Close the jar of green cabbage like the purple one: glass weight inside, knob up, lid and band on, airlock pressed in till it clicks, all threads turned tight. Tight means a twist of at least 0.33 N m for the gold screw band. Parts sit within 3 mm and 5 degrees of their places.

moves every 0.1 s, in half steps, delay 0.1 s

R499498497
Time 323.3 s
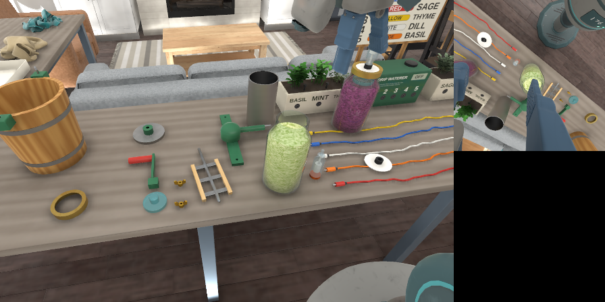C542 R557565378500600500414500449090e556462291

B504504500
B513513500
B522522500
B525525500
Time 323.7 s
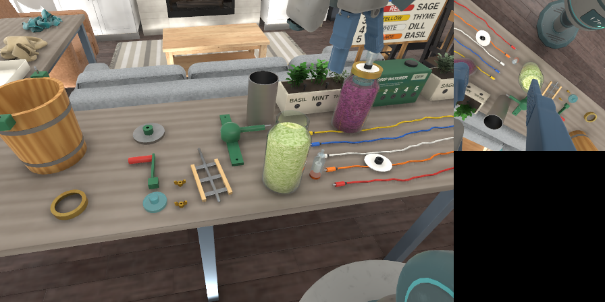C542 R553565379500600500414500449090e552462292

B519520500
B509509500
hold
hold
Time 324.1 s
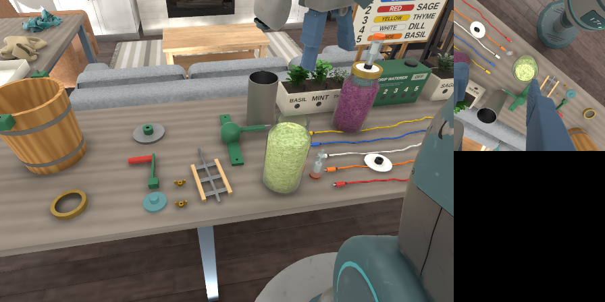C542 R543565381501600500414501449090e542462294

hold
hold
hold
hold
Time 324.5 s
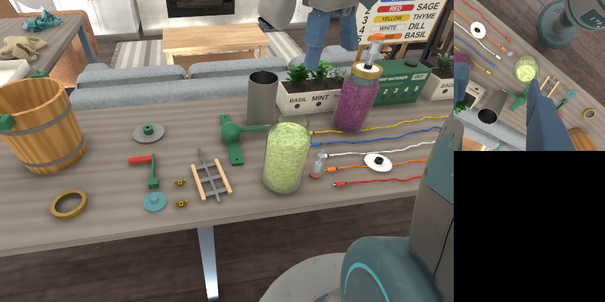C542 R543565381500600500414500449090e542462294

hold
E510509
E535531
E568559
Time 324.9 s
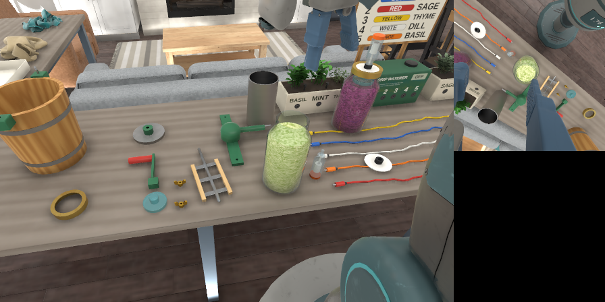C542 R544565381500600500414500449090e542462294

E596584
E609595
E602588
E575565
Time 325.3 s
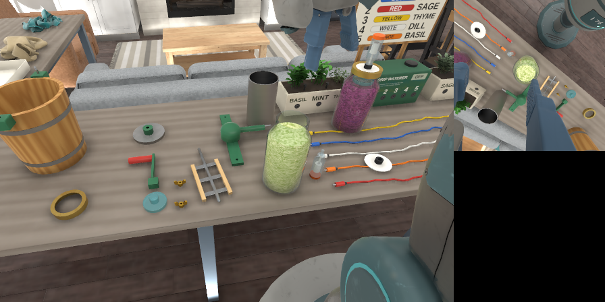C542 R544565381500600500414500449090e542462294

hold
hold
hold
hold
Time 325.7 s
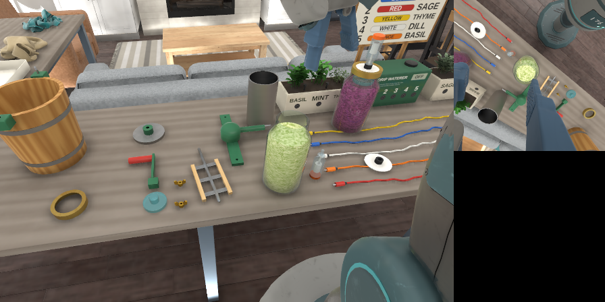C542 R544565381500600500414500449090e542462294

hold
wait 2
R484510495500498500460
R467524492500494500460
R442544488500490500460
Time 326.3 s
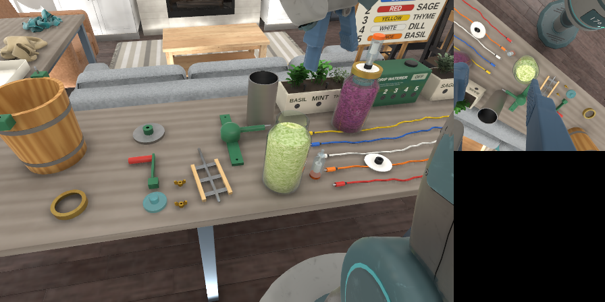C542 R543566381500600500415500448090e542462294

R421558483500486500460
R409570478500484500478
R406574478502484501500
R404574478502484501500
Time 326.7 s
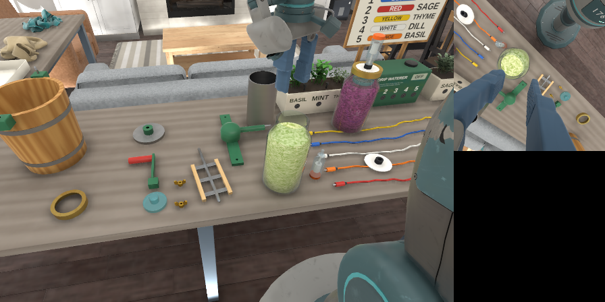C542 R527578378501600500420500440042e537464299

R402574478500482503500
R403576478500482503500
R403576479501484501500
R404574479501484501500
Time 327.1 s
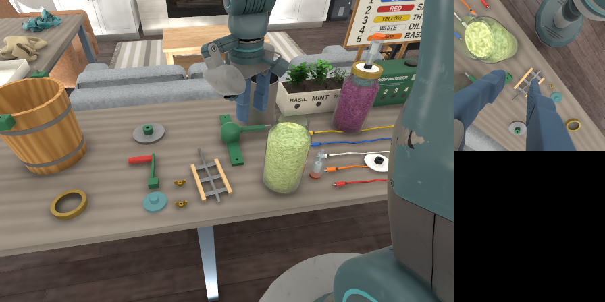C542 R507595374501600500428500430042e528468306

R404574479500484503500
R405576479500484503500
R404576480500486503500
R404576480501486502500
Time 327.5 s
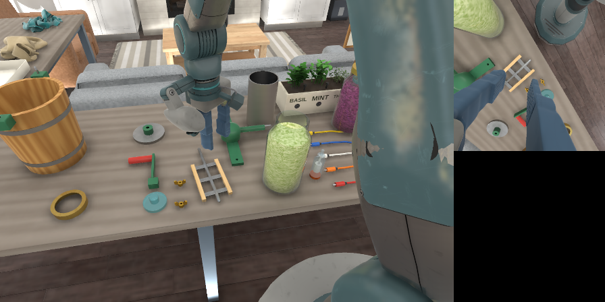C542 R486612370501600500437500423042e514476315

R404576481501486502500
R403576479501486502500
R404574481501488504500
R407572482501490504500
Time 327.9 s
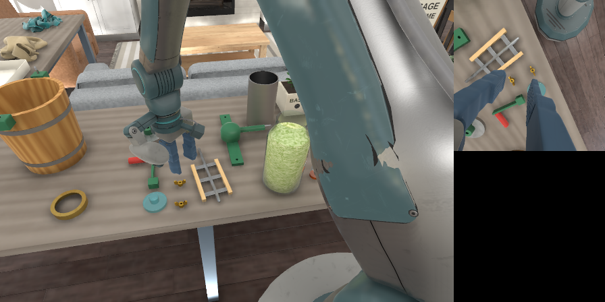C542 R465629366502600500445501416042e498488321

R416568482501490502500
R435552485501492502500
R458532492
R482512496
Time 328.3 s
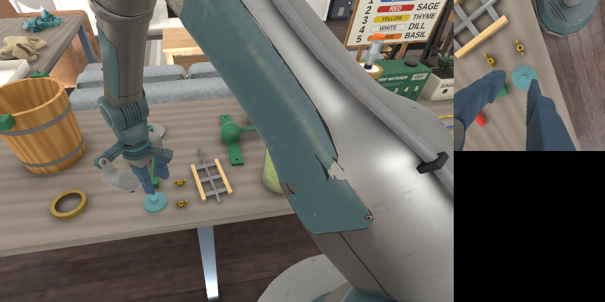C542 R447643363501600500451501413042e484501324

hold
hold
hold
hold
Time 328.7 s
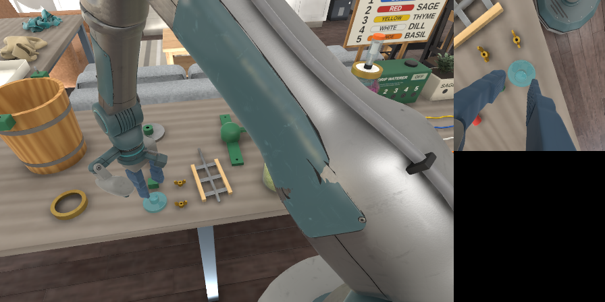C542 R445645362500600500451500413042e482502324

R503496501
R504494500500498500500
hold
hold
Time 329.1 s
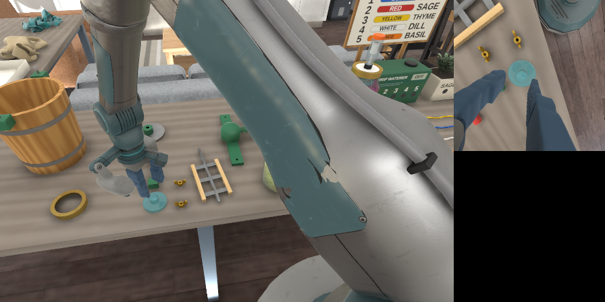C542 R445645363500600500452500412042e482502324

hold
R502508499
R503518501
R504532503
R504542503
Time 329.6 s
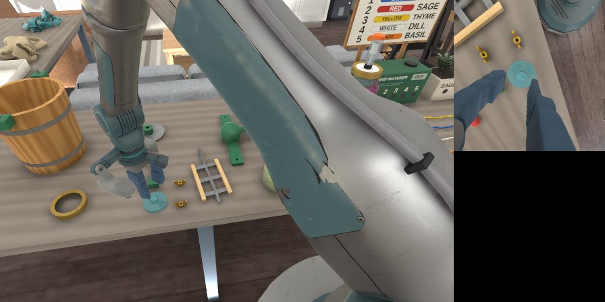C542 R445647363500600500452500412042e482504324

R503544501
R502536499
R502522499501502502500
R504510498
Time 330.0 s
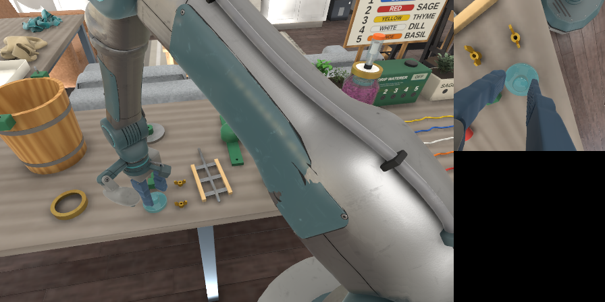C542 R445656363500600500452500412042e479510327

hold
R502498499
hold
hold
R503498501500498500460
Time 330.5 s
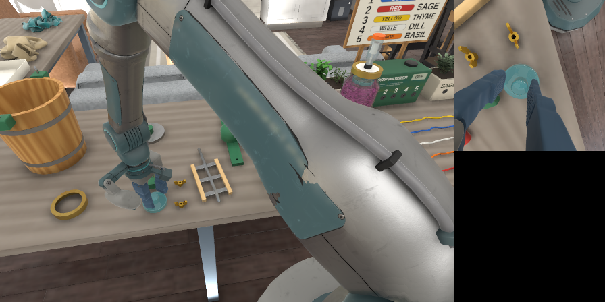C542 R445658363500600500451500413042e479511328

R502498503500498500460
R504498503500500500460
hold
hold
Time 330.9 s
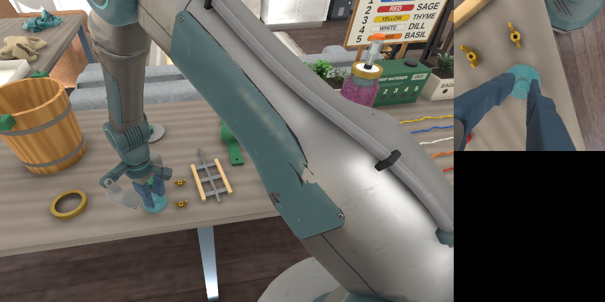C542 R445658364500600500452500412026e479512328

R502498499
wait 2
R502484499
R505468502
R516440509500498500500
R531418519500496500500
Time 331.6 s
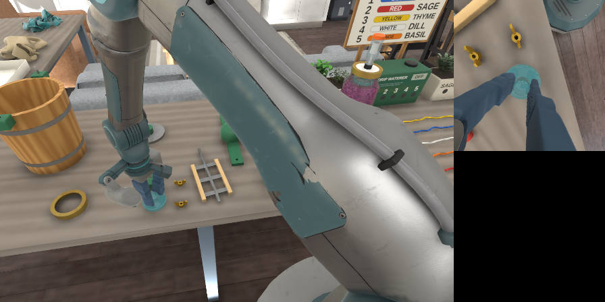C542 R445655364500600500452500412026e480509327

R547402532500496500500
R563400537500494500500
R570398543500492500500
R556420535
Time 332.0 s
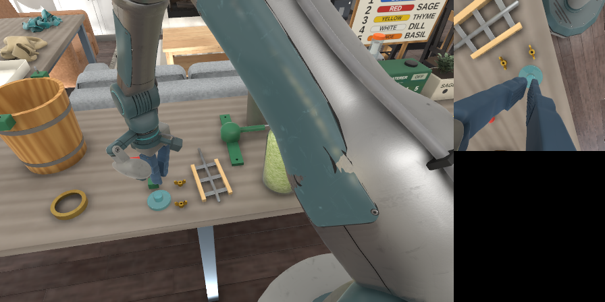C542 R455636370499600500455500411000e491496325

R527460516499498498500
R505492502
hold
R497502495500498500540
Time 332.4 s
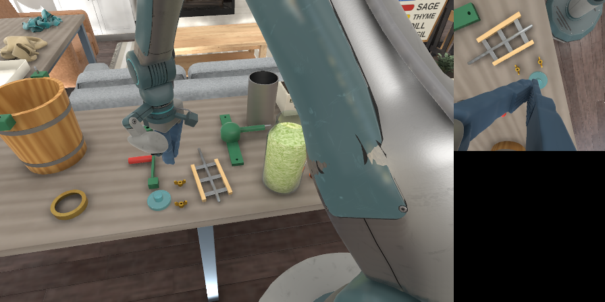C542 R462626374499600500457500410000e498489324

R487516486501494502540
R471540476500486500540
R452566462499478498540
R446576457500476500500
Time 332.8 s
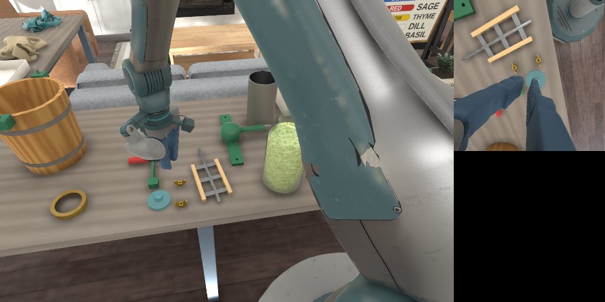C542 R459630372499600500462500408024e495492324

R457562462500480500500
R474536477500488500500
R491514488501494502500
hold
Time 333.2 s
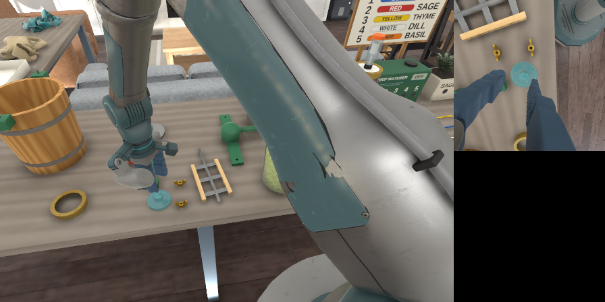C542 R449644365501600500476500403042e485501325

hold
hold
R500508500
R500520500
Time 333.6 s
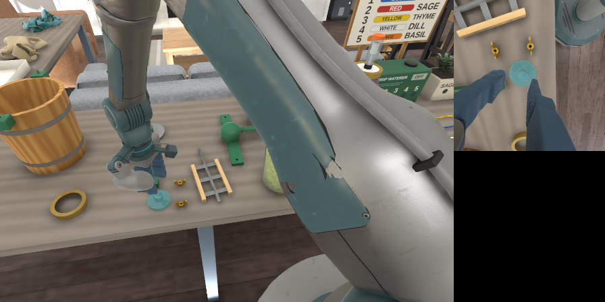C542 R449644364500600500476500403042e485501325

R500534502
R500544502
R502546500
R502538500
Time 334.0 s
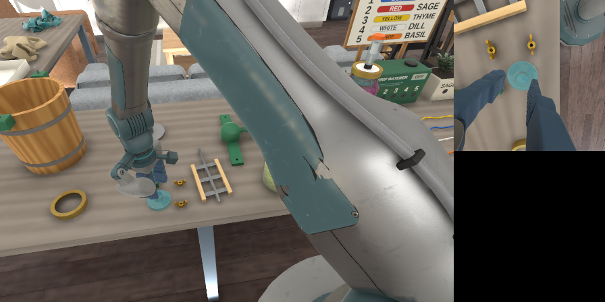C542 R448651365500600500476500403042e482506328

R502522500
R504512499
R502502500
hold
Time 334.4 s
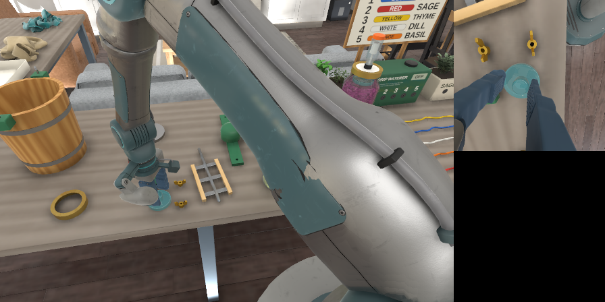C542 R449658365500600500476500403042e481511330

hold
hold
R502496500502502500460
R504496499502502500460
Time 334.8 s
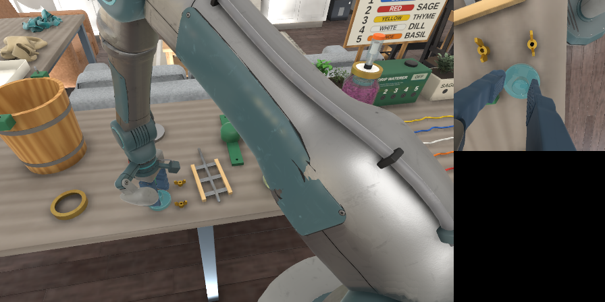C542 R449658365500600500476500403042e481511330

R502496500500500500460
R502496500500500500460
hold
hold
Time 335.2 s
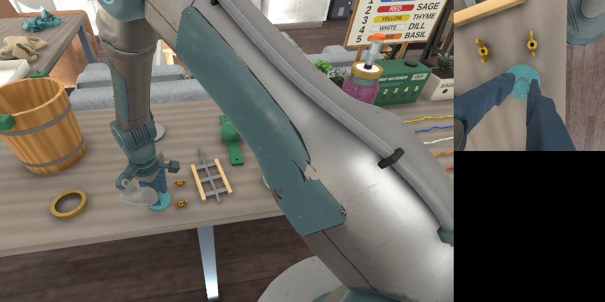C542 R449658365500600500476500403026e481511329

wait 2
R502484500
R504466499
R511436501500496500500
R519408503500492500500
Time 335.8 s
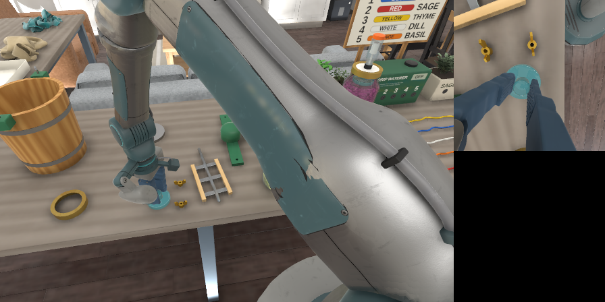C542 R449655365500600501476501403026e482508328

R530386507500488500500
R539376508498486500500
R545372510498486500500
R551372512500484498500
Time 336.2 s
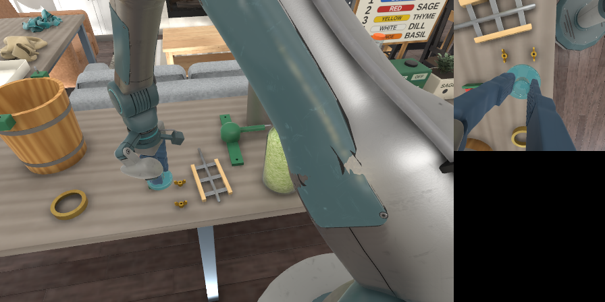C542 R454633366499600501484500401026e492492322

R562378512500484498500
R574388514500488498500
R590404519500492498500
R606422524500494498500
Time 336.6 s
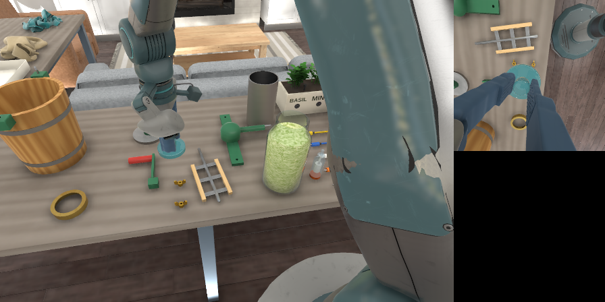C542 R467607369499600501494501400026e507477312

R619446527
R627466528500502500500
R633482526
R635490527500504498500
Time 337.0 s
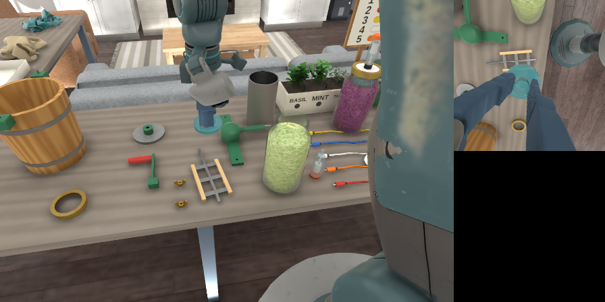C542 R491595374499600500496500400026e522470307

R635496529500506496500
R633498528500508496500
R628500527500510498500
R618498523502510498500
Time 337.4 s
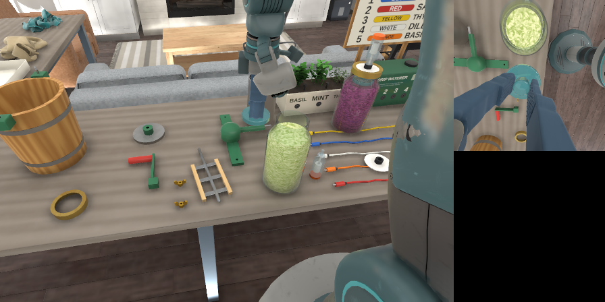C542 R520594380499600500492500400026e533468309

R592498518502508498500
R559498510
R529498504500502498500
R510498501500502498500
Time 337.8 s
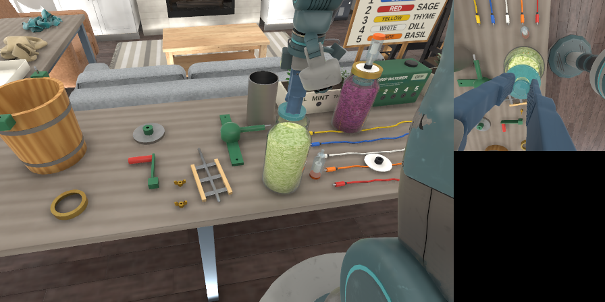C542 R540594384499600500487500401026e541469311

hold
hold
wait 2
R497496494
R495496495
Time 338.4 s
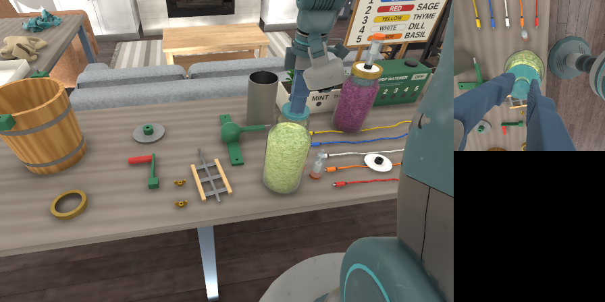C542 R541594385500600500486500401026e541469311

hold
hold
hold
R500502498
R500508498
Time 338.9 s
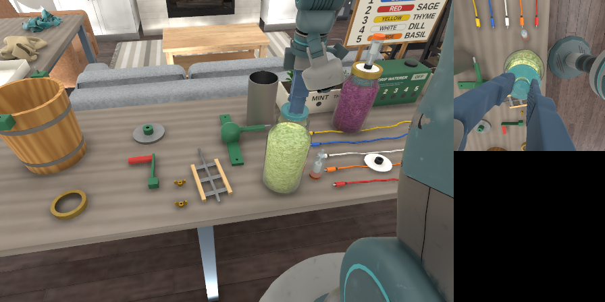C542 R540594385500600500486500401026e541469311

R500518500
R500528500
R500538500
R500542498
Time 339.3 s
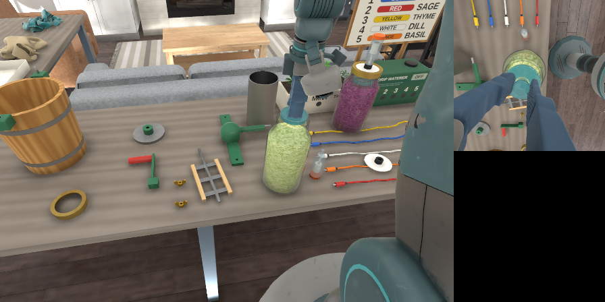C542 R540599385500600500486500401026e541471314

R499540496
R499534496
R500526498
R500518498
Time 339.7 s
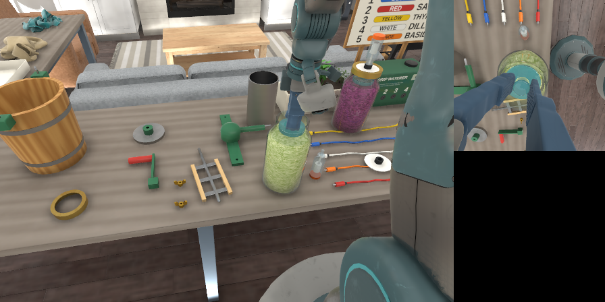C542 R541608385500600500486500401026e541474320

R499508496
R500502498
R500500498
hold
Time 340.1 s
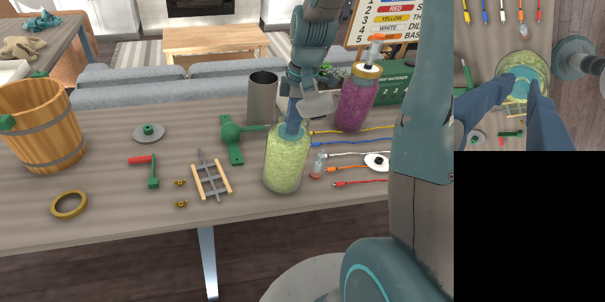C542 R541611385500600500486500401026e541476322

hold
R500502498500500500510
R500502498500498500504
R500500498
R500496498500500500500
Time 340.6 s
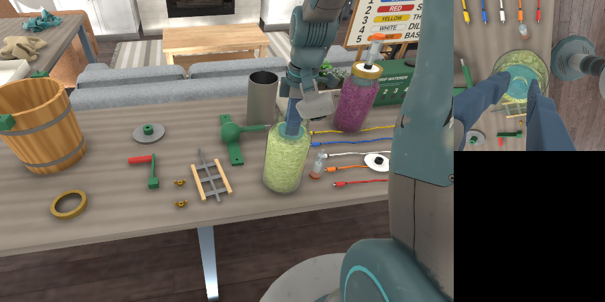C542 R540611385500600500487500401030e541476322

R500478498
R500450500
R500430500
R499426496
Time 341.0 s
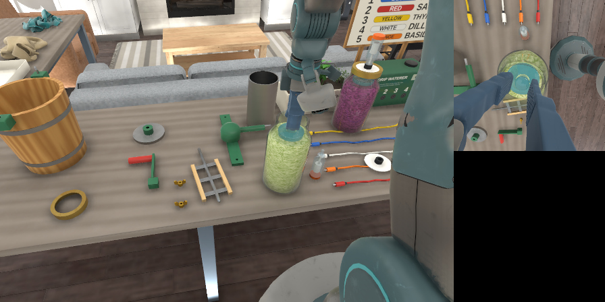C542 R541605385500600500486500401030e541474319

R499444496
R500472498
hold
hold
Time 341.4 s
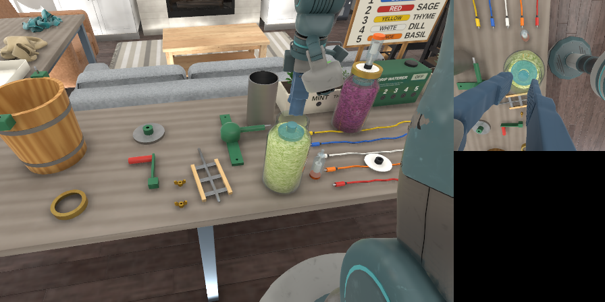C542 R541596385500600500486500401030e541470312

hold
R514494500500500500503
R535492505500502500500
R566500513498504498500
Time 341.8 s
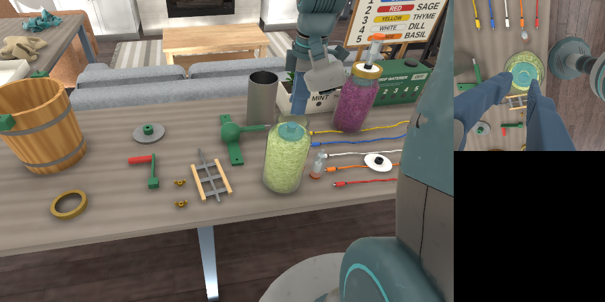C542 R543595385500600500486500401030e541470312

R591512518498506498500
R606534521496500499500
R609550522495494497500
R606562521493488497500
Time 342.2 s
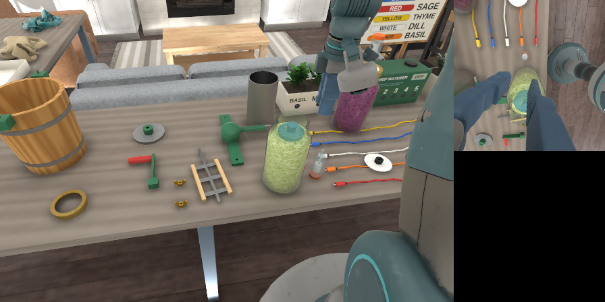C542 R563600390500600497485497401033e549474318

R603566520494482497500
R602570517494482499500
R601572517494486498500
R600574517494488498500
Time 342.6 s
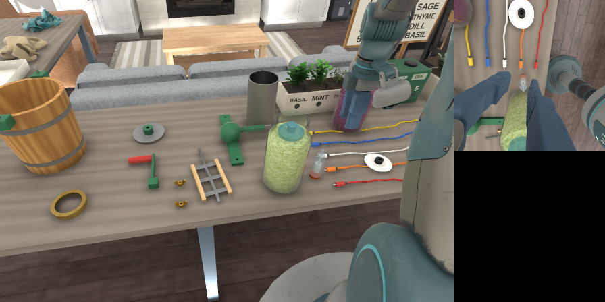C542 R585615394501600491496491400033e561486331

R598576518496488500500
R597576519496488500500
R597574519496488500500
R595572518496488500500
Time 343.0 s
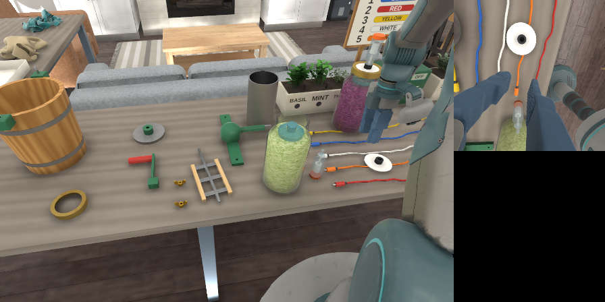C542 R606632399501599486505486401033e575502341

R587566515496490499500
R565550510496492499500
R540532505498494498500
R518512501
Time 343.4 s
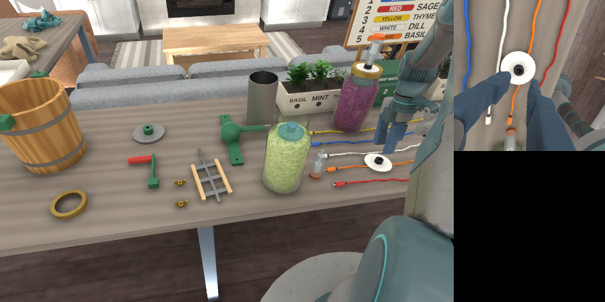C542 R623645402501598482511482402033e586521347

hold
hold
hold
R498508500
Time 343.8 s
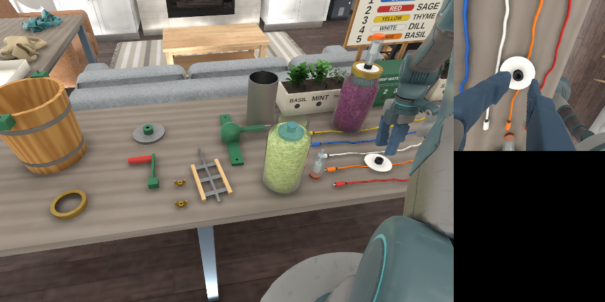C542 R624646402502598483512483402033e587523348

R498520500
R498534500
R498544500
R496544499
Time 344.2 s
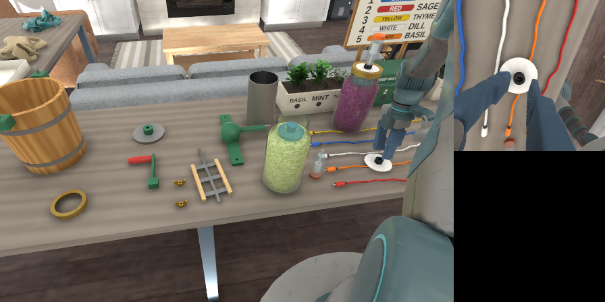C542 R624651403502598483512483402033e587527349

R498536498
R498522498
R500510498
R498502498
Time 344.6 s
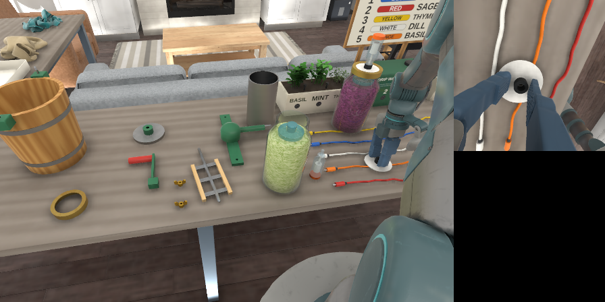C542 R624659403502598483512483402033e588533351

hold
hold
R498502498500498500467
R498504498
R498502498498500502500
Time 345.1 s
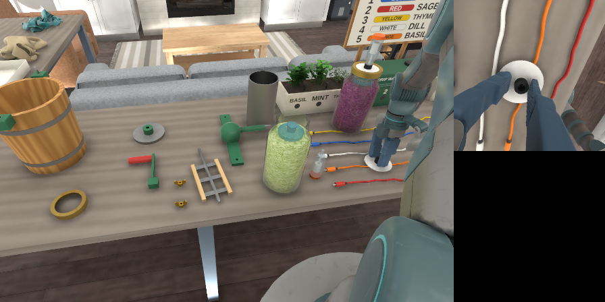C542 R624659403502599484512483402030e588533351

hold
R499500496500500500500
R499500496
hold
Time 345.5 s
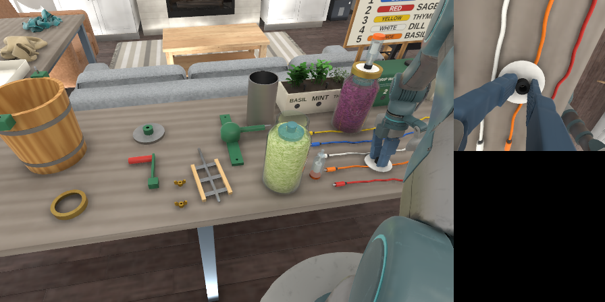C542 R624659403502598483513483402022e588534351

hold
R499486496
R495470495
R485440495500496500500
R471414494500490500500
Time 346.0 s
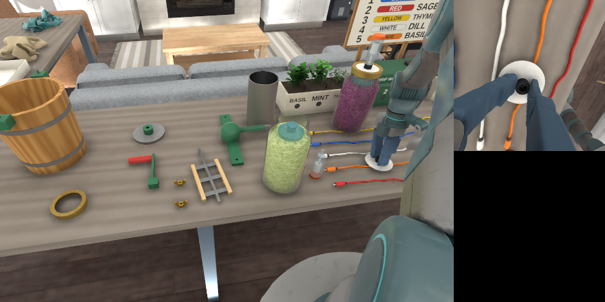C542 R623657403502598483513483402022e587531350

R453396489500484500500
R440390485500480502500
R434386483499478502500
R430386483497476501500
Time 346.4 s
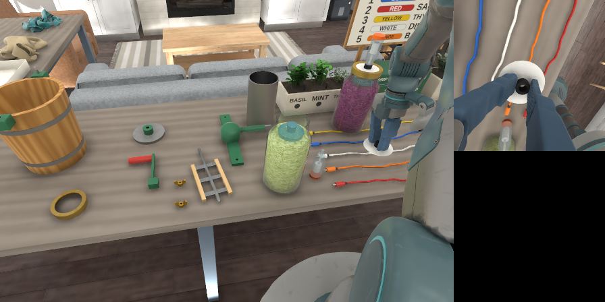C542 R614637401504599484523483404022e580512346

R425388483498474499500
R423390482498472499500
R416398481497470501500
R407408477497468501500
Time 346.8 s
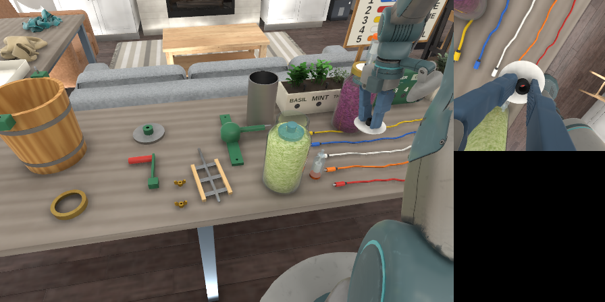C542 R599613398508599485541483410022e567493336

R396422476499466502500
R387436474499464502500
R380456472499460502500
R376472472499460501500
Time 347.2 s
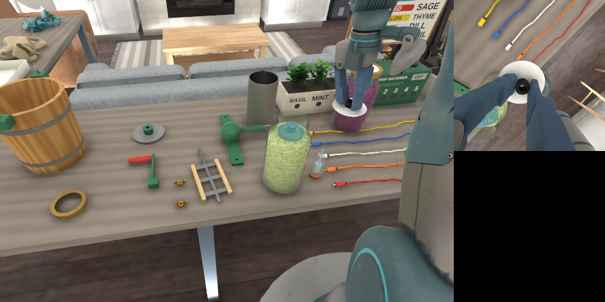C542 R577597394512598487562483424022e554479325

R377490472499460501500
R385502474500462503500
R413506480499470503500
R444504485499482503500
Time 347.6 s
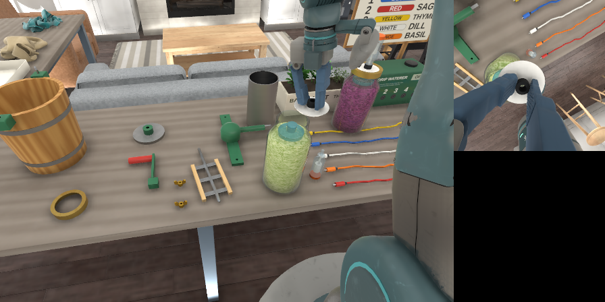C542 R551594388515598490582482445022e541474319

R474502493499492503500
R492500497
hold
R498498496
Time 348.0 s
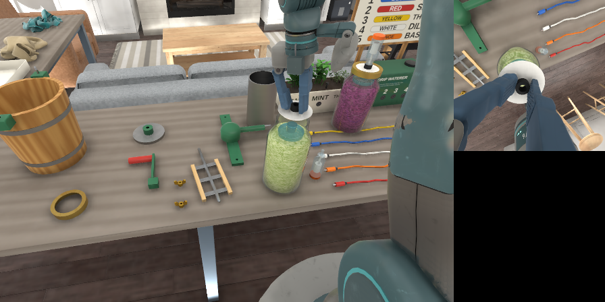C542 R544595387515598491586483453022e538473318

R498498496
R498502496
R499508498
R497516499
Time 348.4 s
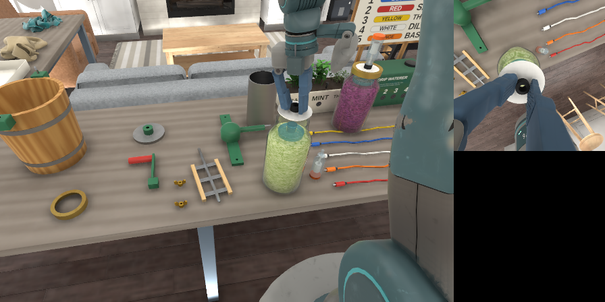C542 R544596387515598491586483452022e538473318

R497524499
R498524496502498499500
R498520496
R498510496
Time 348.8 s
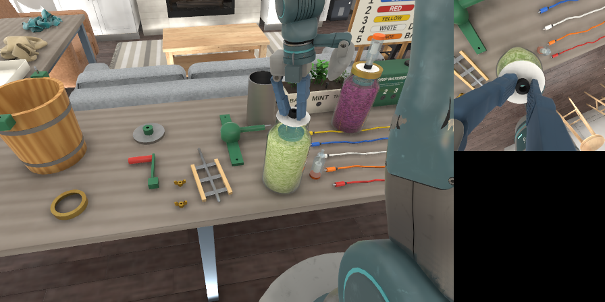C542 R544601387515598491586482453022e538475321

R499504498
hold
hold
R501502497500500500510
R501502497500500500507
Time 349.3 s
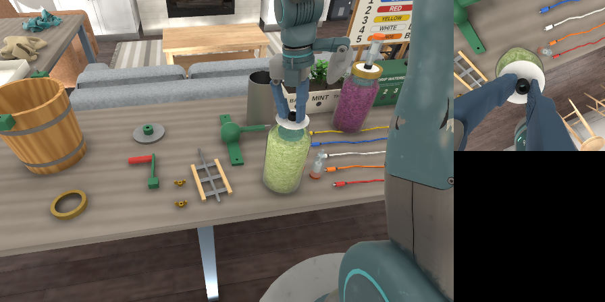C542 R543602387515598492587483453022e538476321

hold
hold
hold
R502498495
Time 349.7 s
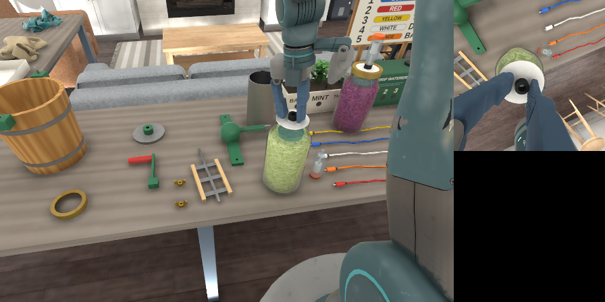C542 R544602387515599492587483453028e538475321

R502488495
R502470495
R500456496
R500452496
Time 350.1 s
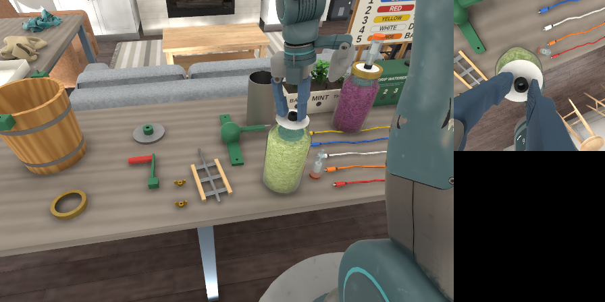C542 R544600387515598492587483453030e538474320

R499464498
R499482498
hold
hold
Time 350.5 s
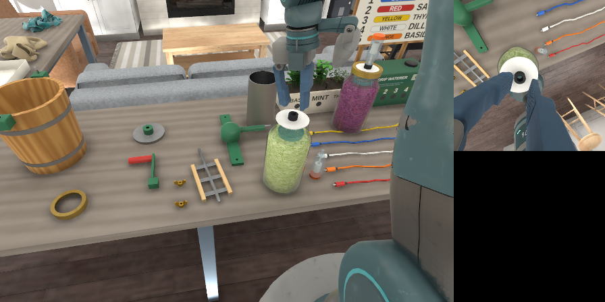C542 R544593387515598492587483453030e538472316

R481498495500496500497
R455502491501490502500
R418508487501480502500
R392516483501472502500
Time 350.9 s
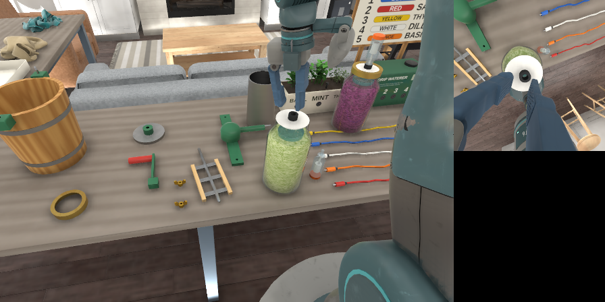C542 R540593386515599492588483456028e537472316

R376524480501470502500
R372532481499468502500
R370538481499468504500
R371542479499468504500
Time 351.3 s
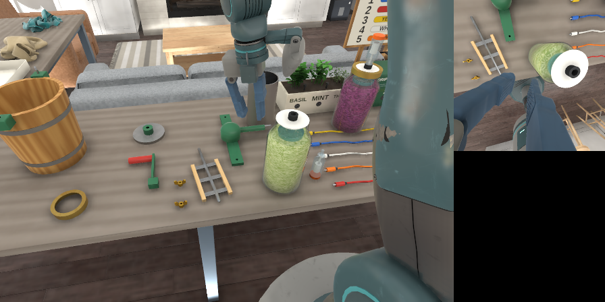C542 R511599383516599496596483479027e522475317

R371544478501468506500
R371544480500468506500
R372546481500470504500
R373548482500472504500
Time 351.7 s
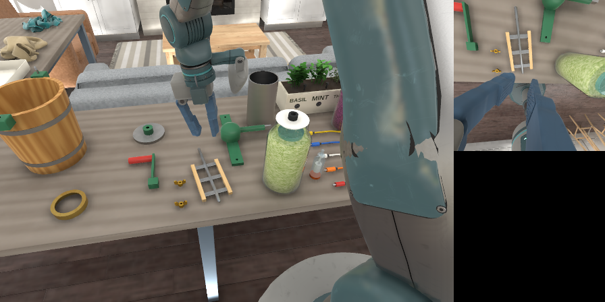C542 R487608379514599499599486500027e511479319

R373550481500474504500
R374548480499474504500
R373548480501476504500
R372550482501478504500
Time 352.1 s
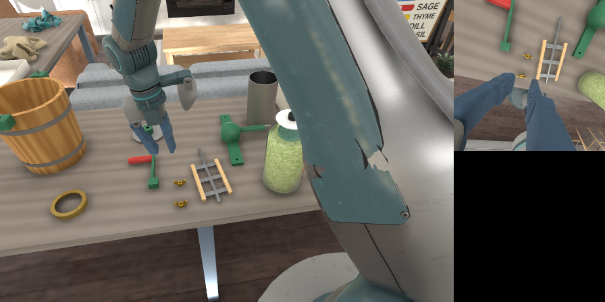C542 R459619376514599501597486520027e494490321

R373550483501478504500
R375550482501478504500
R376548482500480504500
R376548483500482504500
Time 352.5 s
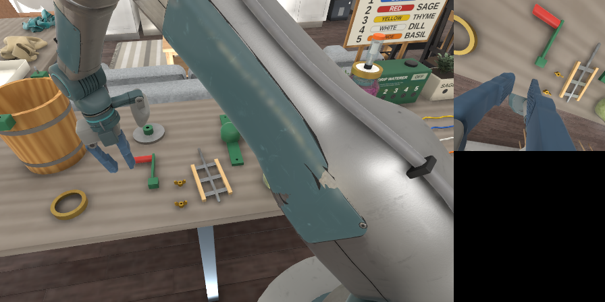C542 R432629372512599503593487535027e478504321

R378546484501484503500
R386546484501486503500
R401540484501488503500
R417532487502490504500
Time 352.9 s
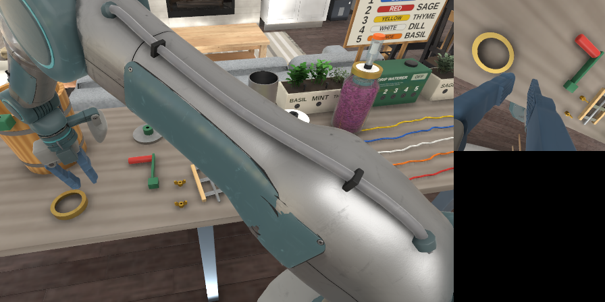C542 R405640368512599505588488547027e463524319

R442522491502492504500
R467514495
R487504498
hold
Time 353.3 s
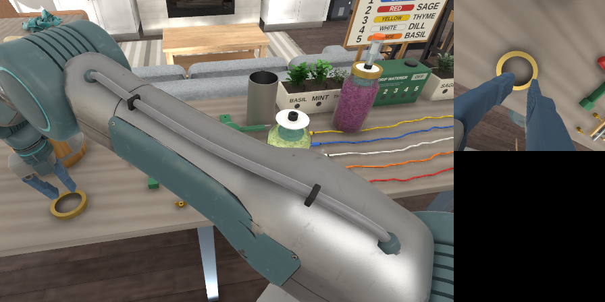C542 R392645366511599506585488551027e457539317

R503496499499500502500
hold
hold
R503498499
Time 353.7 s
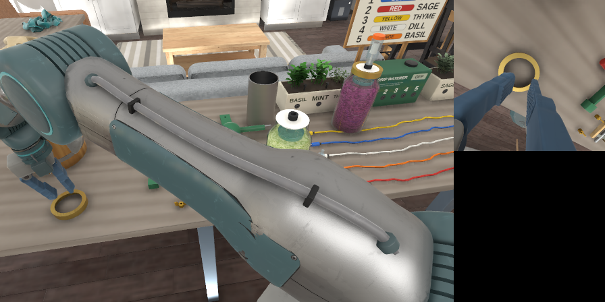C542 R391646366510599505585489551027e457539317

hold
R503502499
R503510499
R502524501
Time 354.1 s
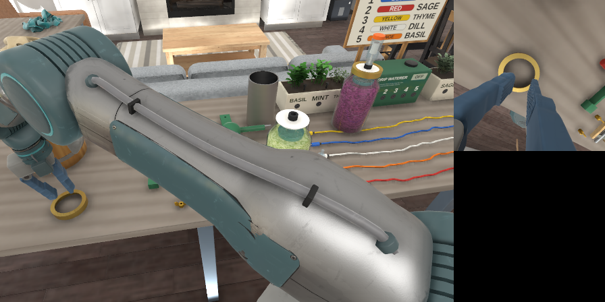C542 R391646366510599505585489551027e457540317

R501538503
R501544503
R500540500
R501528498
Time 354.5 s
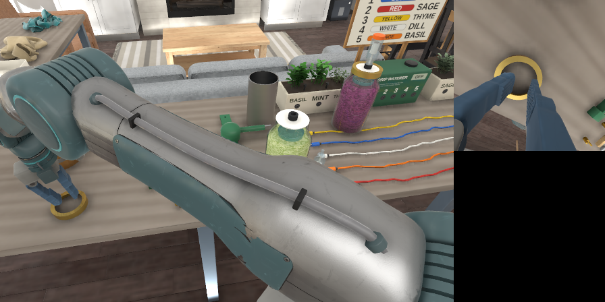C542 R390654367510599505585489551027e456547318

R504516498
R504506498
hold
hold
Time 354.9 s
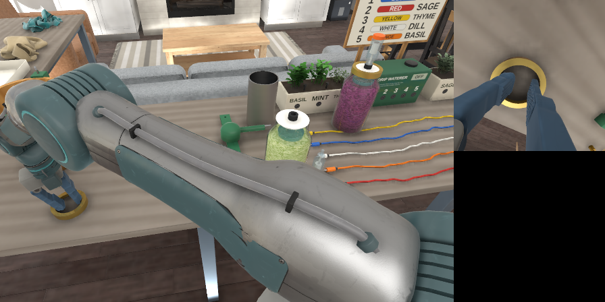C542 R390659367510599505585489551027e456551318

R503496499
hold
R504496501502500501512
R507494500
hold
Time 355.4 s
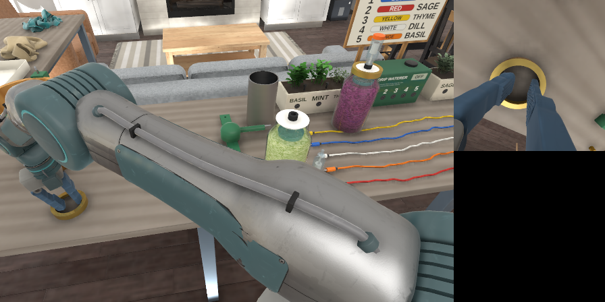C542 R391659367509599506585489551034e456550318

hold
hold
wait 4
R507496500
hold
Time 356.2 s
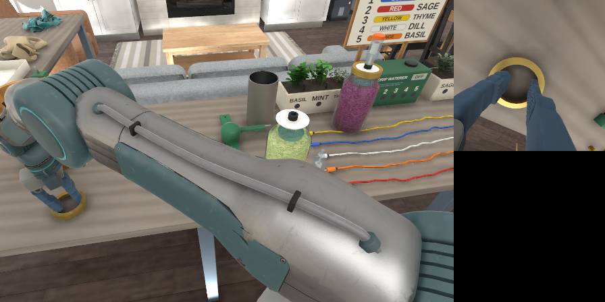C542 R391659367509599506585489551036e456550318

hold
hold
R504478498
R504458498
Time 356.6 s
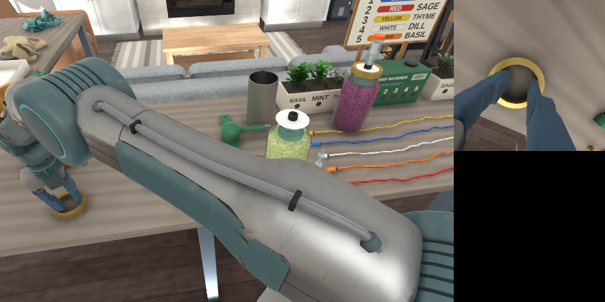C542 R391658367510599506585489551036e456549318

R503436499
R503428499
R503432499
R503450499
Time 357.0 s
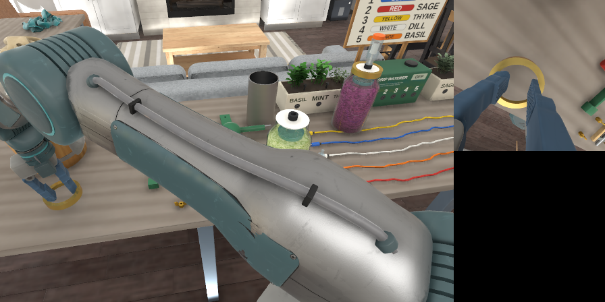C542 R391645367509599506585489551036e457540317

R503472499
hold
hold
R504498498
hold
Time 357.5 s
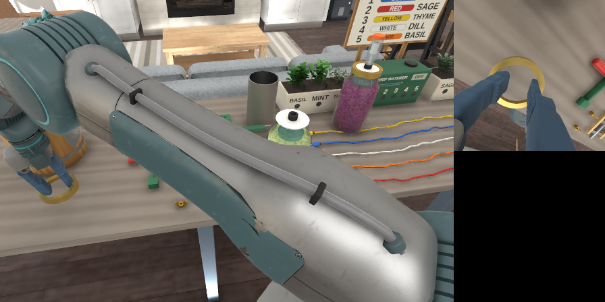C542 R391641367509599506585489551036e458536317

hold
R513490502
R527482504
R552468506499502502500
R574458509499504502500
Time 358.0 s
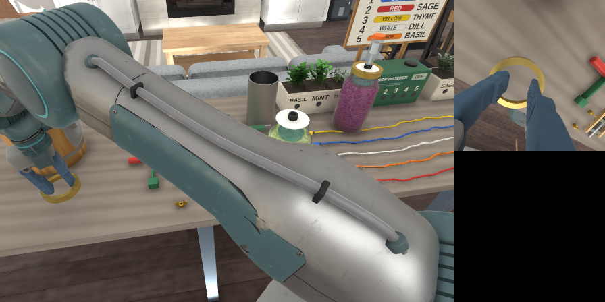C542 R395639368509599506585489551036e461528317

R592446514500506500500
R601442514498506499500
R610438514498508499500
R616436514498508499500
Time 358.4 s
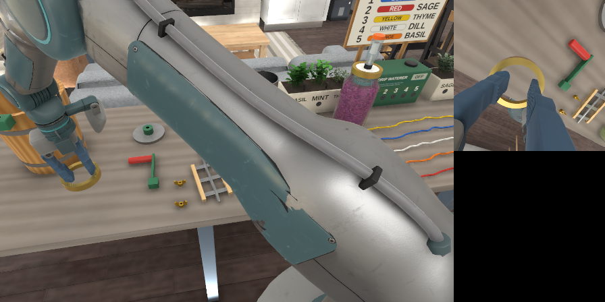C542 R412630370509599505587490548036e469513318

R617434514500510500500
R616434515500512500500
R617434516499512497500
R618434516499512497500
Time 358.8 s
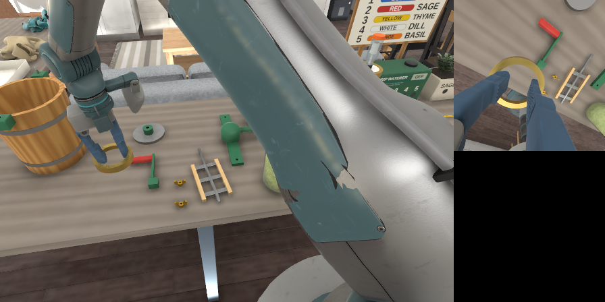C542 R436617373508600505590491542036e485494318

R617436516499514497500
R617436515499516497500
R617436516499516497500
R619438515501516498500
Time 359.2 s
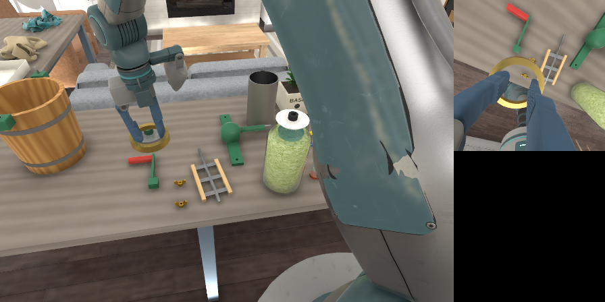C542 R461603377509600504594490533036e501481315

R622444517501518498500
R623450516499518497500
R625458516499520496500
R626466516501522496500
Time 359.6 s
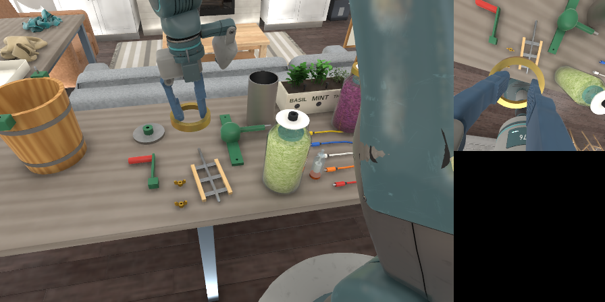C542 R487592380509600502597490521036e517472310

R627474518500524498500
R629482517500524498500
R631496517500526498500
R629506517500526498500
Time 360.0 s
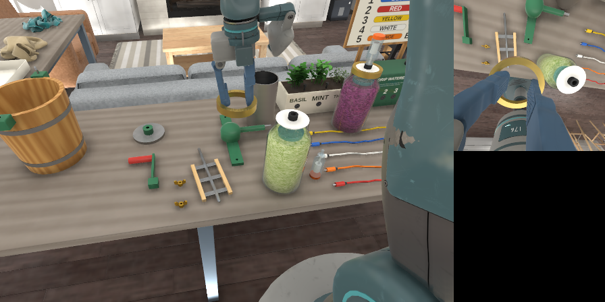C542 R514587383510599501599490504036e529468308

R623518517498524498500
R612526513500522496500
R585524510500516496500
R555516505500510498500
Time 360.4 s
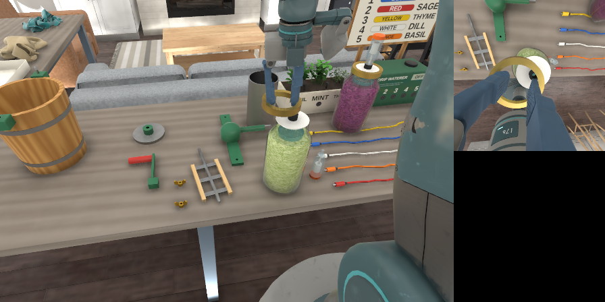C542 R540590387510599499598490486036e538470312

R527506503
R508500499502502498500
hold
hold
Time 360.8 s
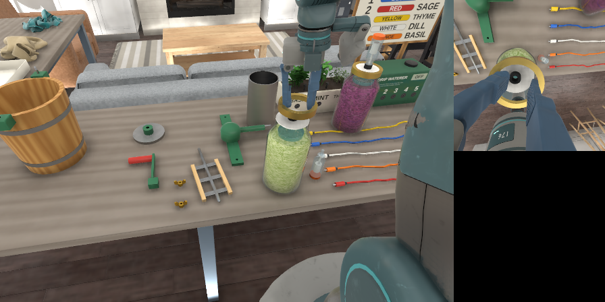C542 R547593388511599498598489481036e541471314

hold
hold
R498498498
R496498499
hold
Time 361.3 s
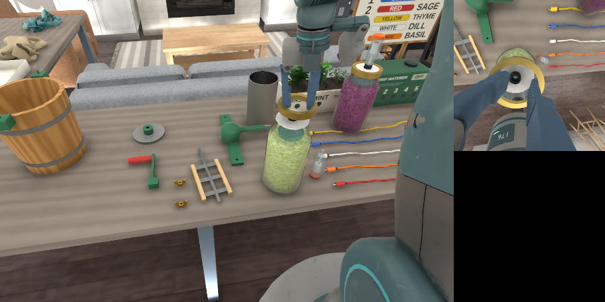C542 R547593388511599498598489481036e541471314

hold
hold
R497502496
R497510496
R497522496
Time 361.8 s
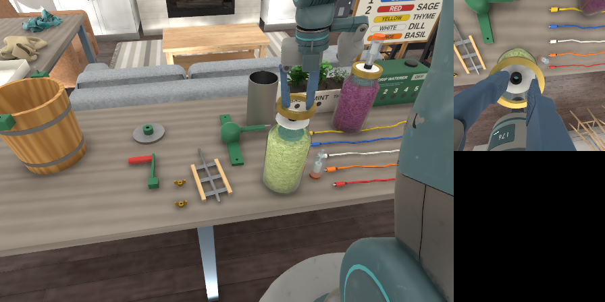C542 R547593388511599498598489481036e541471314

R497532496
R497532496
R497526496
R499516496
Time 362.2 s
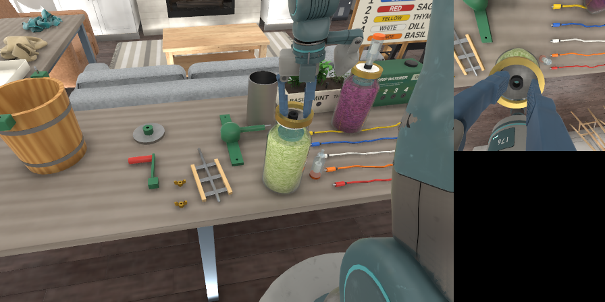C542 R546600388511599498598489481036e540473318

R500508498
hold
hold
R499502494500520500500
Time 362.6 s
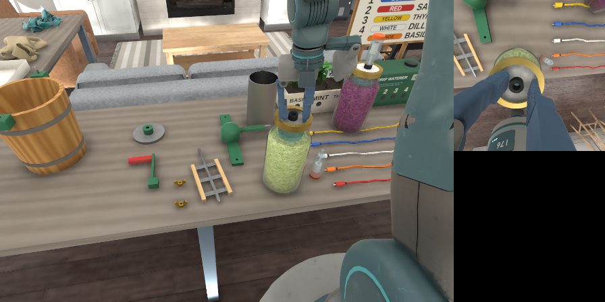C542 R546602388511599498598489481036e540474319

R497502490500544500500
R495504487500568500500
R491504484500586500500
R488504483500594500500
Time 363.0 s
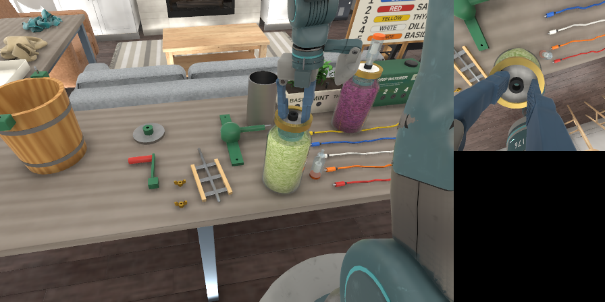C542 R546602386510599495588489454036e540474319

R486504486500596500500
R483502488500596500500
R481502492500596500500
R480502495500596500500
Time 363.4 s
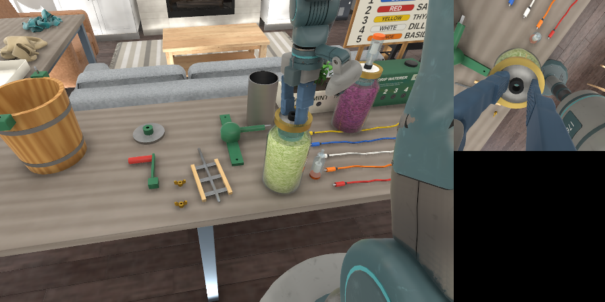C542 R543602384505599490538489408035e541474320

R480502498500596500500
R482502500498594502500
R482502503498594502500
R483504506500596500500
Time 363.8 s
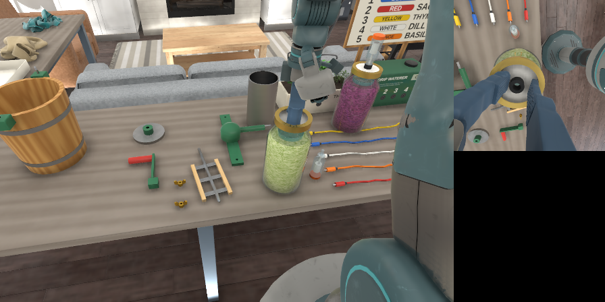C542 R539602383497599490470489405035e541474320

R484504509500594500500
R488504508498578501500
R493504507499558501500
R496504502499532502500
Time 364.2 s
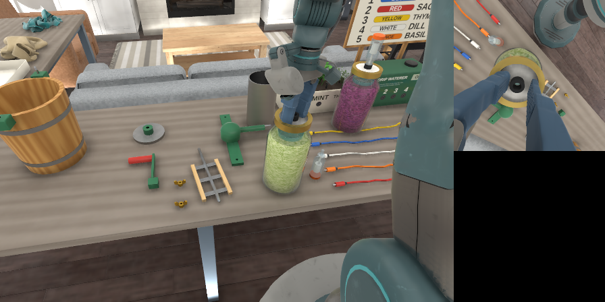C542 R536602385492599494419490442035e541474319

hold
hold
R499504497499502502497
hold
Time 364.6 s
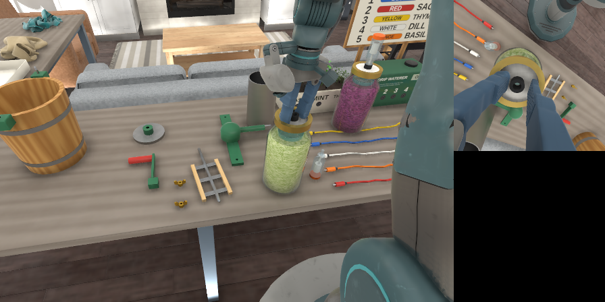C542 R536602386491599495412490454035e542474319

hold
hold
R498500496
R499488497
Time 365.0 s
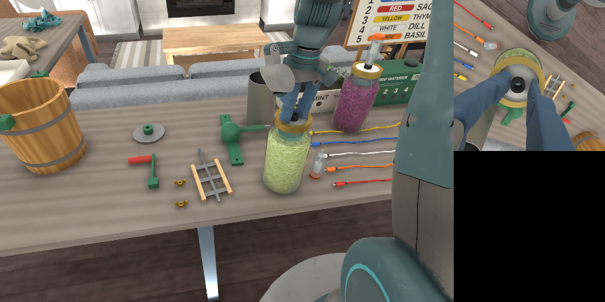C542 R536602386491599495412489455032e542474319

R502476497500496500534
R504478493500478500500
R504488489500456500500
R506496485500432500500
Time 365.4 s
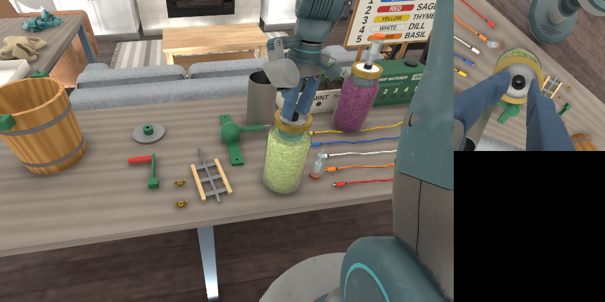C542 R537599386491599494417489445042e542473318

R508498484500414500500
R512498481500406500500
R515496483500404500500
R520496486500404500500
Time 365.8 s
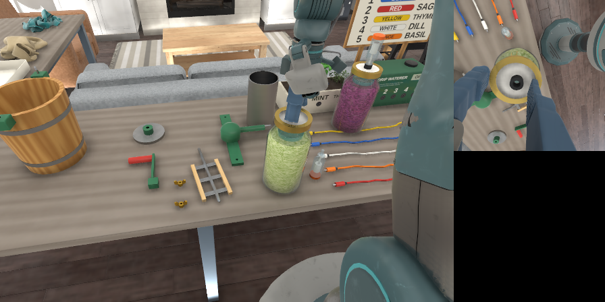C542 R539599383496599490466489406066e541473318

R523498491502404500500
R524498496502404500500
R524496500500404500500
R526496505500404500500
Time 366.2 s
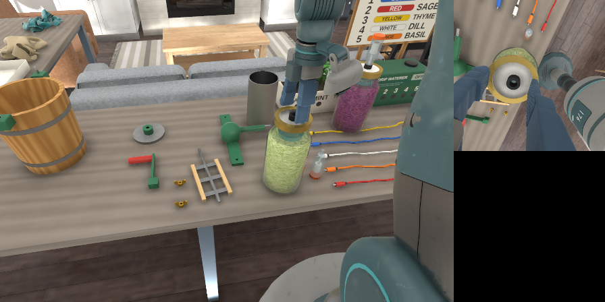C542 R544599382503599490537490408066e541472316

R526496510501404498500
R523498517501404498500
R518498519502408499500
R512498518500422500500
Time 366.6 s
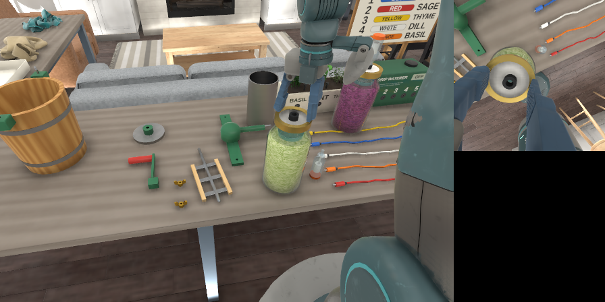C542 R549599385509599495589489455066e542472316

R507496514500442500500
R503496505502470500500
R500496500502490500500
hold
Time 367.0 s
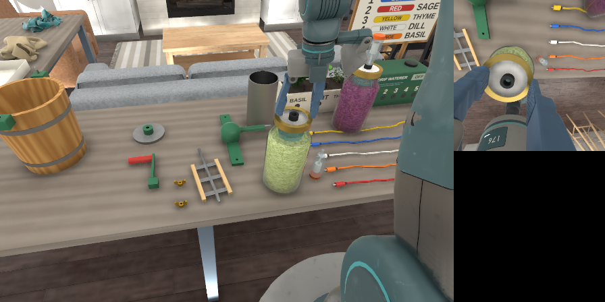C542 R551599388510599499599489488066e542473317

R500498498
hold
R500504496
R498510496
R500516496500500496500
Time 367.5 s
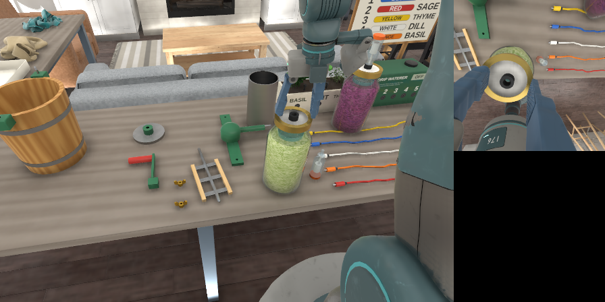C542 R551599388510599499599490489066e542473317

R500514494499504492500
R499516488500522494500
R497516480498546494500
R493516473495572495500
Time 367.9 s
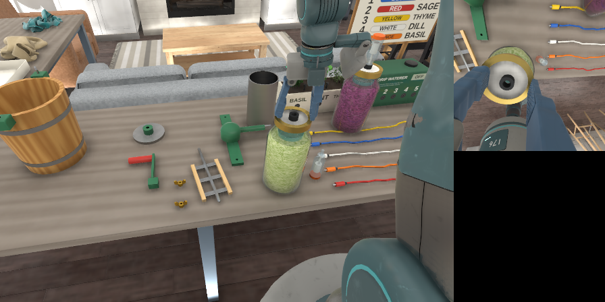C542 R551600387511599499598489482066e542473318

R487516468496590493500
R479514468495600493500
R473516472494602494500
R471516477493600495500
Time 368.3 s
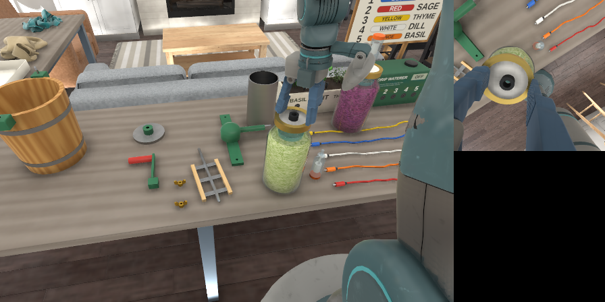C542 R548601382508599493570489429066e542473317

R468514483492600497500
R465514489492600498500
R464516496492600500500
R464516503492600501500
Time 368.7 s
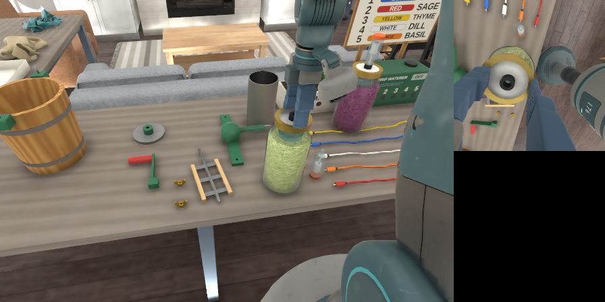C542 R541601379500599490495490401065e541472317

R465514509492600503500
R467516516492600502500
R472516521493600504500
R477516525495600506500
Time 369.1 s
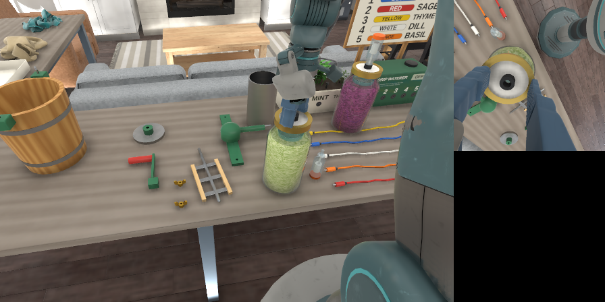C542 R535601381494599492435490424065e540473317

R483516528496598507500
R489516531496598507500
R494516532497598507500
R500516533501600508500
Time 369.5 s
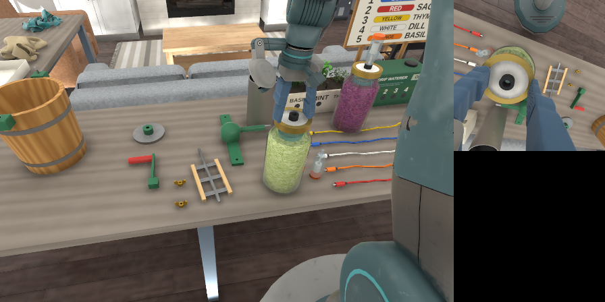C542 R531601387490599499401490488065e540473318

R508516534502600508500
R514516530502598508500
R519516527503598507500
R524518523504598507500
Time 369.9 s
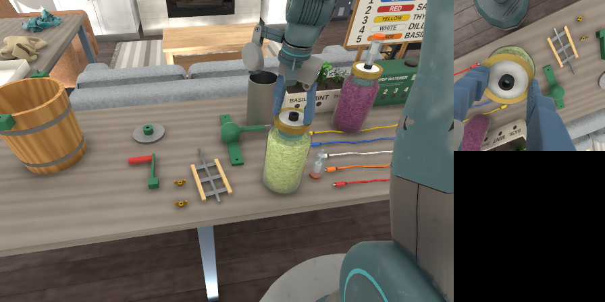C542 R533601394492599507419489558066e540474320

R529518519505600506500
R533520512508600503500
R535520506510598503500
R535520499510598503500
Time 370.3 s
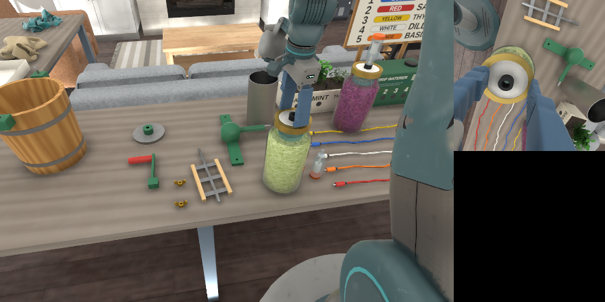C542 R539601398498599511479489597066e541475320

R535522493508600501500
R533522487510600497500
R530522481509598495500
R525522478508588494500
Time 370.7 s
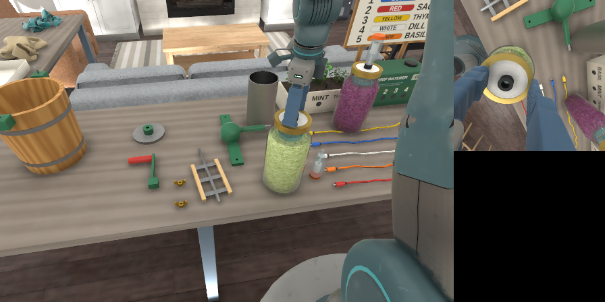C542 R546602397506599510550489586067e541475320

R519522478507576492500
R514522480507562493500
R509522484506548492500
R505522491504530490500
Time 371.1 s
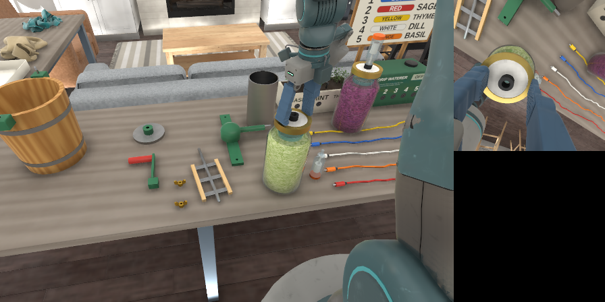C542 R550602393509599505587489548067e542474320

hold
R503522499
hold
R503518499
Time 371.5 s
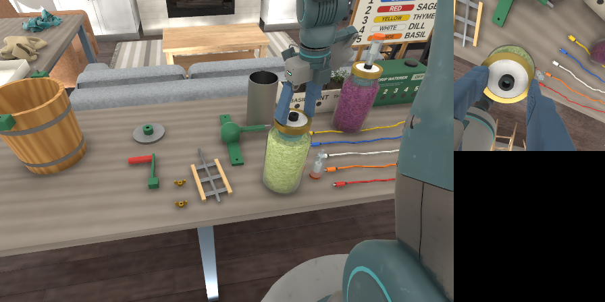C542 R550602392510599504592489538067e542474320

R501496498503504495500
R501472498500502500500
R505442498500500500500
R516428494499498502490
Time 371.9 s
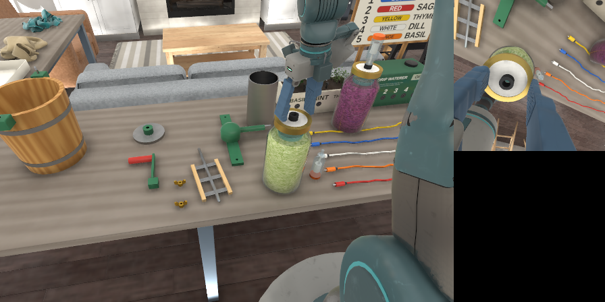C542 R550596393509600503592490538066e543472316

R531448495491494509500
R549478499482488518500
R567520503477480533500
R576550504478474549500
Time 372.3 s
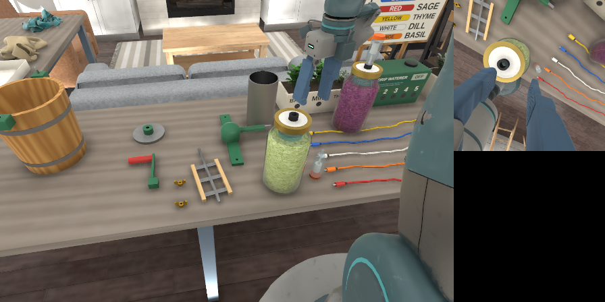C542 R558590392499600495589503545056e547472316

R571576501488470561500
R558586500498470566500
R543590499511468571500
R530590502525470575500
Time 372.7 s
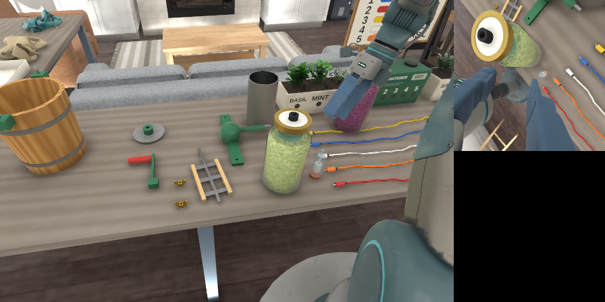C542 R573609393452586483561546564056e573495336

R521590504539474575500
R518588504548480573500
R516586504557488567500
R513586504563496560500
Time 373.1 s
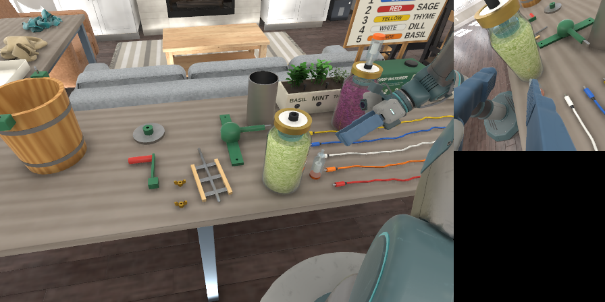C542 R578626395419558492526547584056e591517343

R511582504567504553500
R510576504565508544500
R509556500552510529500
R504536501534508518500
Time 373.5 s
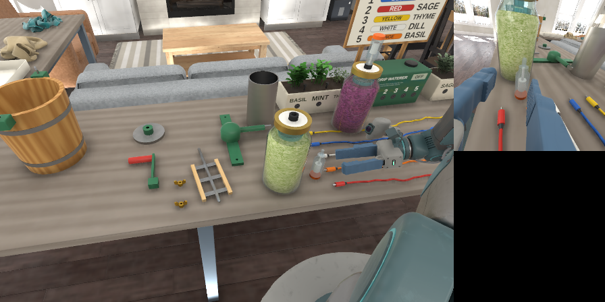C542 R581643396404524513516510598056e605550343

R500516500517504507500
hold
hold
hold
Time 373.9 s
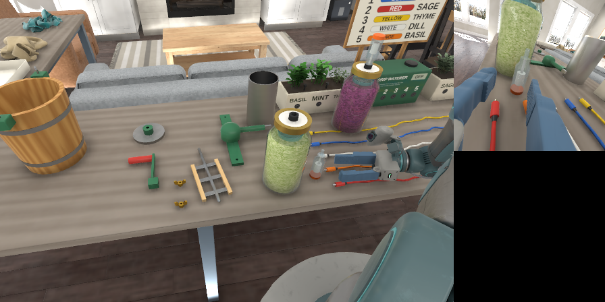C542 R581647396403517518519500598056e607559342

R487498498
R474500500
R454502504
R438506507
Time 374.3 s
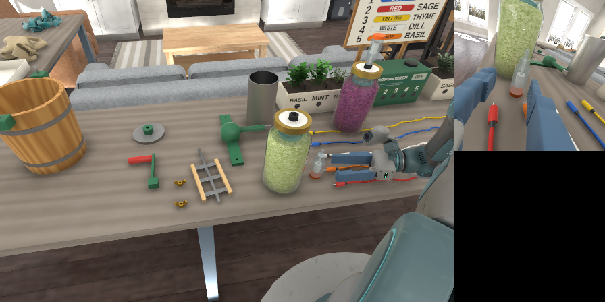C542 R578647397403517519519500598056e606558343

R436506507
R444506507
R464502504
R480500501
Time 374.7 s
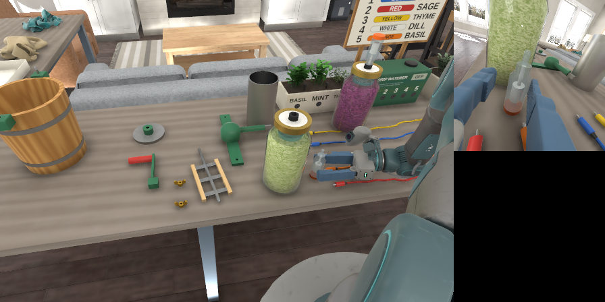C542 R565649399403517518519500598056e600557347

R492498499
hold
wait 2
R500498498500500500460
R502498498500500500460
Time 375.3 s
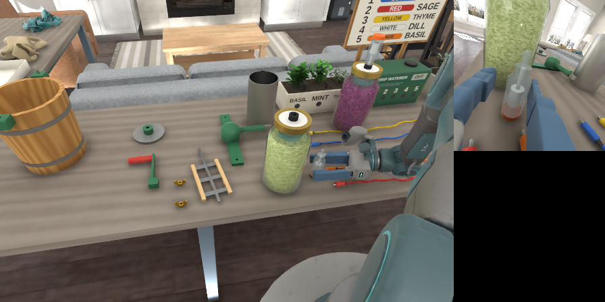C542 R563649399403517518519500598056e599556348

R499498496500500500460
R499496496
R500496498500500500460
R500496498500500500490
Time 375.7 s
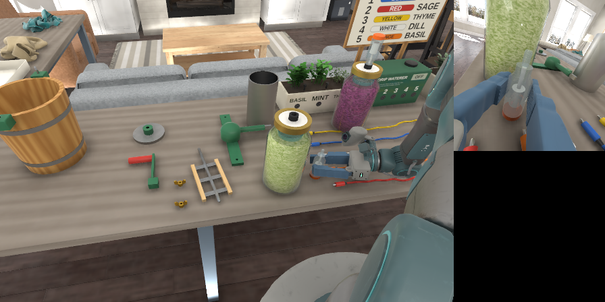C542 R563650399403517518519501598030e599556348

R500498498502500500490
R500496498502500500490
hold
hold
hold
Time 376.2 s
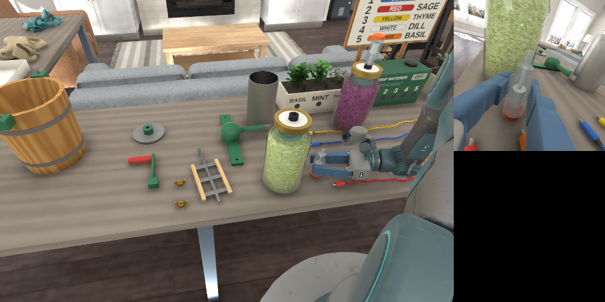C542 R564649399403517518519500598030e599556348

R499484496
R499468496
R499444494508500499500
R500426490518498501500
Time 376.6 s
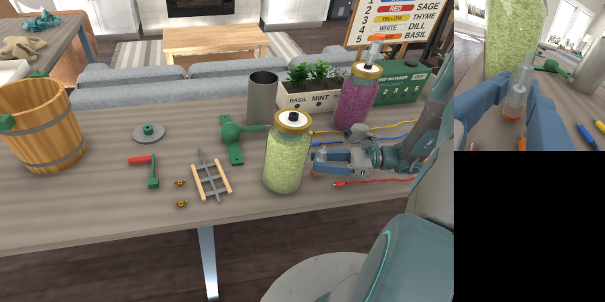C542 R563643399403517519519498598030e599550347

R500414484541498499500
R500412476566496497500
R501410469585498494500
R500408466592498492500
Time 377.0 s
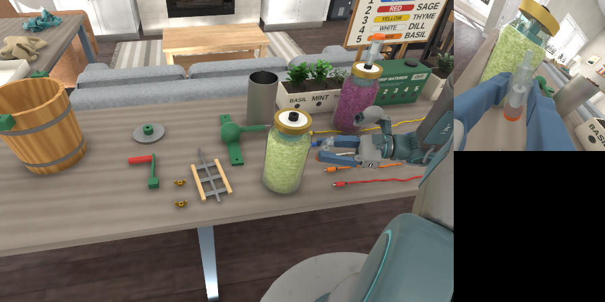C542 R564628395403512523517463591030e600538345

R499406464595500490500
R499408466597502486500
R493412469599506483500
R489416471599506482500
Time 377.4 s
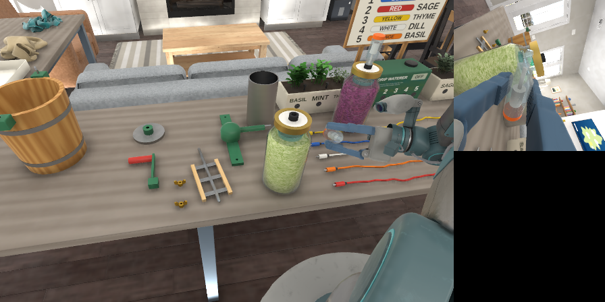C542 R563608388405503531512411544030e600523338

R483420475600506480500
R476424479601506479500
R461426484603504477500
R449428490604502475500
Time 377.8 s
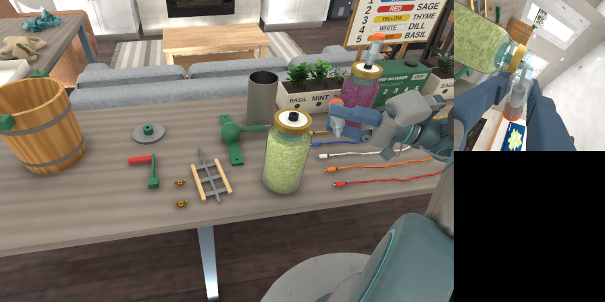C542 R559592384406493534497404471030e598511333

R436434498605500476500
R427442503606500477500
R424456504601500481500
R432468505593500484500
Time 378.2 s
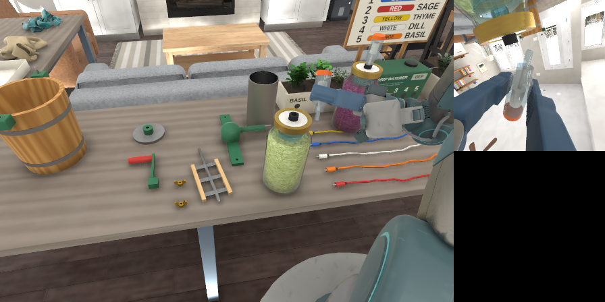C542 R545579384405486526483455413030e588502334

R449490504570498490500
R466510502544500493500
R483520498521500497500
R494518496
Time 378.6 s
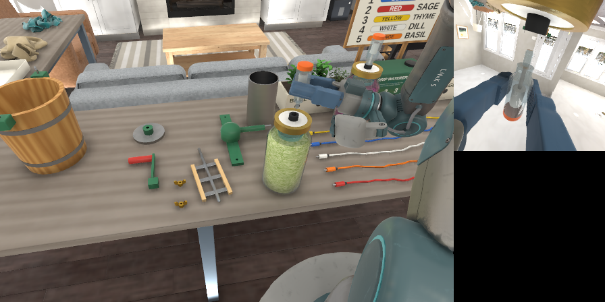C542 R535579386403483518481499402030e580503339

R499510496
hold
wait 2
R497500496
R497502496
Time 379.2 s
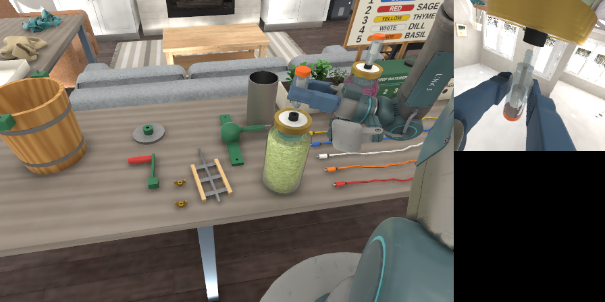C542 R535581385403483518482500402030e580505341

R497506496
R499510496
R499514496500502500500
R499512496
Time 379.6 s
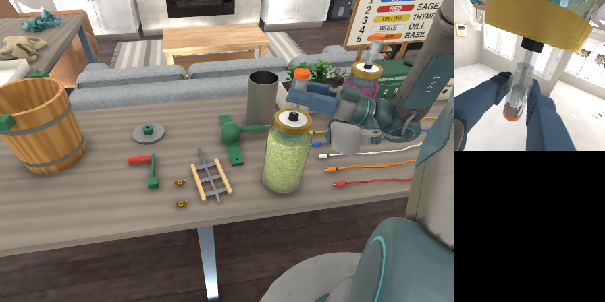C542 R534583385403483518482500402030e581506341

R499508496
R499506496
hold
hold
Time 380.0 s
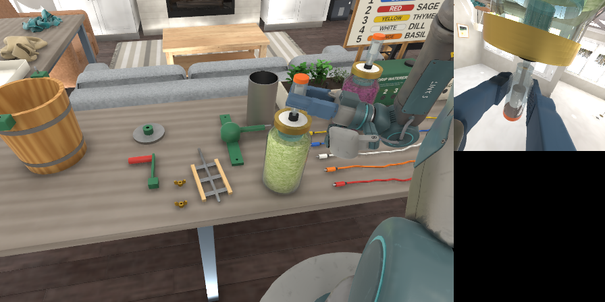C542 R534585385403483519481500402030e581508342

hold
R500506498
R500514498
R499518496
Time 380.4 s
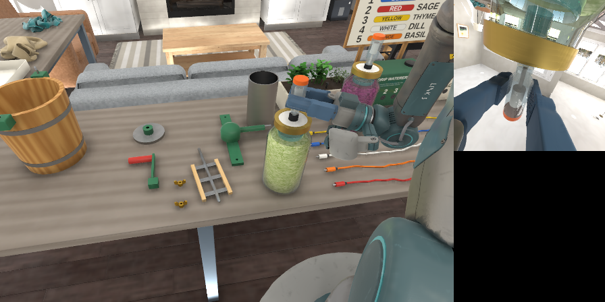C542 R534587385403483519481500402030e581509343

R499516496
hold
hold
hold
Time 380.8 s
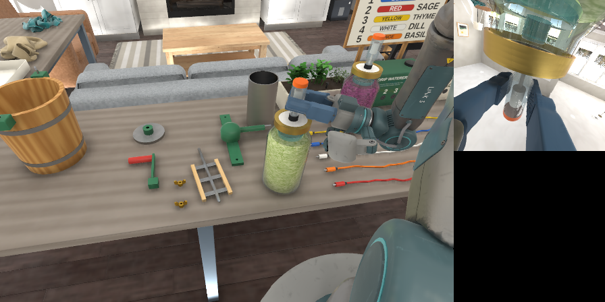C542 R534588385403482519481501402030e582511344

R499506496
R499500496
R499496496
R499492496
hold
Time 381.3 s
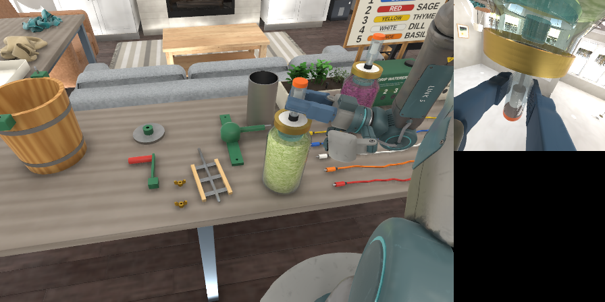C542 R534588385403483519481499402030e582510343

hold
R499494496502500500526
R499496496
R499498496500500500500
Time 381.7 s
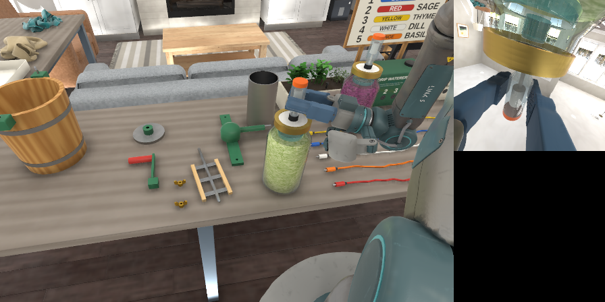C542 R534587385403483519481500402040e582510343

R499500494
R501500494
R509498492
R525498491
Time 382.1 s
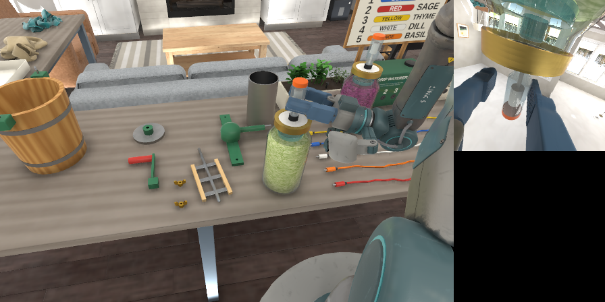C542 R534588385403482519481500402056e582510343

R543498489
R565498486
R578496483
R570496484
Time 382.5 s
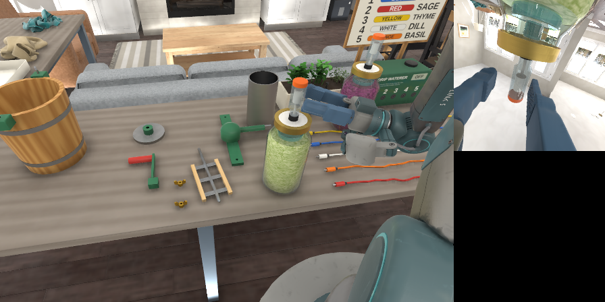C542 R546588382403483519481500402056e588511341

R550498487
R525498491
hold
hold
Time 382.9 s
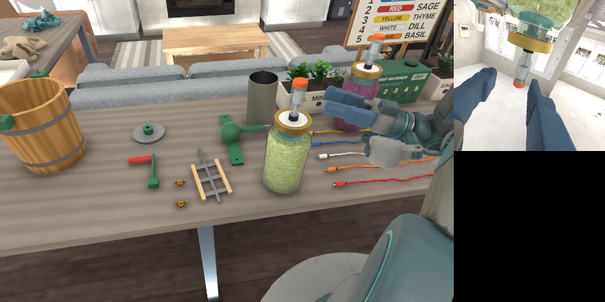C542 R555588380403483519481500402056e595513337

hold
hold
hold
hold
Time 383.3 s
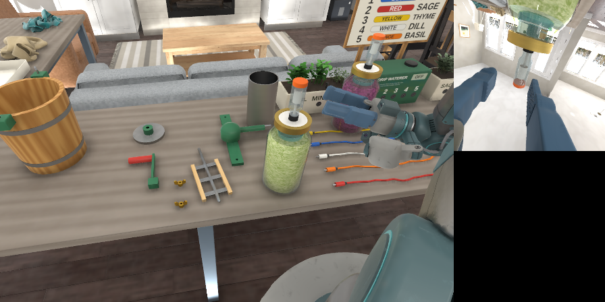C542 R555587380403483519481500402056e595513337

hold
hold
hold
hold
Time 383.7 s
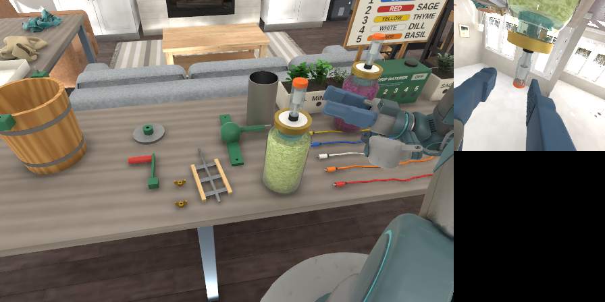C542 R555588380403483519481500402056e595513337

done
